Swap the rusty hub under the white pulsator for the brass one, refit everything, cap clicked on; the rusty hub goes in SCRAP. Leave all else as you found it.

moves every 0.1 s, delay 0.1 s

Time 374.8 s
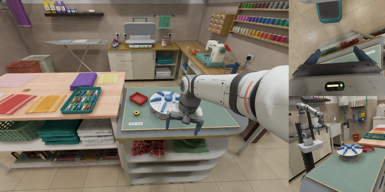C536 R541612336500600500404500527110e545519250

hold
B503500503
B511500510
B522500521
B532501535
R499501502 B540501545
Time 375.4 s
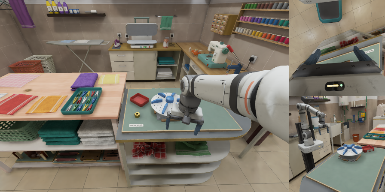C536 R541612336500600500404500527110e545519249

B546502555
B549503561
B549503563
B546504562
B540504554
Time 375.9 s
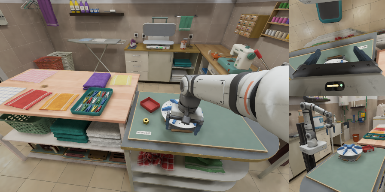C536 R541612336500600500404500527110e544519248

B530505544
B519506529
hold
R501499499
hold
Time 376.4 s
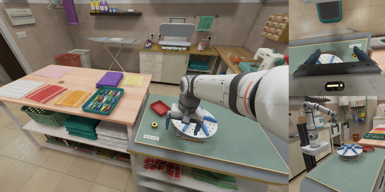C536 R541612336500600499404500527110e545519250

hold
R500501501
hold
hold
hold
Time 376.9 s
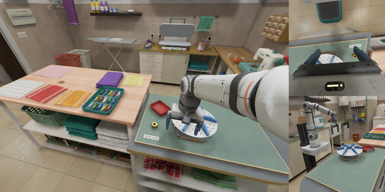C536 R541612336500600500404500527110e545519250

hold
R506499507500498500470 B500500500
R513499516500495500500
R524499530500490500500
R533499541500486500500
R539499547500484500500
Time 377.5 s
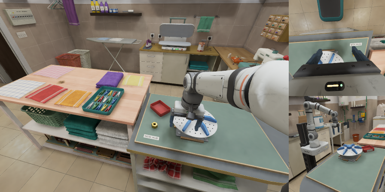C536 R548611345500600500401500517090e545519261

R541499550500484500500
R541499551501484499500
R541500551501483499500
R540500549501483499500
R537500545500485500500
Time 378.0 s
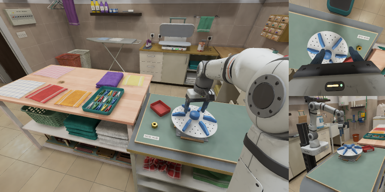C536 R567611368500600499401500490080e550524281

R528500535501489500500
R518500523501492499500
R508499510
R503499503
hold
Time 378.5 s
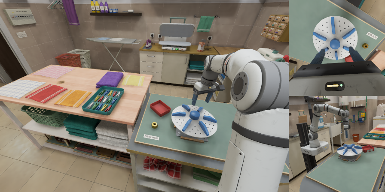C536 R580611383500600500404500472080e556531296

R500500500
R499501500
R500505501
R501511503
R501522506
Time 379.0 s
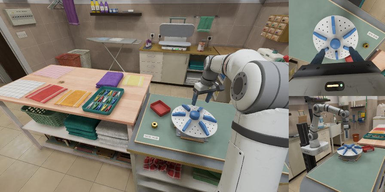C536 R580612384500600500404500472080e557531297

R501530508
R502535509
R502533509
R502526507
R501517505
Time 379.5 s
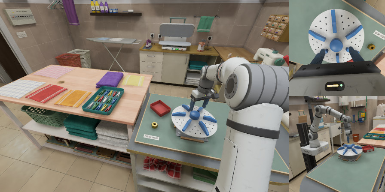C536 R581627387500600500404500472080e558535304

hold
R500502500
hold
hold
R500503500
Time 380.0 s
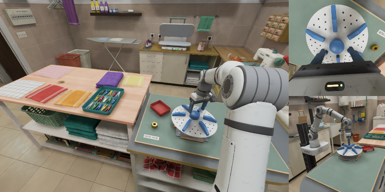C536 R581631389500600500404500472080e559537306

R500508500
R500515500
R500519500
R500519500
R500517500
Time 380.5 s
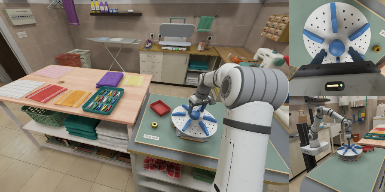C536 R581637389500600500404500472080e559538308

R500512500
R500506500
R500502500
hold
hold
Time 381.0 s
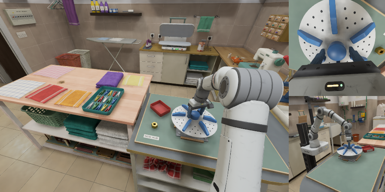C536 R581642389500600500404500472080e560540310

R500499500500499500460
R500499499500499500460
R500499499500500500460
R500500500500501500460
R500500500500500500460
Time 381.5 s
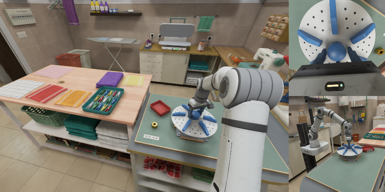C536 R581642389500600500404500471066e560540310

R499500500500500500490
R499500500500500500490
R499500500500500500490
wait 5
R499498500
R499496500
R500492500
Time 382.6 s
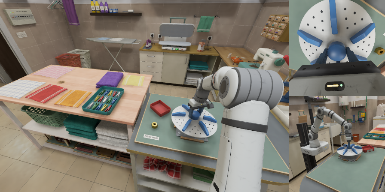C536 R581642389500600500404500472059e560540310

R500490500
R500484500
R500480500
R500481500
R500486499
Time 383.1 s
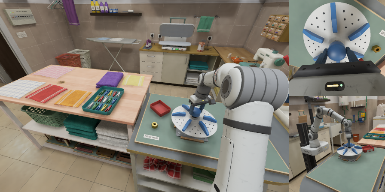C536 R581634389500600500404500472060e559538308

R500492500
hold
hold
hold
R505500501500505500500
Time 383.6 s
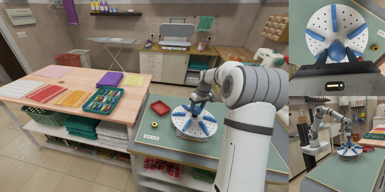C536 R581632389500600500404500472059e559537306

R512501503500512500500
R522501507500522501500
R529501511500531500500
R534501512500536500500
R536501513501537500500
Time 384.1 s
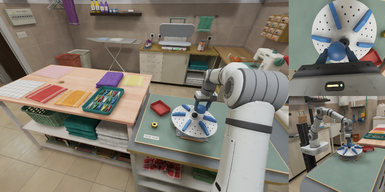C536 R591632392500600499400500508059e563540310

R537500513501538500500
R536501513500539500500
R536502513500539500500
R537504513500539500500
R536509512500538500500
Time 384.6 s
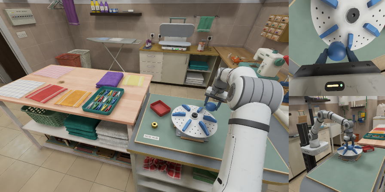C536 R612633400499600500434500575059e575551318

R536517512500537500500
R534529512500536499500
R532540511500534499500
R529547510501531500500
R527549510501529500500
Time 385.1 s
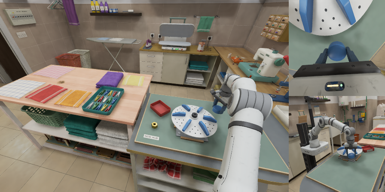C536 R628647405500600499486501599059e584565325

R522546508501523500500
R516540506500517499500
R508528503500509499500
R503518501500504500500
R500509500
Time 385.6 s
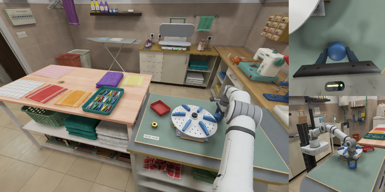C536 R637668408500600500518500598059e591583332

R500505499
hold
hold
R499504500500500500522
hold
hold
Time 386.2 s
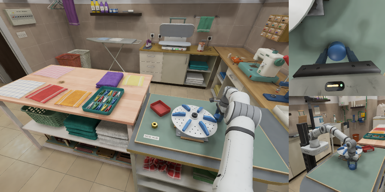C536 R637669408500600499518501598063e591584332

hold
hold
hold
R500496500
R500489500
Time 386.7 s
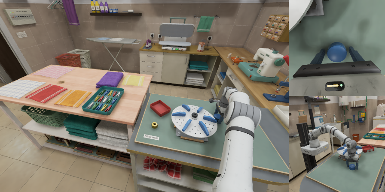C536 R637669408500600500518500598081e591584332

R499478499501501500468
R496465498500503500500
R489454496500507500500
R481448493500513500500
R472449489500520500500
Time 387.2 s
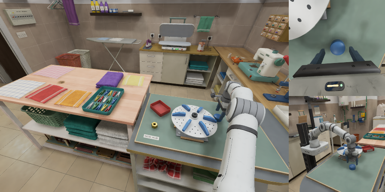C536 R635656408500600500523500597081e589576329

R464453486500526500500
R455464484500531500500
R448477482500536501500
R445489480500539501500
R443495479499541501500
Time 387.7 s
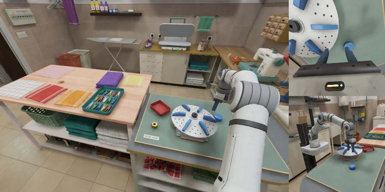C536 R614635401500600501566499575049e576553319

R443498480499541501500
R445499481500540500500
R454499483500533500500
R467498487500524501500
R482499493500514501500
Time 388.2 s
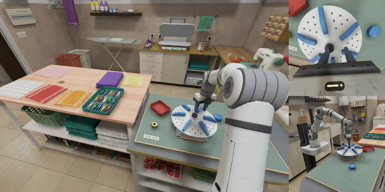C536 R585633390500600500599499511049e560538308

R493500498
hold
hold
hold
R500503500
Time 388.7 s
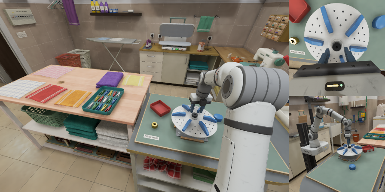C536 R581634389500600500600500503049e559537307

R500506500
R500511501
R500514501
R500515500
R500512500
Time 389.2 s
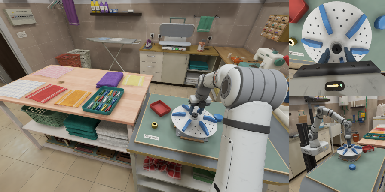C536 R581639389500600500600500503049e560539309

R500508500
R500504500
R500502500
hold
hold
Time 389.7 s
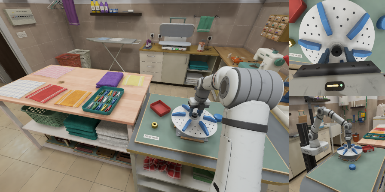C536 R581642389500600500600500503049e560540310

R500499500500500500460
R500499500500500500460
R500500500500500500460
R500500500500500500462
hold
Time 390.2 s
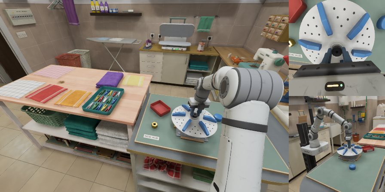C536 R581642389500600500600500503033e560540310

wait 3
R501500500500483500500
R501500500500464500500
R501500500500450499500
R501499500500444499500
R501499500500441499500
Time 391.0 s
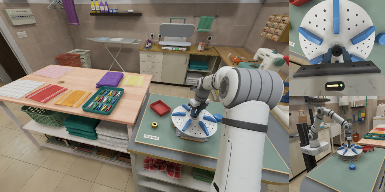C536 R581642389500600500590500544033e560540310

R501499500500440499500
R501499500500440499500
R501499500500440499500
R501499500500440499500
R501499501501440499500
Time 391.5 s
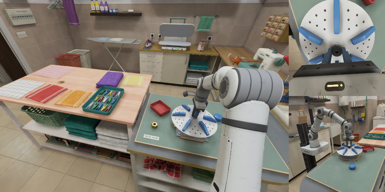C536 R581642389499600500505500600033e560540310

R501499501501440499500
R501499501501440499500
R501498501501440500500
R501498501501441500500
R501498502501441500500
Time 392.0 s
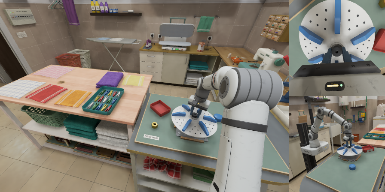C536 R581641389500600499410500543033e560540310

R501498502501440500500
R501498502501440500500
R500498502501440500500
R500498502501440500500
R500498502501440500500
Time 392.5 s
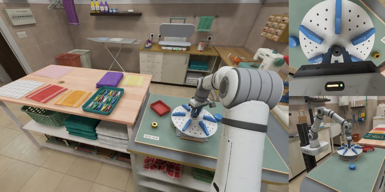C536 R581641389500600499419500442033e560540310

R500498501501440500500
R500497501500440500500
R500497501500441500500
R500497501500441500500
R500497501500441500500
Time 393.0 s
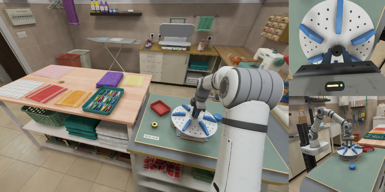C536 R581641389500600500512500401033e560540310

R500497500500442500500
R500497500500446500500
R500497500500455500500
R500497500500473500500
hold
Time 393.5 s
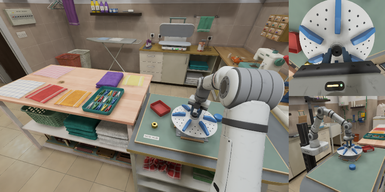C536 R581641389500600500584500445033e560540310

R500497500500498500500
hold
hold
R500497500500500500512
hold
hold
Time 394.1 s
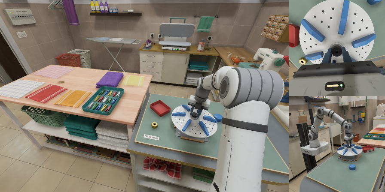C536 R581641389500600500588500453033e560540310

hold
hold
hold
R500501499500503500500
R500500499500518500500
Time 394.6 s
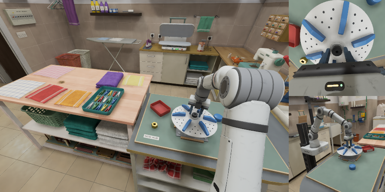C536 R581641389500600500588500453045e560539310

R500500500500535500500
R500500500500548500500
R500500500500555501500
R500500499500558501500
R500500500500559500500
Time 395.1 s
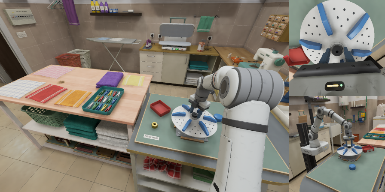C536 R581641389500600500543500410045e560540310

R500500500500559500500
R500500500500559500500
R500500499500560500500
R500500500500560500500
R500500500500559501500
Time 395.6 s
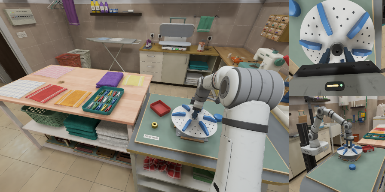C536 R581641389500600500433500426045e560540310

R500500500500559501500
R500500500500559500500
R499500500500559500500
R500500500500559500500
R500500499500559501500
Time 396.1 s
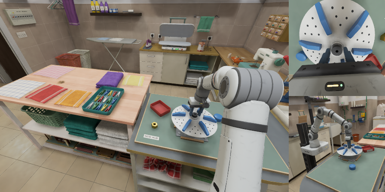C536 R581641389500600500403500523045e560540310

R500500500500559501500
R500500500500559500500
R500500500500559500500
R500500499500559500500
R500500499500559500500
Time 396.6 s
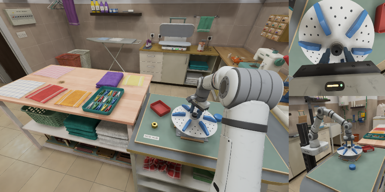C536 R581641389500600500463500593045e560540310

R500500500500559500500
R500500500500559500500
R500500500500559500500
R500500500500559500500
R500500500501558500500
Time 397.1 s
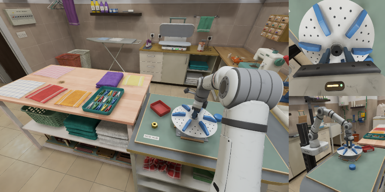C536 R581641389500600500563500578045e560540310

R500500500501553500500
R500500500500545500460
R500500500500527500460
R500500500500510500460
R501500500500502500466
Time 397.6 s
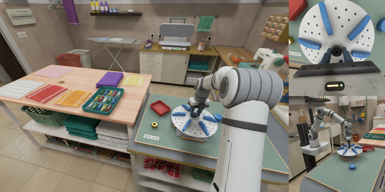C536 R581642389500600500600500504034e560540310

R501500500500497500500
R501500500500482500500
R501499500500465500500
R501499500500451500500
R501499500500443500500
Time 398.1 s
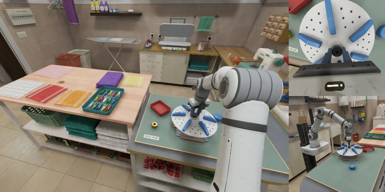C536 R581642389500600500593500536033e560540310

R501499500500440500500
R501499500500440500500
R501499500500440500500
R501499500500440500500
R502499500500440500500
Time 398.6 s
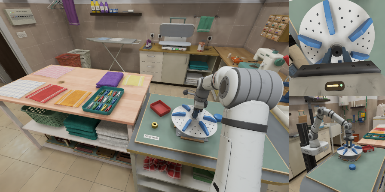C536 R581642389500600500525500597033e560540310

R502499501500440500500
R502498501500440500500
R501498501500440500500
R501498501500440500500
R501498501501440500500
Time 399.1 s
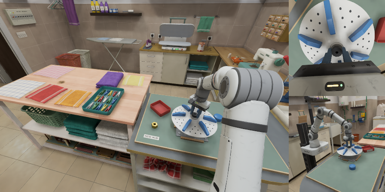C536 R581642389500600500428500569033e560540310

R501498502501440500500
R501498502501439500500
R501498502501439500500
R500498502501440500500
R500498502501440500500
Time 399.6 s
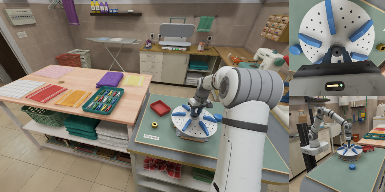C536 R581641389500600499408500460033e560540310

R500497502501440500500
R500497502501440500500
R500497501501440500500
R499497501500440500500
R499497501500440500500
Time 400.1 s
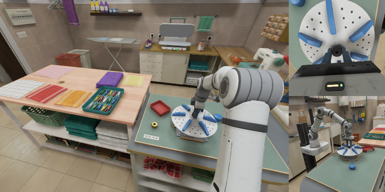C536 R581641389500600500480500402033e560540310

R499497501500440500500
R499497500500441500500
R499497500500447500500
R500497500500455500500
R500497500500473500500
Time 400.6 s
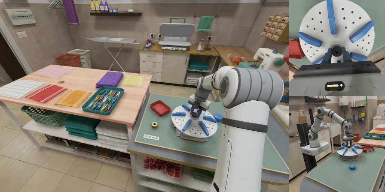C536 R581641389500600500575500433033e560540310

R500497500500490500500
hold
hold
R500497500500500500512
hold
hold
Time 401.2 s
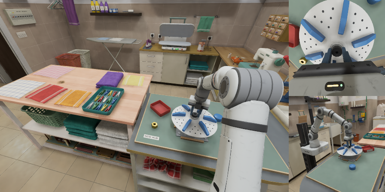C536 R581641389500600500588500453037e560540310

hold
R500501499500503500500
R500500499500518500500
R500500499500535500500
R500500500500548500500
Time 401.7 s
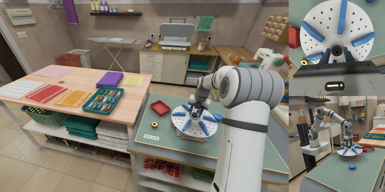C536 R581640389500600500579500439045e560540310

R500501500500555500500
R500500500500558500500
R500500499500559500500
R500500500500559500500
R500500500500559500500
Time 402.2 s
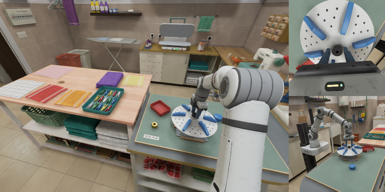C536 R581641389500600500491500400045e560540310

R500500500500559500500
R500500499500559500500
R500500499500559500500
R500500500501559500500
R500500500501559500500
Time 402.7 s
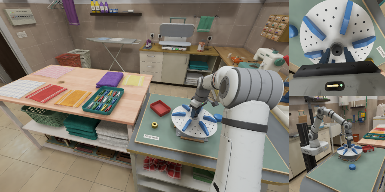C536 R581641389500600500409500460045e560540310

R500500500500559501500
R500500500500559501500
R500500500500560500500
R499500500500559500500
R499500500500559500500
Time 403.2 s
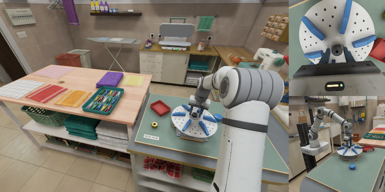C536 R581641389500600500421500561045e560540310

R500500500500559500500
R500500500500559500500
R500500500500559500500
R500500500501559500500
R500500500501559500500
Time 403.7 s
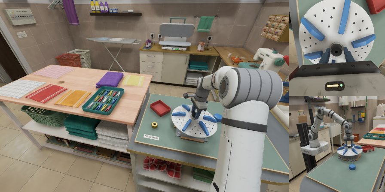C536 R581641389500600499515500599045e560540310

R500500499500559500500
R500500500500559501500
R500500500500558500500
R500500500500553500500
R500500500500545500460
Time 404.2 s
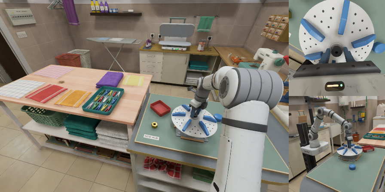C536 R581642389500600500589500545045e560540310

R500500500500528500460
R500500499500511500460
R501500499501501500466
R501500499500496500500
R500500499500482500500
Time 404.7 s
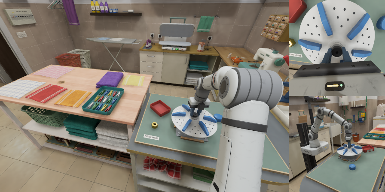C536 R581642389500600500600500504033e560540310

R501500499500465500500
R501499499500451500500
R501499499500444500500
R501499500500441500500
R501499500500440500500
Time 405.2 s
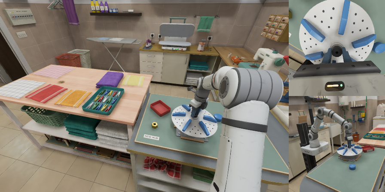C536 R581642389500600500578501562033e560540310

R501499500501440500500
R502499500501440500500
R502499500500440500500
R502499501500440500500
R502499501501440500500
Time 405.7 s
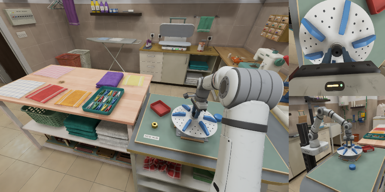C536 R581641389500600499473501596033e560540310

R502498501501440500500
R501498501500440500500
R501498502500440500500
R501498502501440500500
R501498502501440500500
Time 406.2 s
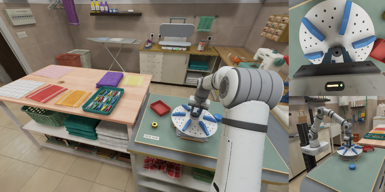C536 R581641389500600499403500523033e560540310

R501498502500440500500
R500498502500440500500
R500498502500440500500
R500498502500440500500
R500497502500440500500
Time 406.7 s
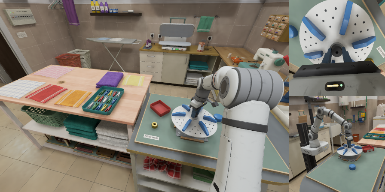C536 R581641389500600500426500433033e560540310

R499497501500440500500
R499497501500440500500
R499497501500441500500
R499497501500441500500
R499497500500442500500
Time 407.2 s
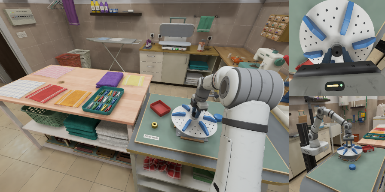C536 R581641389500600500523500403033e560540310

R499497500500446500500
R499497500500455500500
R500497500500473500500
R500497500500490500500
hold
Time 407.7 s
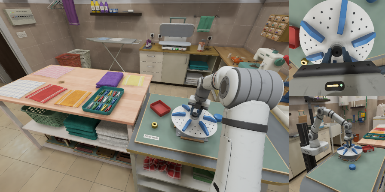C536 R581641389500600500588500452033e560540310

hold
R500497499500500500512
hold
R500498499
hold
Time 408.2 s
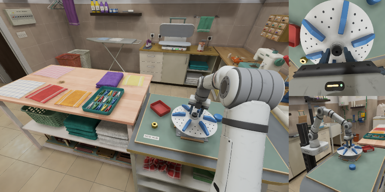C536 R581640389500600500588500453045e560540310

R500501500500509500500
R500500499500526500500
R500500499500543500500
R500500500500553500500
R500500500500557500500
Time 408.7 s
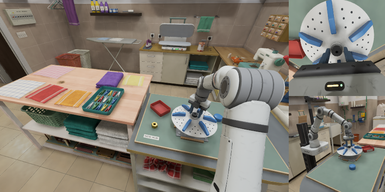C536 R581641389500600500560500420045e560539310

R500500500500559500500
R500500500500559500500
R500500500500559500500
R499500500500559500500
R499500500500559500500
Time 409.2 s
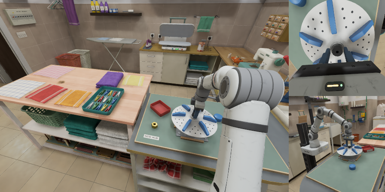C536 R581641389500600500450500413045e560540310

R500500500500559501500
R500501500500559501500
R501501499500559500500
R500500499500559500500
R500499500500559500500
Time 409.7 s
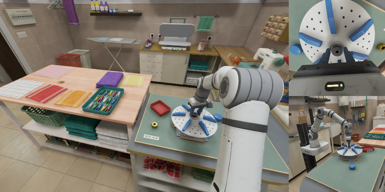C536 R581641389500600500400500501045e560540310

R500500500500559500500
R500500500500559500500
R500500500500559500500
R500500500500559500500
R500500500500559500500
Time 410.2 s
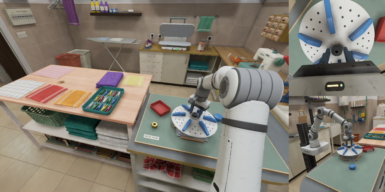C536 R581641389500600500444500583045e560540310

R500500500501559500500
R500500499501559500500
R500500499500559501500
R500500500500559501500
R500500500500559500500
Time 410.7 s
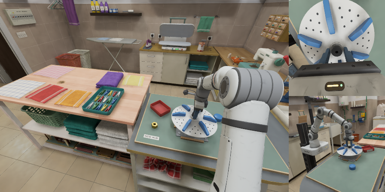C536 R581641389500600500554500584045e560540310

R500500500500559500500
R500500500500556500500
R500500500500551500500
R500500500500537500460
R499500500500518500460
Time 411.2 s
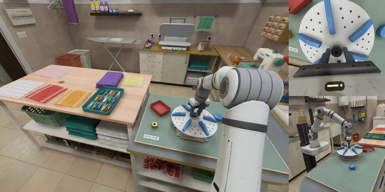C536 R581641389500600500600500508044e560540310

R500500500500505500460
R500500500500500500465
hold
hold
R500500500500490500500
R500500500500473500500
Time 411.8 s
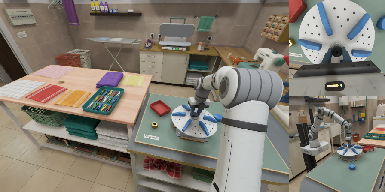C536 R581642389500600500600500505033e560540310

R501499500500457500500
R501499500500448500500
R501499500500443500500
R501499500500441500500
R501499500501441500500
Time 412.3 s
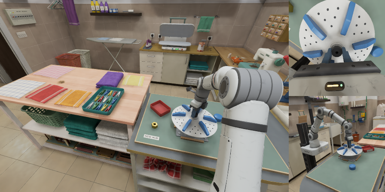C536 R581641389500600499571501571033e560540310

R501499500501441500500
R501499500500441500500
R501499501500441500500
R501499501501441500500
R501498501501441500500
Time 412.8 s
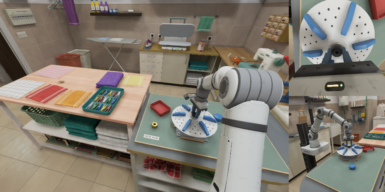C536 R581641389500600499462500593033e560540310

R501498501500441500500
R501498501501441500500
R501498501501441500500
R501498502500441500500
R501498502500441500500
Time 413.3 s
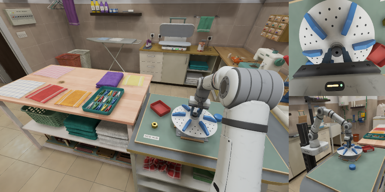C536 R581641389500600499401500512033e560540310

R500498502501440500500
R500498502500440500500
R500498501500441500500
R500498501500441500500
R500497501500441500500
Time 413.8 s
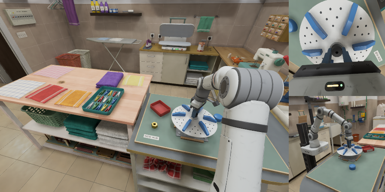C536 R581641389500600500434500425033e560540310

R500497501500441500500
R500499500500441500500
R500500500500441500500
R500500500500441500500
R500499500500444500500
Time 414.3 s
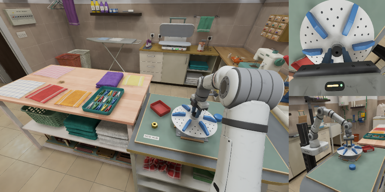C536 R581641389500600500534500406033e560540310

R499499500500450500500
R499499499500464500500
R500500499500482500500
hold
hold
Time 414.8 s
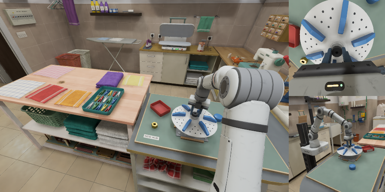C536 R581640389500600500588500453033e560540310

hold
R500493500
R501487499500502500500
R505481493500508500500
R510481486500517500500
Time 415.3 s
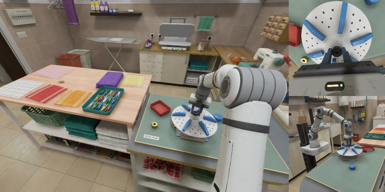C536 R582636388500600500586500449033e560538307

R517487478500527500500
R522494472500535500500
R525498468500539500500
R525499467500540500500
R525500467500541500500
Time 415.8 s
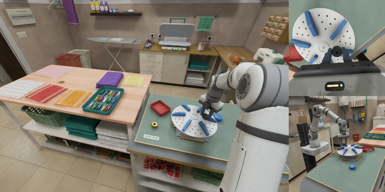C536 R593633374500600500541500409033e563532297

R525502468499541500500
R525506468499541500500
R525513468500540500500
R524523468500539500500
R523533469500538500500
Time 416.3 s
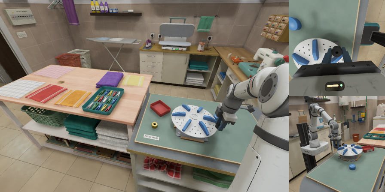C536 R606638357499600500469500405033e567529290

R522544472499536500500
R521550474499533499500
R517549478500528499500
R513543483500522500500
R508532489500513500500
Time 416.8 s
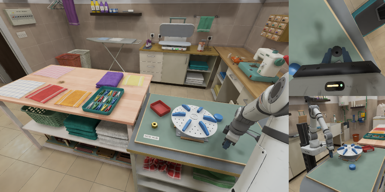C536 R615662345500600500424500435033e577535295

R504522495500506500500
R500512499
R499506500
R500502500
hold
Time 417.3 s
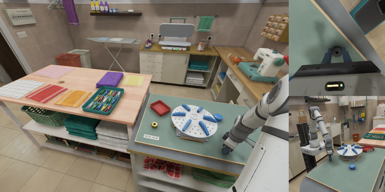C536 R616668343500600500420500439033e580538297

hold
R500501500500500500516
hold
hold
hold
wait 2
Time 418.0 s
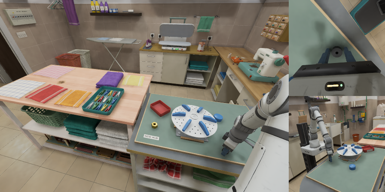C536 R616669343500600500420500440049e580538298

R500496500
R500490500
R498480502500502500487
R493468505500506500500
R486458510500512500500
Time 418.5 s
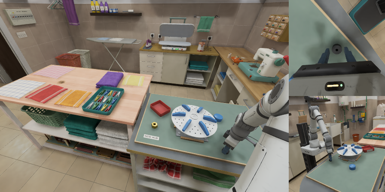C536 R615661344500600500418500443040e577534294

R477453516500519500500
R471453521500525500500
R467456525500529500500
R463464527500532501500
R460474529500535501500
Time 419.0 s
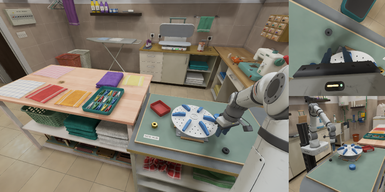C536 R602640354501600500402501478036e566528288

R457485532500538501500
R455493533500540501500
R456498532500539501500
R457500531500538500500
R464500526501532500500
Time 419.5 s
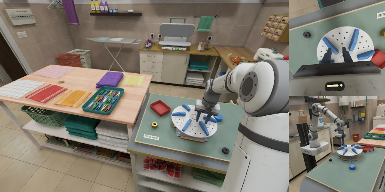C536 R580634370500600499411500545036e558529293

R474500519501523500500
R486500510500513501500
R495500504500505501500
hold
hold
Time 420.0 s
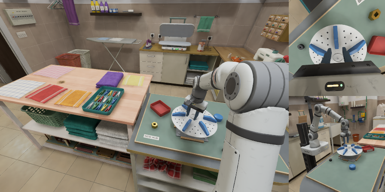C536 R570634378500600500427500569036e554531298

hold
hold
R500503499
R500508499
R499514499
R499518499
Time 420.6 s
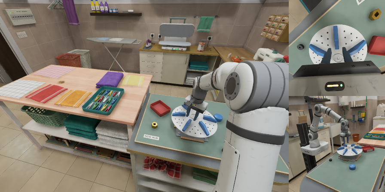C536 R570636377500600500427500569036e554532299

R499518499
R499515499
R500510499
R500506500
R500503500
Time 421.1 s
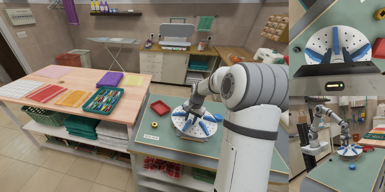C536 R570643377500600500427500568036e555533302

hold
hold
R500499500500501500464
hold
hold
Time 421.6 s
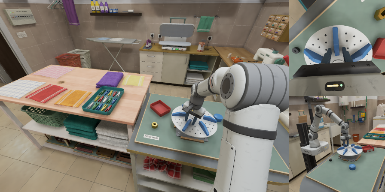C536 R570644377500600500428500569034e555534302

hold
hold
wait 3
R500499500
R500496500
R500491500
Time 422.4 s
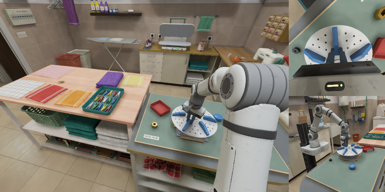C536 R570644377500600499428500569015e555534302

R500486500
R500481499
R500476500
R501478500
R500484500
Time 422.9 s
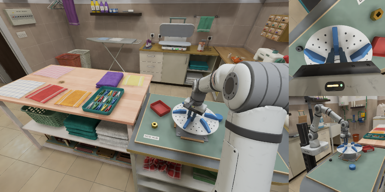C536 R570637377500600499428500569015e554532299

R500492500
hold
hold
R506498498501500499500
R515496495
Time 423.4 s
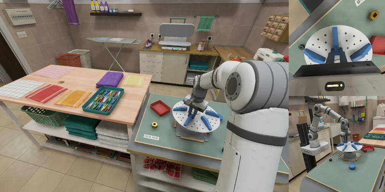C536 R570633377500600499428500569015e554531297

R530495490
R544496485
R554498482
R558499481
R559502481
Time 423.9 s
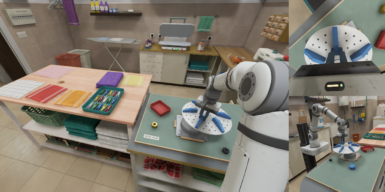C536 R587631371500600500428500569015e560530294

R559506481
R557514482
R554522483
R553527483
R552529483
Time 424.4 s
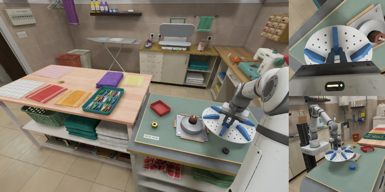C536 R620639361499600500428500569015e576535295

R550531484
R546534485
R535536489
R524536493
R511529497
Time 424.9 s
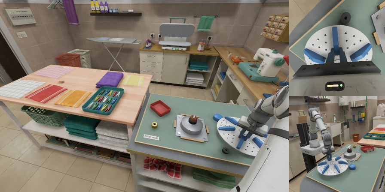C536 R641654353499600500428500569015e589543298

R504520499
R500511500
R499505499
R500502500
hold
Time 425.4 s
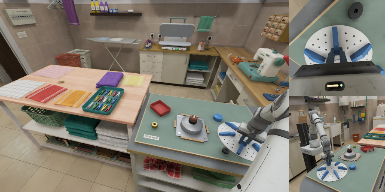C536 R644664353500600500428500569015e593548301

hold
R500502500500500500521
hold
hold
hold
hold
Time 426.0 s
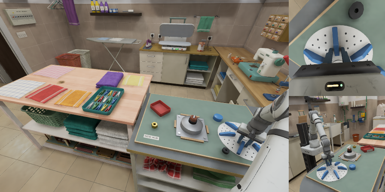C536 R644665352500600500428500569032e594548301

hold
R500497500
R500491500
R497482502500500500521
R492473505
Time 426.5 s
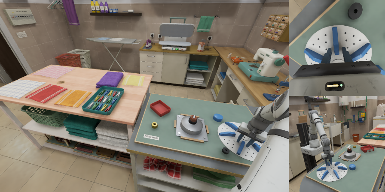C536 R644661353500600500428500569036e592546300

R481470511
R468473518
R458478524
R452481527
R451482528
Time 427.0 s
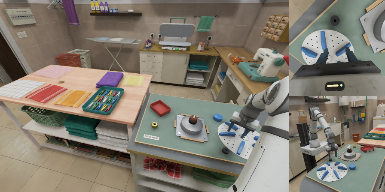C536 R630649361500600500428500569057e583541300

R450482528
R450483528
R450483528
R450484528
R450487528
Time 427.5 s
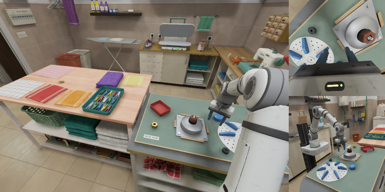C536 R601639378500600500428500569057e567537303

R452493527
R457501525
R468506519
R481507511
R492505504501499500500
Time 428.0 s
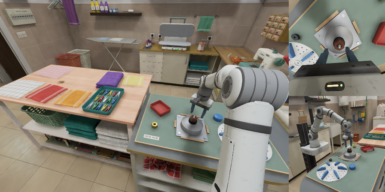C536 R582639389500600499428501569057e560539309

R498503501
hold
hold
hold
hold
R500503499
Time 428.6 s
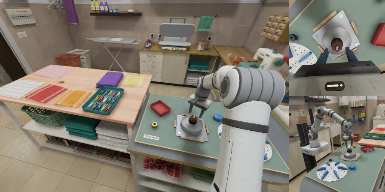C536 R582640389500600500427500568057e560539309

R499507499
R499513500
R499517500
R500517499
R500514499500501500500
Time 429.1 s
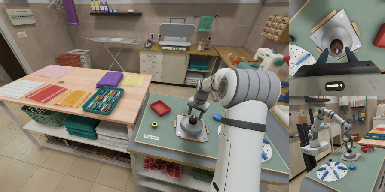C536 R581646389500600500427500568057e560541311

R500509499
R500506500
hold
hold
R500499500500500500460
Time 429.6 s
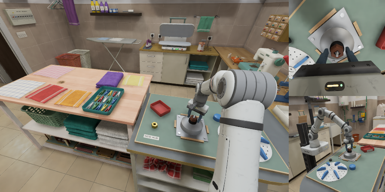C536 R581650389500600500428500569057e560542313

R500499500500500500460
R500500500500500500460
R500500500500500500460
R500500500500500500460
R500499499500500500461
hold
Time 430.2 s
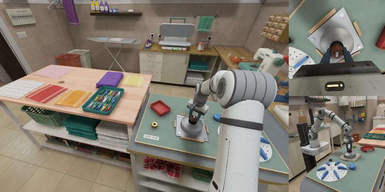C536 R581650389500600500428500569039e561542313

hold
R500498499
R500496499
R500492499
R500488499
R500484499
R500479499
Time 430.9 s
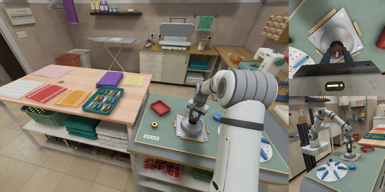C536 R581649388500600499428500569039e560542311

R500476499
R500476499
R500466499
R500464499
R499476498
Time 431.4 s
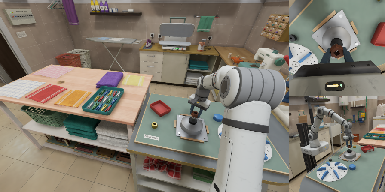C536 R581637389500600501428500569039e560539309

R500499500
R500504500
hold
hold
hold
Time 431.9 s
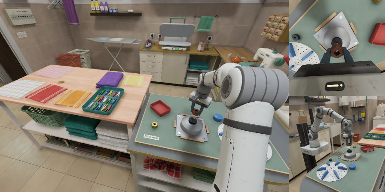C536 R581635389500600500428500569039e559538308

R494500506
R486500512
R474503523
R465507532
R460511537
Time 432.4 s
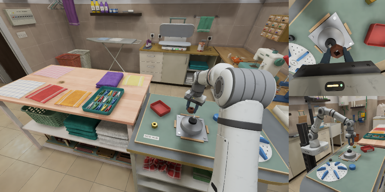C536 R574636396500600500428500569039e557540311

R459515538
R458517539
R458518539
R458518539
R459518538
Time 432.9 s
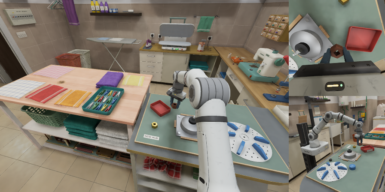C536 R552645416501600499428501569039e548554327

R460517536
R463516534
R472512526
R482508516
R492502507
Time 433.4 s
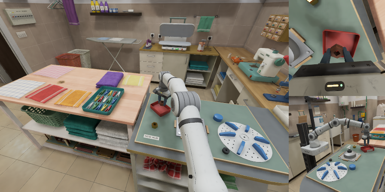C536 R534653433501600500428501569039e538579342

hold
R500499500500500501500
hold
hold
R500504500
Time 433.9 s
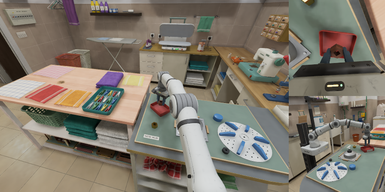C536 R533653434500600500428500569039e538580343

R500510500
R499520499
R499526499
R499525499
R500520500
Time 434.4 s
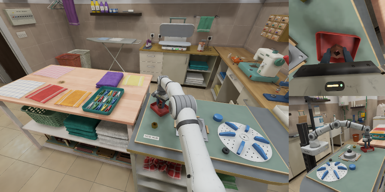C536 R533662434500600500428500569039e538583344

R500513500
R500506500
R500501500
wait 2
R500501499500500500510
hold
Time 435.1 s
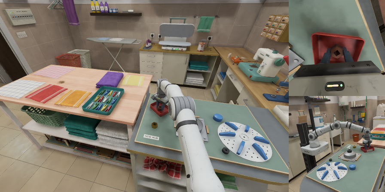C536 R533667434500600500428500569039e538585345

hold
hold
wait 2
R500496500
R500490500
R499480496500500500507
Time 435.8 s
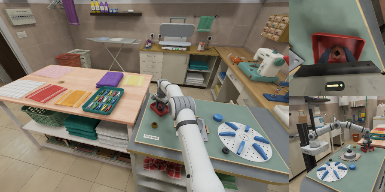C536 R533667434500600500428500569049e538585344

R497471490500501500500
R492471477500503500500
R487480461500504500500
R483490447500505500500
R482498441500507500500
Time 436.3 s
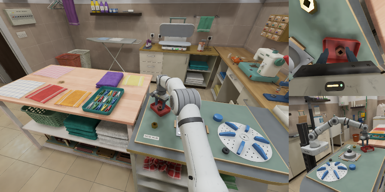C536 R529655422500600500431500572056e536563333

R482504440499507500500
R482508441499507500500
R484508450499506500500
R489506465
R494504481499502500500
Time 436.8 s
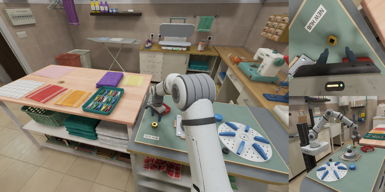C536 R520658394500600501440500580056e532546318

R498502492
hold
hold
hold
R500503501
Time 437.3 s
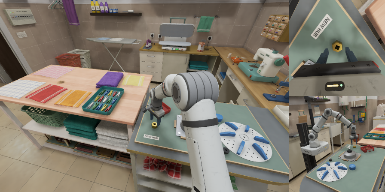C536 R519658391500600500441500580056e532545317

R500507500
R499513500
R499517501
R499518501500499500500
R500515500
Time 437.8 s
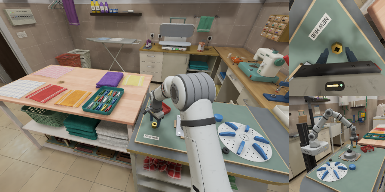C536 R519663391500600500441500580056e531547319

R500510500
R500505499
R500502500
R500501500
R500500500500500500460
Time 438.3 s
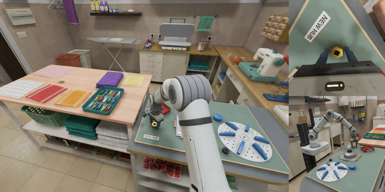C536 R519668391500600500440500580056e531550321

R500500500500500500460
R500499500500500500460
R500500500500500500460
R500500500500500500460
R500500500500500500490
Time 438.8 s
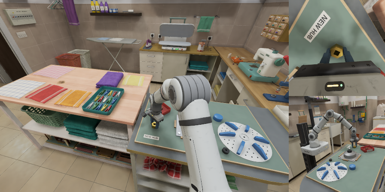C536 R519668391500600500440500580039e531550322

R500500500500500500490
R500500500501500500490
hold
hold
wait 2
R503494499500499500500
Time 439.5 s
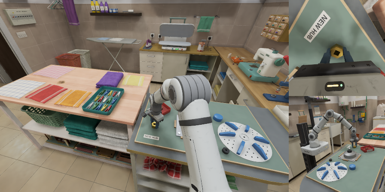C536 R519668391500600500440500580039e531549321

R508487499500496500500
R520476499500489500500
R534469499500481500500
R547466499500474500500
R555466499500470500500
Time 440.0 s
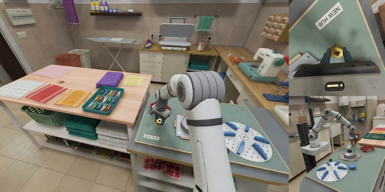C536 R529658391500600500425500566039e535545317

R558467499500469500500
R558467499500468499500
R558468498500467499500
R558469498500467499500
R558476499500468499500
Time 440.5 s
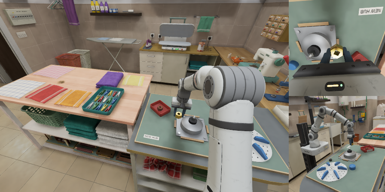C536 R559642389499600500401499515039e549538309

R555483499500469499500
R543491499499476499500
R528496499500484499500
R513499500500492499500
R504499500500497500500
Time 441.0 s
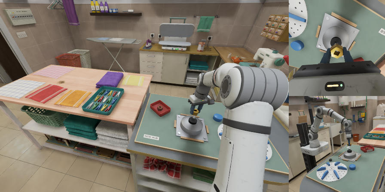C536 R581635389500600500404500473039e559538307

hold
hold
R499502499
R499506499
R500512500
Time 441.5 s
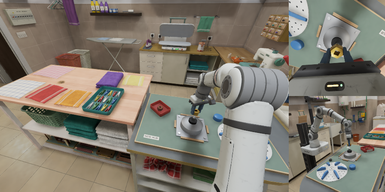C536 R581636389500600500404500472039e559538308

R500517500
R500518500
R500517499
R500514500
R500512499
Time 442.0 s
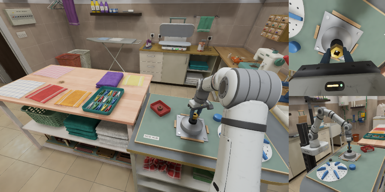C536 R581645389500600500404500472039e560540311

R499513500
R499516500
R499515500
R499512500
hold
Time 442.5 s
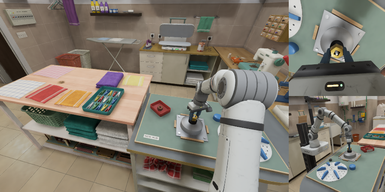C536 R581648389500600500404500472039e561542313

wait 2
R499508500
R499510500
R499512500
R499513500
R499514500
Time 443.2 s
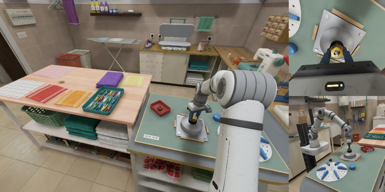C536 R581650389500600500404500472039e561542313

R499517500
R499519500
R499520500
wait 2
R499518500
R499515500
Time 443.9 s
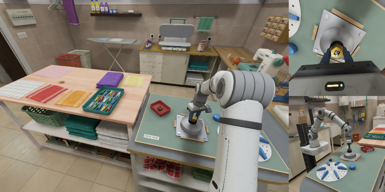C536 R581650390500600500404500472039e561543315

R499509500
R499504499
R499501500
R499498500
hold
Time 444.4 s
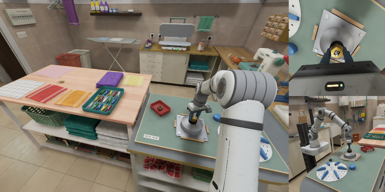C536 R581650389500600500404500472039e560542313

hold
R500498500500500500517
hold
hold
hold
R500499500
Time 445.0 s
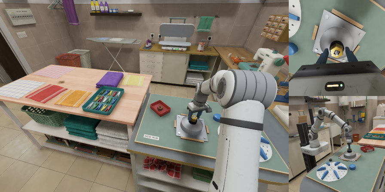C536 R581649389500600500404500472056e561542313

R499494499
R500487499
R503477498
R509472495500500500480
R522477489
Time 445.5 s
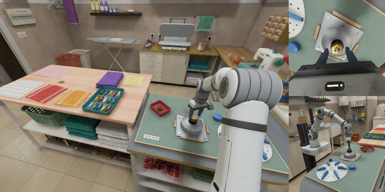C536 R583641388500600500404500472056e560539309

R535487483
R545500477
R550507474
R552511473
R553513474
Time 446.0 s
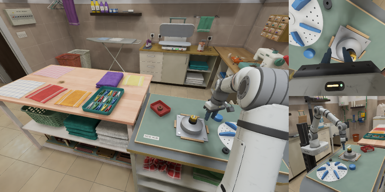C536 R602639378500600500404500472036e567537304

R553514474
R553513474
R553513473
R552513473
R552513474
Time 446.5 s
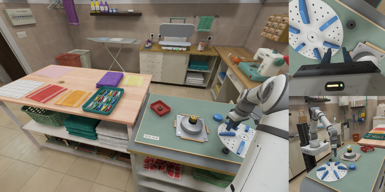C536 R630647364499600500404499472036e581540301

R552513474
R551513474
R547512476
R535509482
R523505488
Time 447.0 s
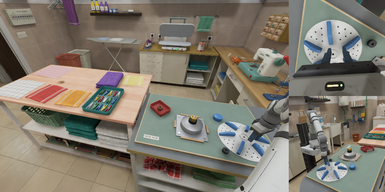C536 R656653351499600500404499472036e595547298

R511502495
hold
hold
hold
hold
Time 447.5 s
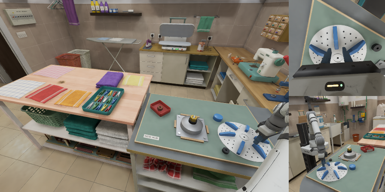C536 R660654349500600500404500472036e599549297

R500503500
R500507500
R500514500
R500518500
R500518500
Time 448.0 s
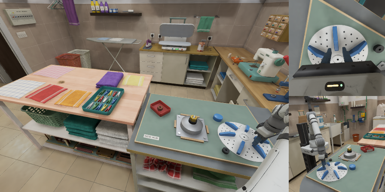C536 R660658349500600500404500472036e600550298

R500515499
R500510499
R500506500
hold
hold
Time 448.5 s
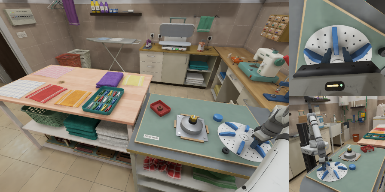C536 R660664349500600500404500472036e602553300

R500499500500499500464
hold
hold
hold
hold
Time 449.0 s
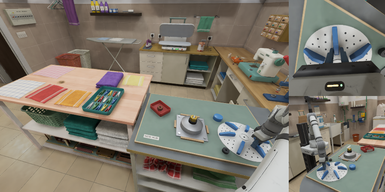C536 R660664349500600500404500471016e602553300

hold
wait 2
R499494500
R497485500
R489472503
R479463507
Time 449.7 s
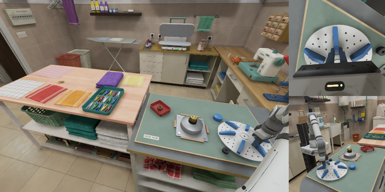C536 R658658349500600500404500471015e599550299

R468460511
R458462514
R453466515
R451468516
R450470516
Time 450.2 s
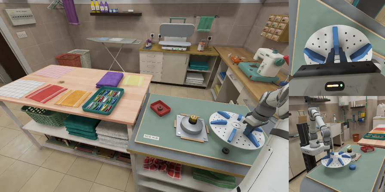C536 R637640356500600500404500471015e583538295

R449472517
R447480517
R446487518
R444494518
R443497519
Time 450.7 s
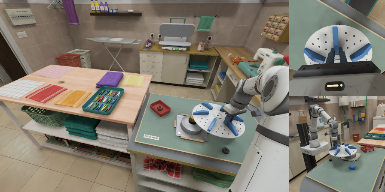C536 R609631366500600499404500471015e568532293

R444500518
R449499517
R461499512
R474499508
R488499504
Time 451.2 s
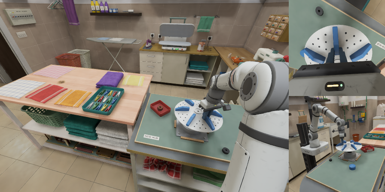C536 R587631373500600499404500471015e560530295

hold
hold
hold
hold
R500502500501500500500
R500505500
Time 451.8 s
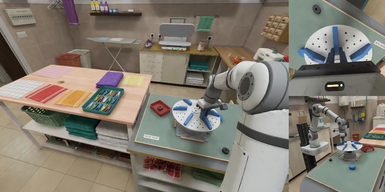C536 R586631374500600500404500471015e559531295

R500510499
R501514500
R501516500
R500515500
R500513500
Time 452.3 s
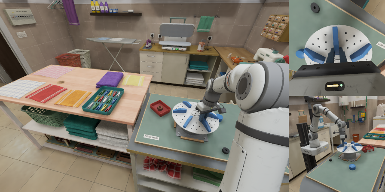C536 R586637374500600500404500471015e560532298

R500510500
R500509500
R500508499
R500506499
R500504500
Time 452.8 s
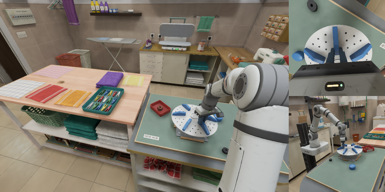C536 R586643373500600500404500471015e561534300

hold
hold
R499501500499500500521
hold
R500502500500500500500
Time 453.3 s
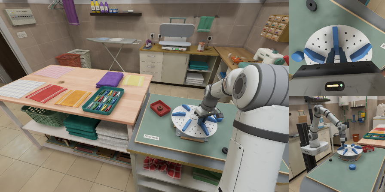C536 R586644374500600500404500471016e561534301

hold
R500500499
hold
R500496500
R500491500
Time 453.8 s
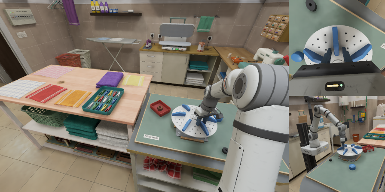C536 R586644373500600500404500471036e561534301

R503483498500499500513
R507477493500498500500
R516478484500496500500
R526486474500493500500
R534499466500490500500
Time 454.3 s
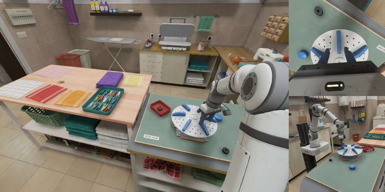C536 R590635369500600500406500467049e561531295

R537511464500489500500
R536523465499489499500
R532533469499490499500
R528539472500492500500
R526541474500493500500
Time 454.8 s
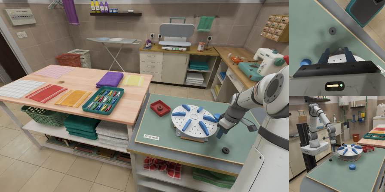C536 R608646352500600500414500450049e568530289

R522536479500494499500
R515526486500496499500
R508514492500498500500
R503505496500499500500
hold
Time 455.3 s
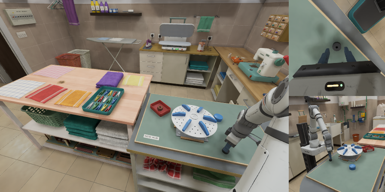C536 R616660343500600501418500443049e577534293

hold
hold
hold
R500503500
R500506500
R500511500499499500500
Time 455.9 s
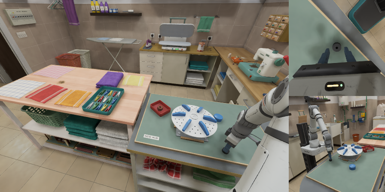C536 R616661343500600500418500443049e577534293

R500514500
R500514500
R500512500
R500508500
R500505500
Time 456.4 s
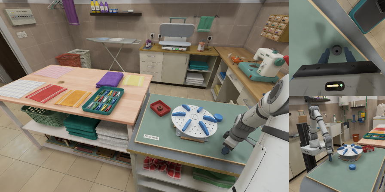C536 R616667343500600500418500442049e580537297

hold
hold
R500500500500500500460
R500500500500500500460
R500500500500500500460
R500499500500500500460
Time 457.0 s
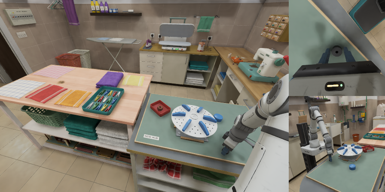C536 R616668343500600500418500442042e580538297

R500499500500500500463
hold
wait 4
R499494501500499500500
R497485502500496500500
R493471508500489500500
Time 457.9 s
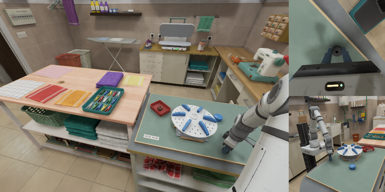C536 R616665344500600500420500440033e578536296

R489460513500482500500
R485452519500476500500
R482450523500471500500
R480453525500468500500
R479460527500466500500
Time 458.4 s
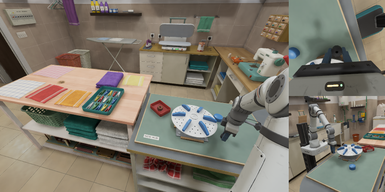C536 R609644353500600500448500414033e570531290

R478470528500464500500
R477480530500462501500
R477490530500461501500
R477497530500462500500
R477499530500462500500
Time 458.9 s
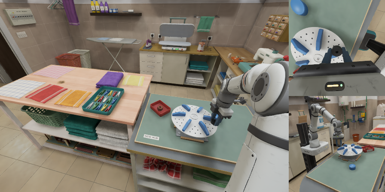C536 R597632368500600499513499401033e564530292

R476500529500462500500
R477500529501461500500
R477501529501462500500
R479502527500465500500
R482505523500470500500
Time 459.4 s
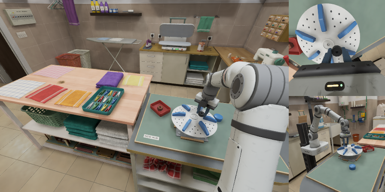C536 R585632383501600500573500432033e561534302

R488506515500480501500
R493506508500489501500
R498504503
R500501501501499500500
hold
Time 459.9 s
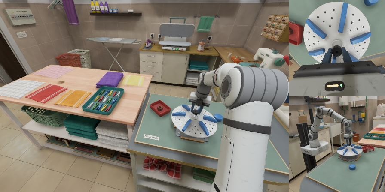C536 R581635389500600500589500454033e559538307

hold
hold
hold
R500502500
R500505500
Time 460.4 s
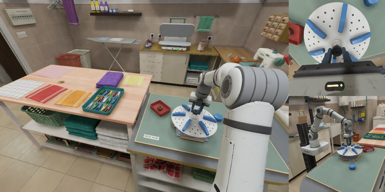C536 R581635389500600500589500453033e559538308

R501508501
R501510501
R501511500
R500510500
R500507499
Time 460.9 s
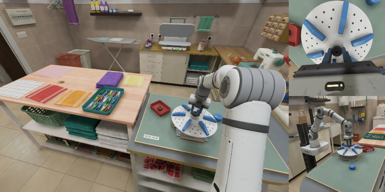C536 R581640389500600500588500453033e560539310

R500505500
hold
R500502500
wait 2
R500502500500518500500
R500502500500537500500
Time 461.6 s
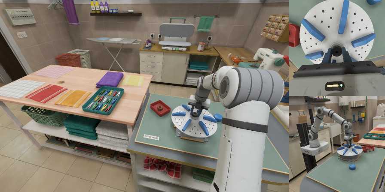C536 R581641389500600500588500452033e560540310

R500502500500550500500
R500502500500557500500
R500502500500560500500
R500502500500560500500
R500502501500560500500
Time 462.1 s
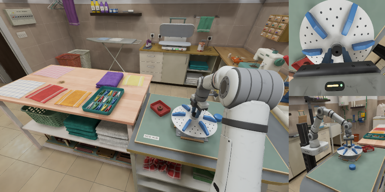C536 R581641389500600500501500400033e560540310

R500502501500561500500
R500502501501561500500
R500502501501561500500
R500502501500561500500
R500502501501560500500
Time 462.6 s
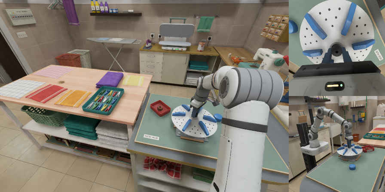C536 R581641389500600499418500443033e560540310

R500502501501560500500
R500502501501561500500
R500502501501561500500
R500502501501560500500
R500502501501560500500
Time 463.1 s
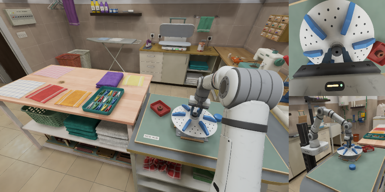C536 R581641389500600499416500554033e560540310

R500502501501561500500
R501502501501561500500
R501502501501561499500
R501502501500561499500
R501502501500561499500
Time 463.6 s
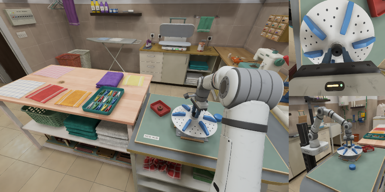C536 R581641389500600499509501600033e560540310

R501502501501560499500
R501503501500560499500
R501503500500561500500
R501503500500560499500
R500503500500554499500
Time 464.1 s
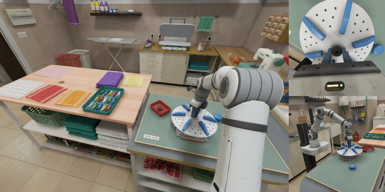C536 R581641389500600500587500549033e560540310

R500503500500546500500
R500502500500529500500
hold
hold
hold
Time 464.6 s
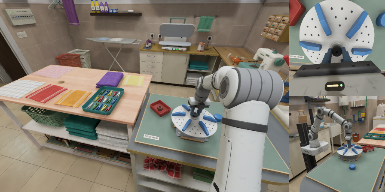C536 R581641389500600500600500497033e560540310

R500503500500500500512
hold
hold
hold
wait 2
R500499500500491499500
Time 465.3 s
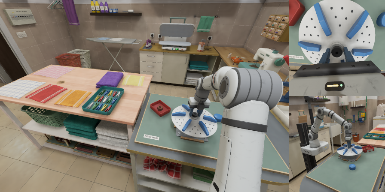C536 R581642389500600500600500497045e560540310

R500499500500474499500
R500499500500458500500
R500499500500449500500
R500500500500444500500
R500500500500442500500
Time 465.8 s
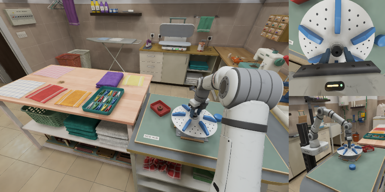C536 R581642389500600500583500556045e560540310

R500499500499442500500
R500499500499442500500
R500500500500442500500
R500500499500442500500
R500499499500442500500
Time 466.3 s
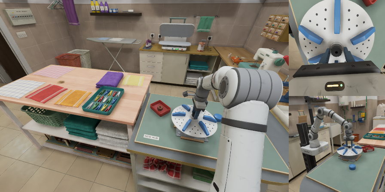C536 R581642389500600500503500600045e560540310

R500499500500442500500
R500500500500442500500
R500500500500442500500
R500500500500442500500
R500499500500442499500
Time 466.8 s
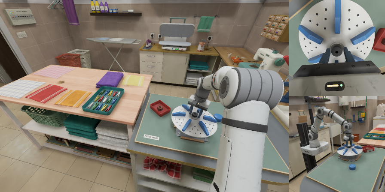C536 R581641389500600500410500543045e560540310

R500499500500442499500
R500499500499442500500
R500500500499442500500
R500500500500442500500
R500500499500442500500
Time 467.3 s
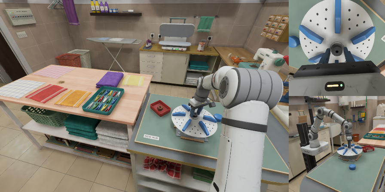C536 R581641389500600500418500443045e560540310

R500499499500442500500
R500500500500442500500
R500500500500442500500
R500499500500445500500
R500499500500451500500
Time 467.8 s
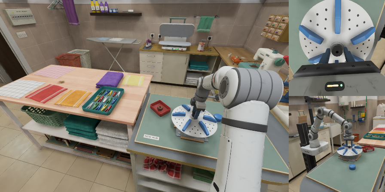C536 R581641389500600500498500400045e560540310

R500500500500465500460
R500500499500483500460
R500500500500495500460
R500499500501499500466
hold
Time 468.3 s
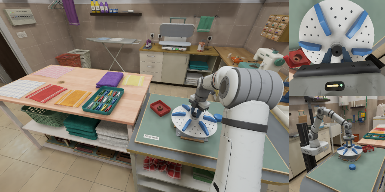C536 R581641389500600499547500412033e560540310

hold
R500499500501510500500
R500500500500527500500
R500500500500542500500
R500500501501552500500
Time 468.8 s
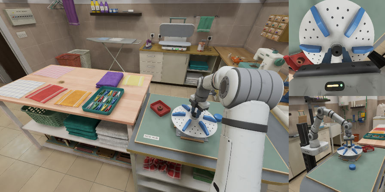C536 R581641389500600499532500405033e560540310

R500500501501556500500
R500500501500558500500
R500500501500558500500
R500500501501558499500
R500500501500558499500
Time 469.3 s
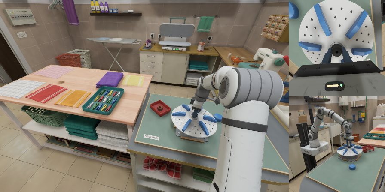C536 R581641389500600499438499421033e560540310

R500500501500558500500
R500500501501558499500
R500500501500558499500
R500500501500558500500
R500500501500558499500
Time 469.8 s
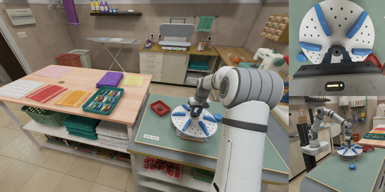C536 R581641389500600500401500514033e560540310

R500500501500558500500
R500500501500558500500
R501500501500558499500
R501500501500558500500
R501500501500558500500
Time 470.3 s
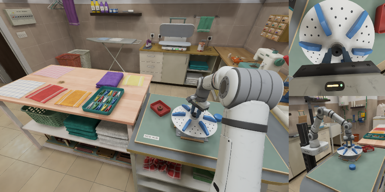C536 R581641389500600500462500593033e560540310

R501500501500558500500
R501500501500558500500
R501500501500558500500
R501500500500558500500
R501500500500558500500
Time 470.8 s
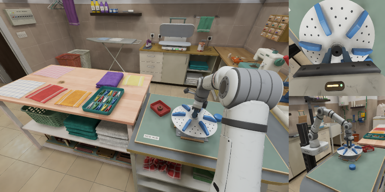C536 R581641389500600500561500579033e560540310

R500500500500555500500
R500500500500550500500
R500500500500536500500
R500500500500517500500
R500500500500505500500
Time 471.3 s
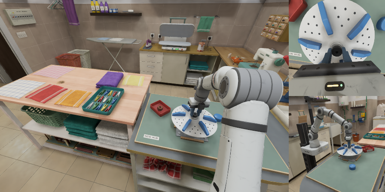C536 R581641389500600500600500498033e560540310

hold
hold
R500500500500499500512
hold
hold
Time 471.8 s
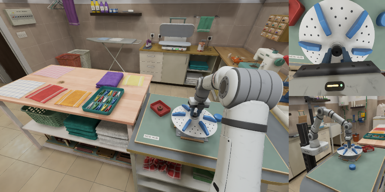C536 R581641389500600500600500497035e560540310

hold
hold
hold
R500499500500491500500
R500499500500474500500
R500500500500459500500
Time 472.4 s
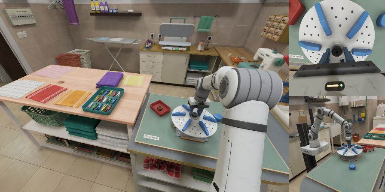C536 R581641389500600500600500507045e560540310

R500500500500449500500
R500500500500444500500
R500499500500442500500
R500499499500442500500
R500500499500442500500
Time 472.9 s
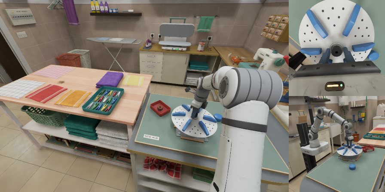C536 R581641389500600500552500585045e560540310

R500500500500442500500
R500500500500442500500
R500499500500442500500
R500499500500442500500
R500499500500442500500
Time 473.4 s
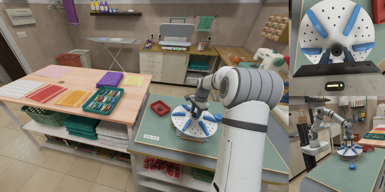C536 R581641389500600500452500588045e560540310

R500500500500442499500
R500500500500442499500
R500500500499442500500
R500500500499442500500
R500500500500442500500
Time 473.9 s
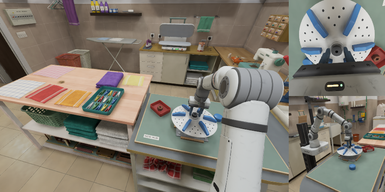C536 R581641389500600500401500513045e560540310

R500499499500442500500
R500499499500442500500
R500500500500442500500
R500500500500442500500
R500499500500442499500
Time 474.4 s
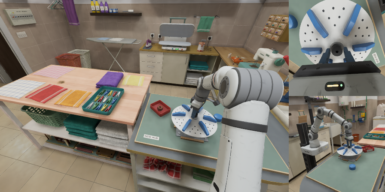C536 R581641389500600500439500421045e560540310

R500499500500442499500
R500500500500445500500
R500500500500451500500
R500500500500464500460
R500500499500482500460
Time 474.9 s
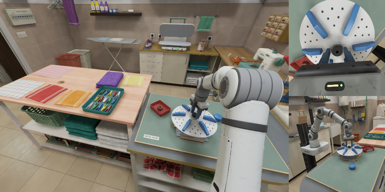C536 R581641389500600500533500406045e560540310

R500500499500495500460
hold
R500499500500501500465
hold
R500499500500510500500
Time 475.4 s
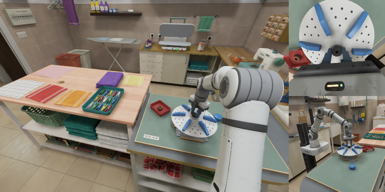C536 R581641389500600500547500412033e560540310

R500499500500526500500
R500499500500541500500
R500499500500551500500
R500499501500556500500
R500499501500558500500
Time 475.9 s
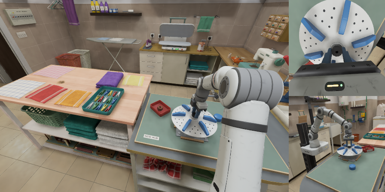C536 R581641389500600500486500401033e560540310

R500499501501558500500
R500499501501558500500
R500499501501558500500
R500499501501558500500
R500499501501558500500
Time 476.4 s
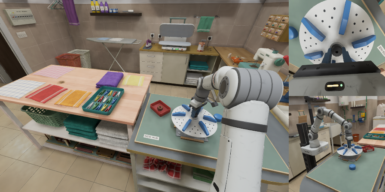C536 R581641389500600499407500462033e560540310

R500499501501558500500
R500499501501558500500
R500499501501558500500
R500499501501559499500
R500499501501559499500
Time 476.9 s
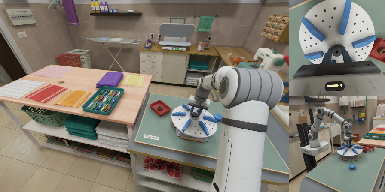C536 R581641389500600499421500561033e560540310

R500499501501558499500
R501499501501558499500
R501499501500558499500
R501499501500558499500
R501499501500558499500
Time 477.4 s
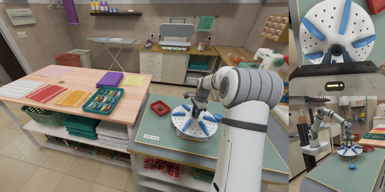C536 R581641389499600500503500600033e560540310

R501499501500558499500
R501499500500558499500
R501500500500558499500
R500500500500555499500
R500500500500549500500
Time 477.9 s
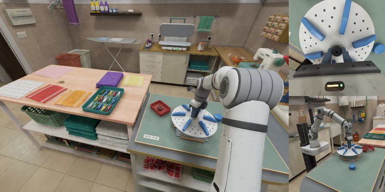C536 R581642389500600500593500538033e560540310

R500500500500536500500
R500499500500518500500
hold
hold
hold
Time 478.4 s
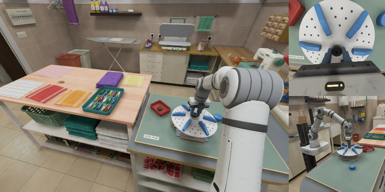C536 R581642389500600500600500497033e560540310

hold
hold
hold
hold
R500498500500500500512
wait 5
R500500500500490500500
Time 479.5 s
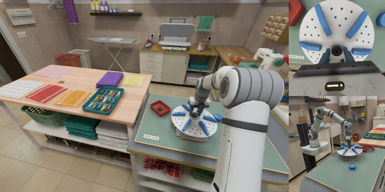C536 R581641389500600500600500497045e560540310

R500500500500473500500
R500500500500458499500
R500500500500448499500
R500500500500443500500
R500500500499441500500
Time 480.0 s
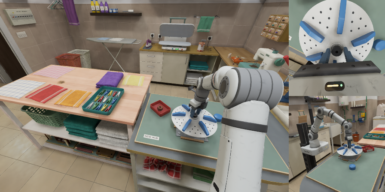C536 R581641389500600500582500557045e560540310

R500500499499441500500
R500500499500441500500
R500499499500441500500
R500499500500441500500
R500500501500441500500
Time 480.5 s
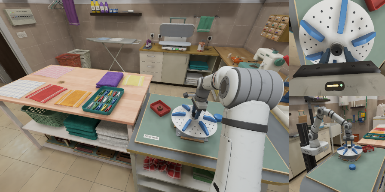C536 R581641389500600500479500598045e560540310

R500500500500441500500
R500500500500441500500
R500499500500441500500
R500500500500441499500
R500500499500441499500
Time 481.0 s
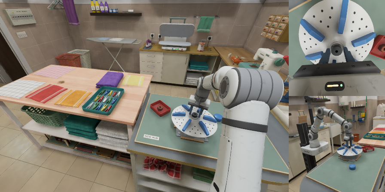C536 R581641389500600500408500539045e560540310

R500500499499441500500
R500499500499441500500
R500500500500441500500
R500500500500440500500
R500500500500441500500
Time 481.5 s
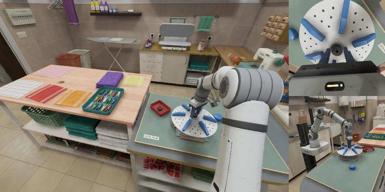C536 R581641389500600500422500438045e560540310

R500500500500441500500
R500500499500441499500
R500499499500441499500
R500499500500441500500
R500500501500441500500
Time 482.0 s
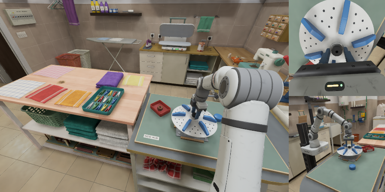C536 R581641389500600500527500404045e560540310

R500500500500444500500
R500500499500450500500
R500499500500464500460
R500499500500482500460
R500500500500495500460
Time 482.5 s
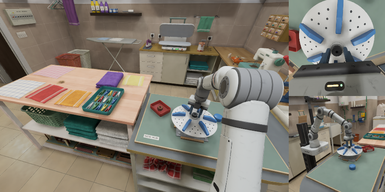C536 R581641389500600500584500446039e560540310

R500500500500500500466
hold
hold
R499500500500509500500
R499500500500525500500
R499500500500541500500
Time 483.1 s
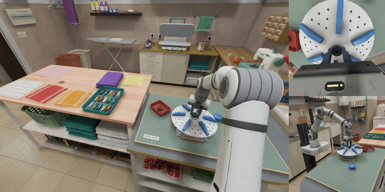C536 R581641389500600500576500435033e560540310

R499500500500551500500
R499500500500556500500
R499500500500557500500
R499500500501558500500
R499500501501558500500
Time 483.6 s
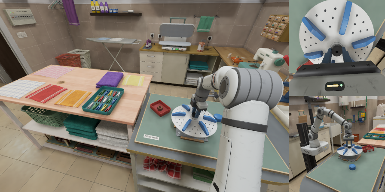C536 R581641389500600499489499401033e560540310

R499500501501557500500
R499500501501557500500
R499500501501558500500
R499500501501558500500
R499500502501558500500
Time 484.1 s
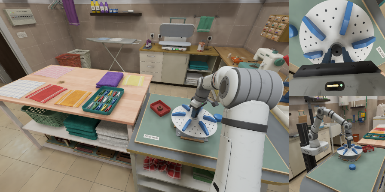C536 R581641389500600499414499449033e560540310

R500500502501557500500
R500500502501557499500
R500500502501558499500
R500500502501558499500
R500500502501558499500
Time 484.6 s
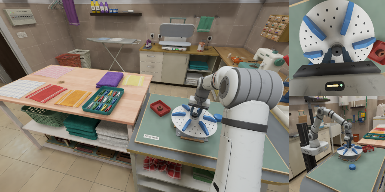C536 R581641389500600499412500548033e560540310

R501500502501557499500
R501500501500557499500
R501500501500558499500
R501500501500558499500
R501500501500554499500
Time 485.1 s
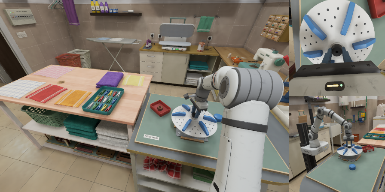C536 R581641389499600500495500600033e560540310

R501500501500549499500
R501500500500536499500
R501500500500518499500
hold
hold
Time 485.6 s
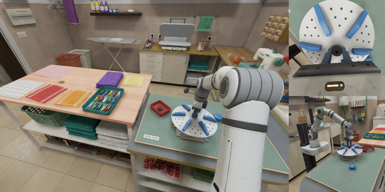C536 R581641389500600500554500584033e560540310

R501500500500509499500
R501500500500519499500
R501500500500524499500
R501500500500522500500
R501500500500514500500
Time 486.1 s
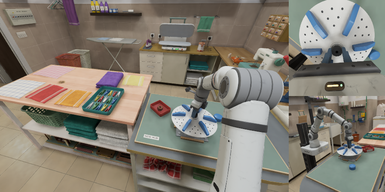C536 R581641389500600500576500565033e560540310

hold
hold
R501500500500510500500
R501500500500520500500
R501500500500524500500
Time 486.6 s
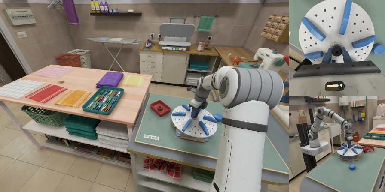C536 R581641389500600500585500553033e560540310

R501500500500523500500
R500500500500515499500
hold
hold
hold
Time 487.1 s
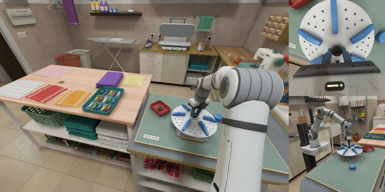C536 R581641389500600500595500530034e560540310

R500500500500510500500
R500500500500520500500
R500500500500525500500
R500500500500523500500
R500500500500515500500
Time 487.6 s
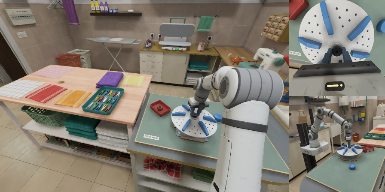C536 R581641389500600500600500505034e560540310

R500500500500507500500
hold
hold
R500500500500502500515
hold
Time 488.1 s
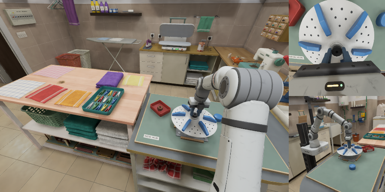C536 R581641389500600500600500497034e560540310

hold
hold
R500496499
R500491500
R506484502500496500532
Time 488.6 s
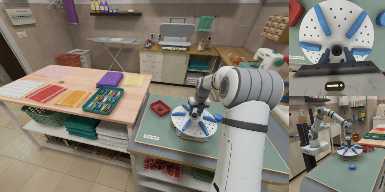C536 R581640389500600500600500495049e560539309

R515481505500489500500
R528484509500479500500
R541491513499470500500
R550497517499463500500
R554500519500461500500
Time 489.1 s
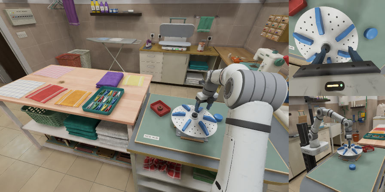C536 R598633395500600499593500536081e567544313

R554502518500460499500
R553505518500460499500
R550514517500462500500
R547526516500465500500
R541536514500469500500
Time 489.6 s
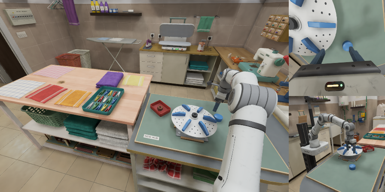C536 R622637403500600499554501584081e579558322

R534543512501474499500
R525540509501480499500
R517529505500487500500
R510516503500493500500
hold
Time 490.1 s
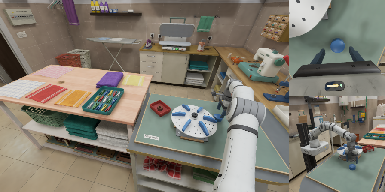C536 R637656408500600499519501598081e590579330

hold
hold
hold
R500504500
R499508500
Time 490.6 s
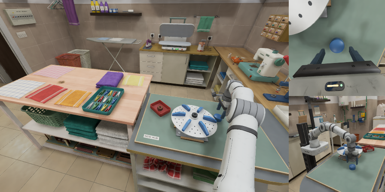C536 R637656408500600500518500598081e590579330

R499515500
R499520500
R500521500
R500518500
R500512500
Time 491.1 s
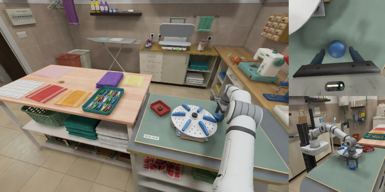C536 R637666408500600499518501598081e591583332

R500506499
R500502499
hold
R500500500
R500500500500500500460
R500500500500500500460
R500500500500500500460
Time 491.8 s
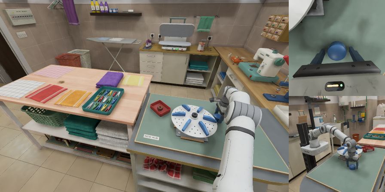C536 R637668408500600500518500598080e591583332

R499500500500500500460
R499499500500500500460
R500499500500500500490
R500500500500500500490
R500500499500500500490
hold
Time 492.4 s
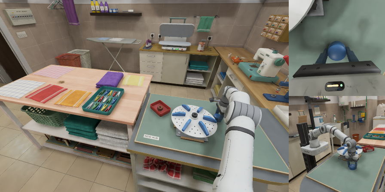C536 R637668408500600500518500598059e591583332

hold
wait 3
R499492500500498500500
R496483499500495500500
R489467496501488500500
R481455493500481500500
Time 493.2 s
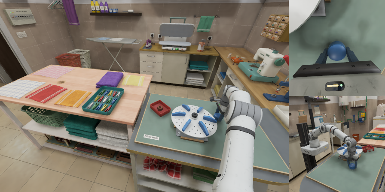C536 R636665408500600500515500599059e590581331

R475446491500474500500
R470446490499469500500
R467451488499465500500
R463460487500463500500
R462474486500460500500
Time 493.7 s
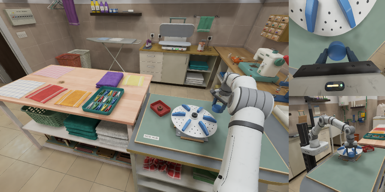C536 R621638403500600500461500592059e578556321

R460486486499458500500
R460495486499457500500
R460498487499457500500
R460498486500457500500
R460499486500458500500
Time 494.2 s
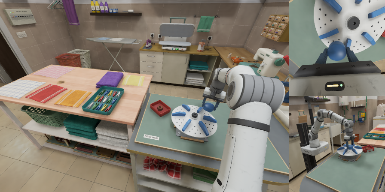C536 R602632397501600500411501546059e569546314

R461499486499459500500
R464500487499462500500
R472500490500471501500
R482499494500481501500
R492499497500491500500
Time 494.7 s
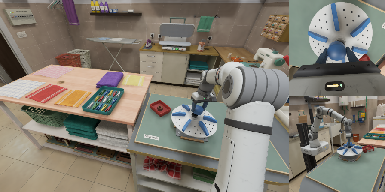C536 R583632390500600500402501480059e560538307

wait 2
R500500500
hold
R500500500
hold
R501501500
hold
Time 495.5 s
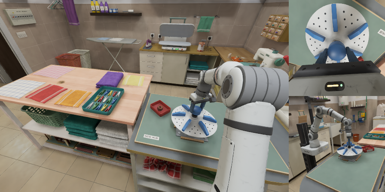C536 R581632389500600500404500472059e559537307

R500500500
hold
hold
R500502499
R500505499
R499510499
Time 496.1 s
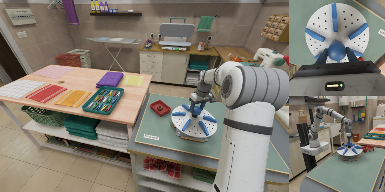C536 R581633389500600500404501472059e559537307

R499513499
R500515499
R500514499
R500512500
R500510500
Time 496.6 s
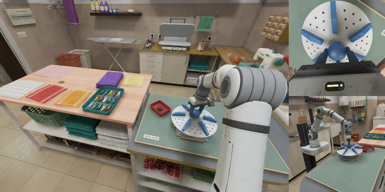C536 R581639389500600500404500472059e559539309

R500507500
R500504500
hold
hold
R500504500
R500506500
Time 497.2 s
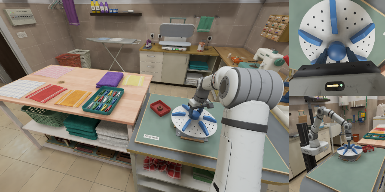C536 R581642389500600500404500472059e560540310

R500509500
R500513500
R500516500499499500500
R500519499
R500521499
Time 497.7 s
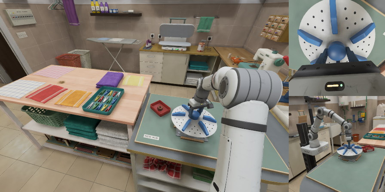C536 R581642390500600500404500472059e560540311

R500522499
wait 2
R500520499
R500516499
R500511499
R500505499
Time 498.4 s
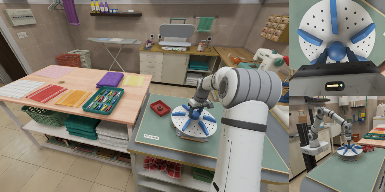C536 R581642390500600500404500471059e560540311

R500501499
R500499499
R500498499
hold
hold
R500498499500500500522
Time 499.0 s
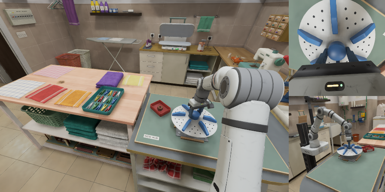C536 R581642389500600500404500471059e560540310

hold
hold
hold
hold
hold
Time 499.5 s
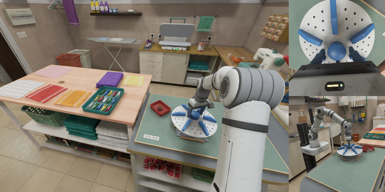C536 R581642389500600500404500471081e560539309

R500497500
R500491500
R500482499
R501472496
R503465488
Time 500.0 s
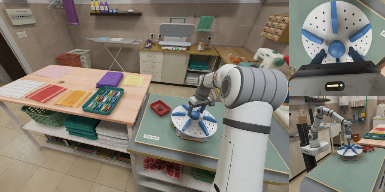C536 R581636389500600500404500471081e559538308

R507462476
R511464465
R513466458
R512472461
R508480472
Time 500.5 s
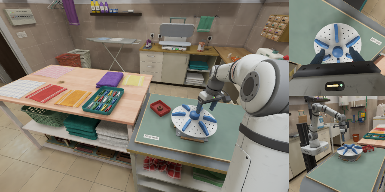C536 R586618373500600501404500471081e558529292

R505490485
R502497494
hold
hold
hold
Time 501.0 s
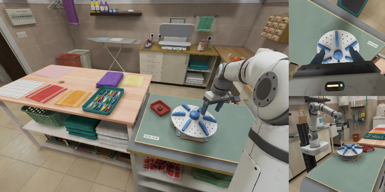C536 R587614367500600500404500471081e557526285

hold
hold
hold
hold
hold
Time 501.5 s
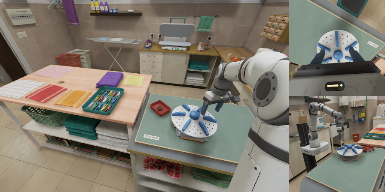C536 R587614367500600500404500471081e557526285

done
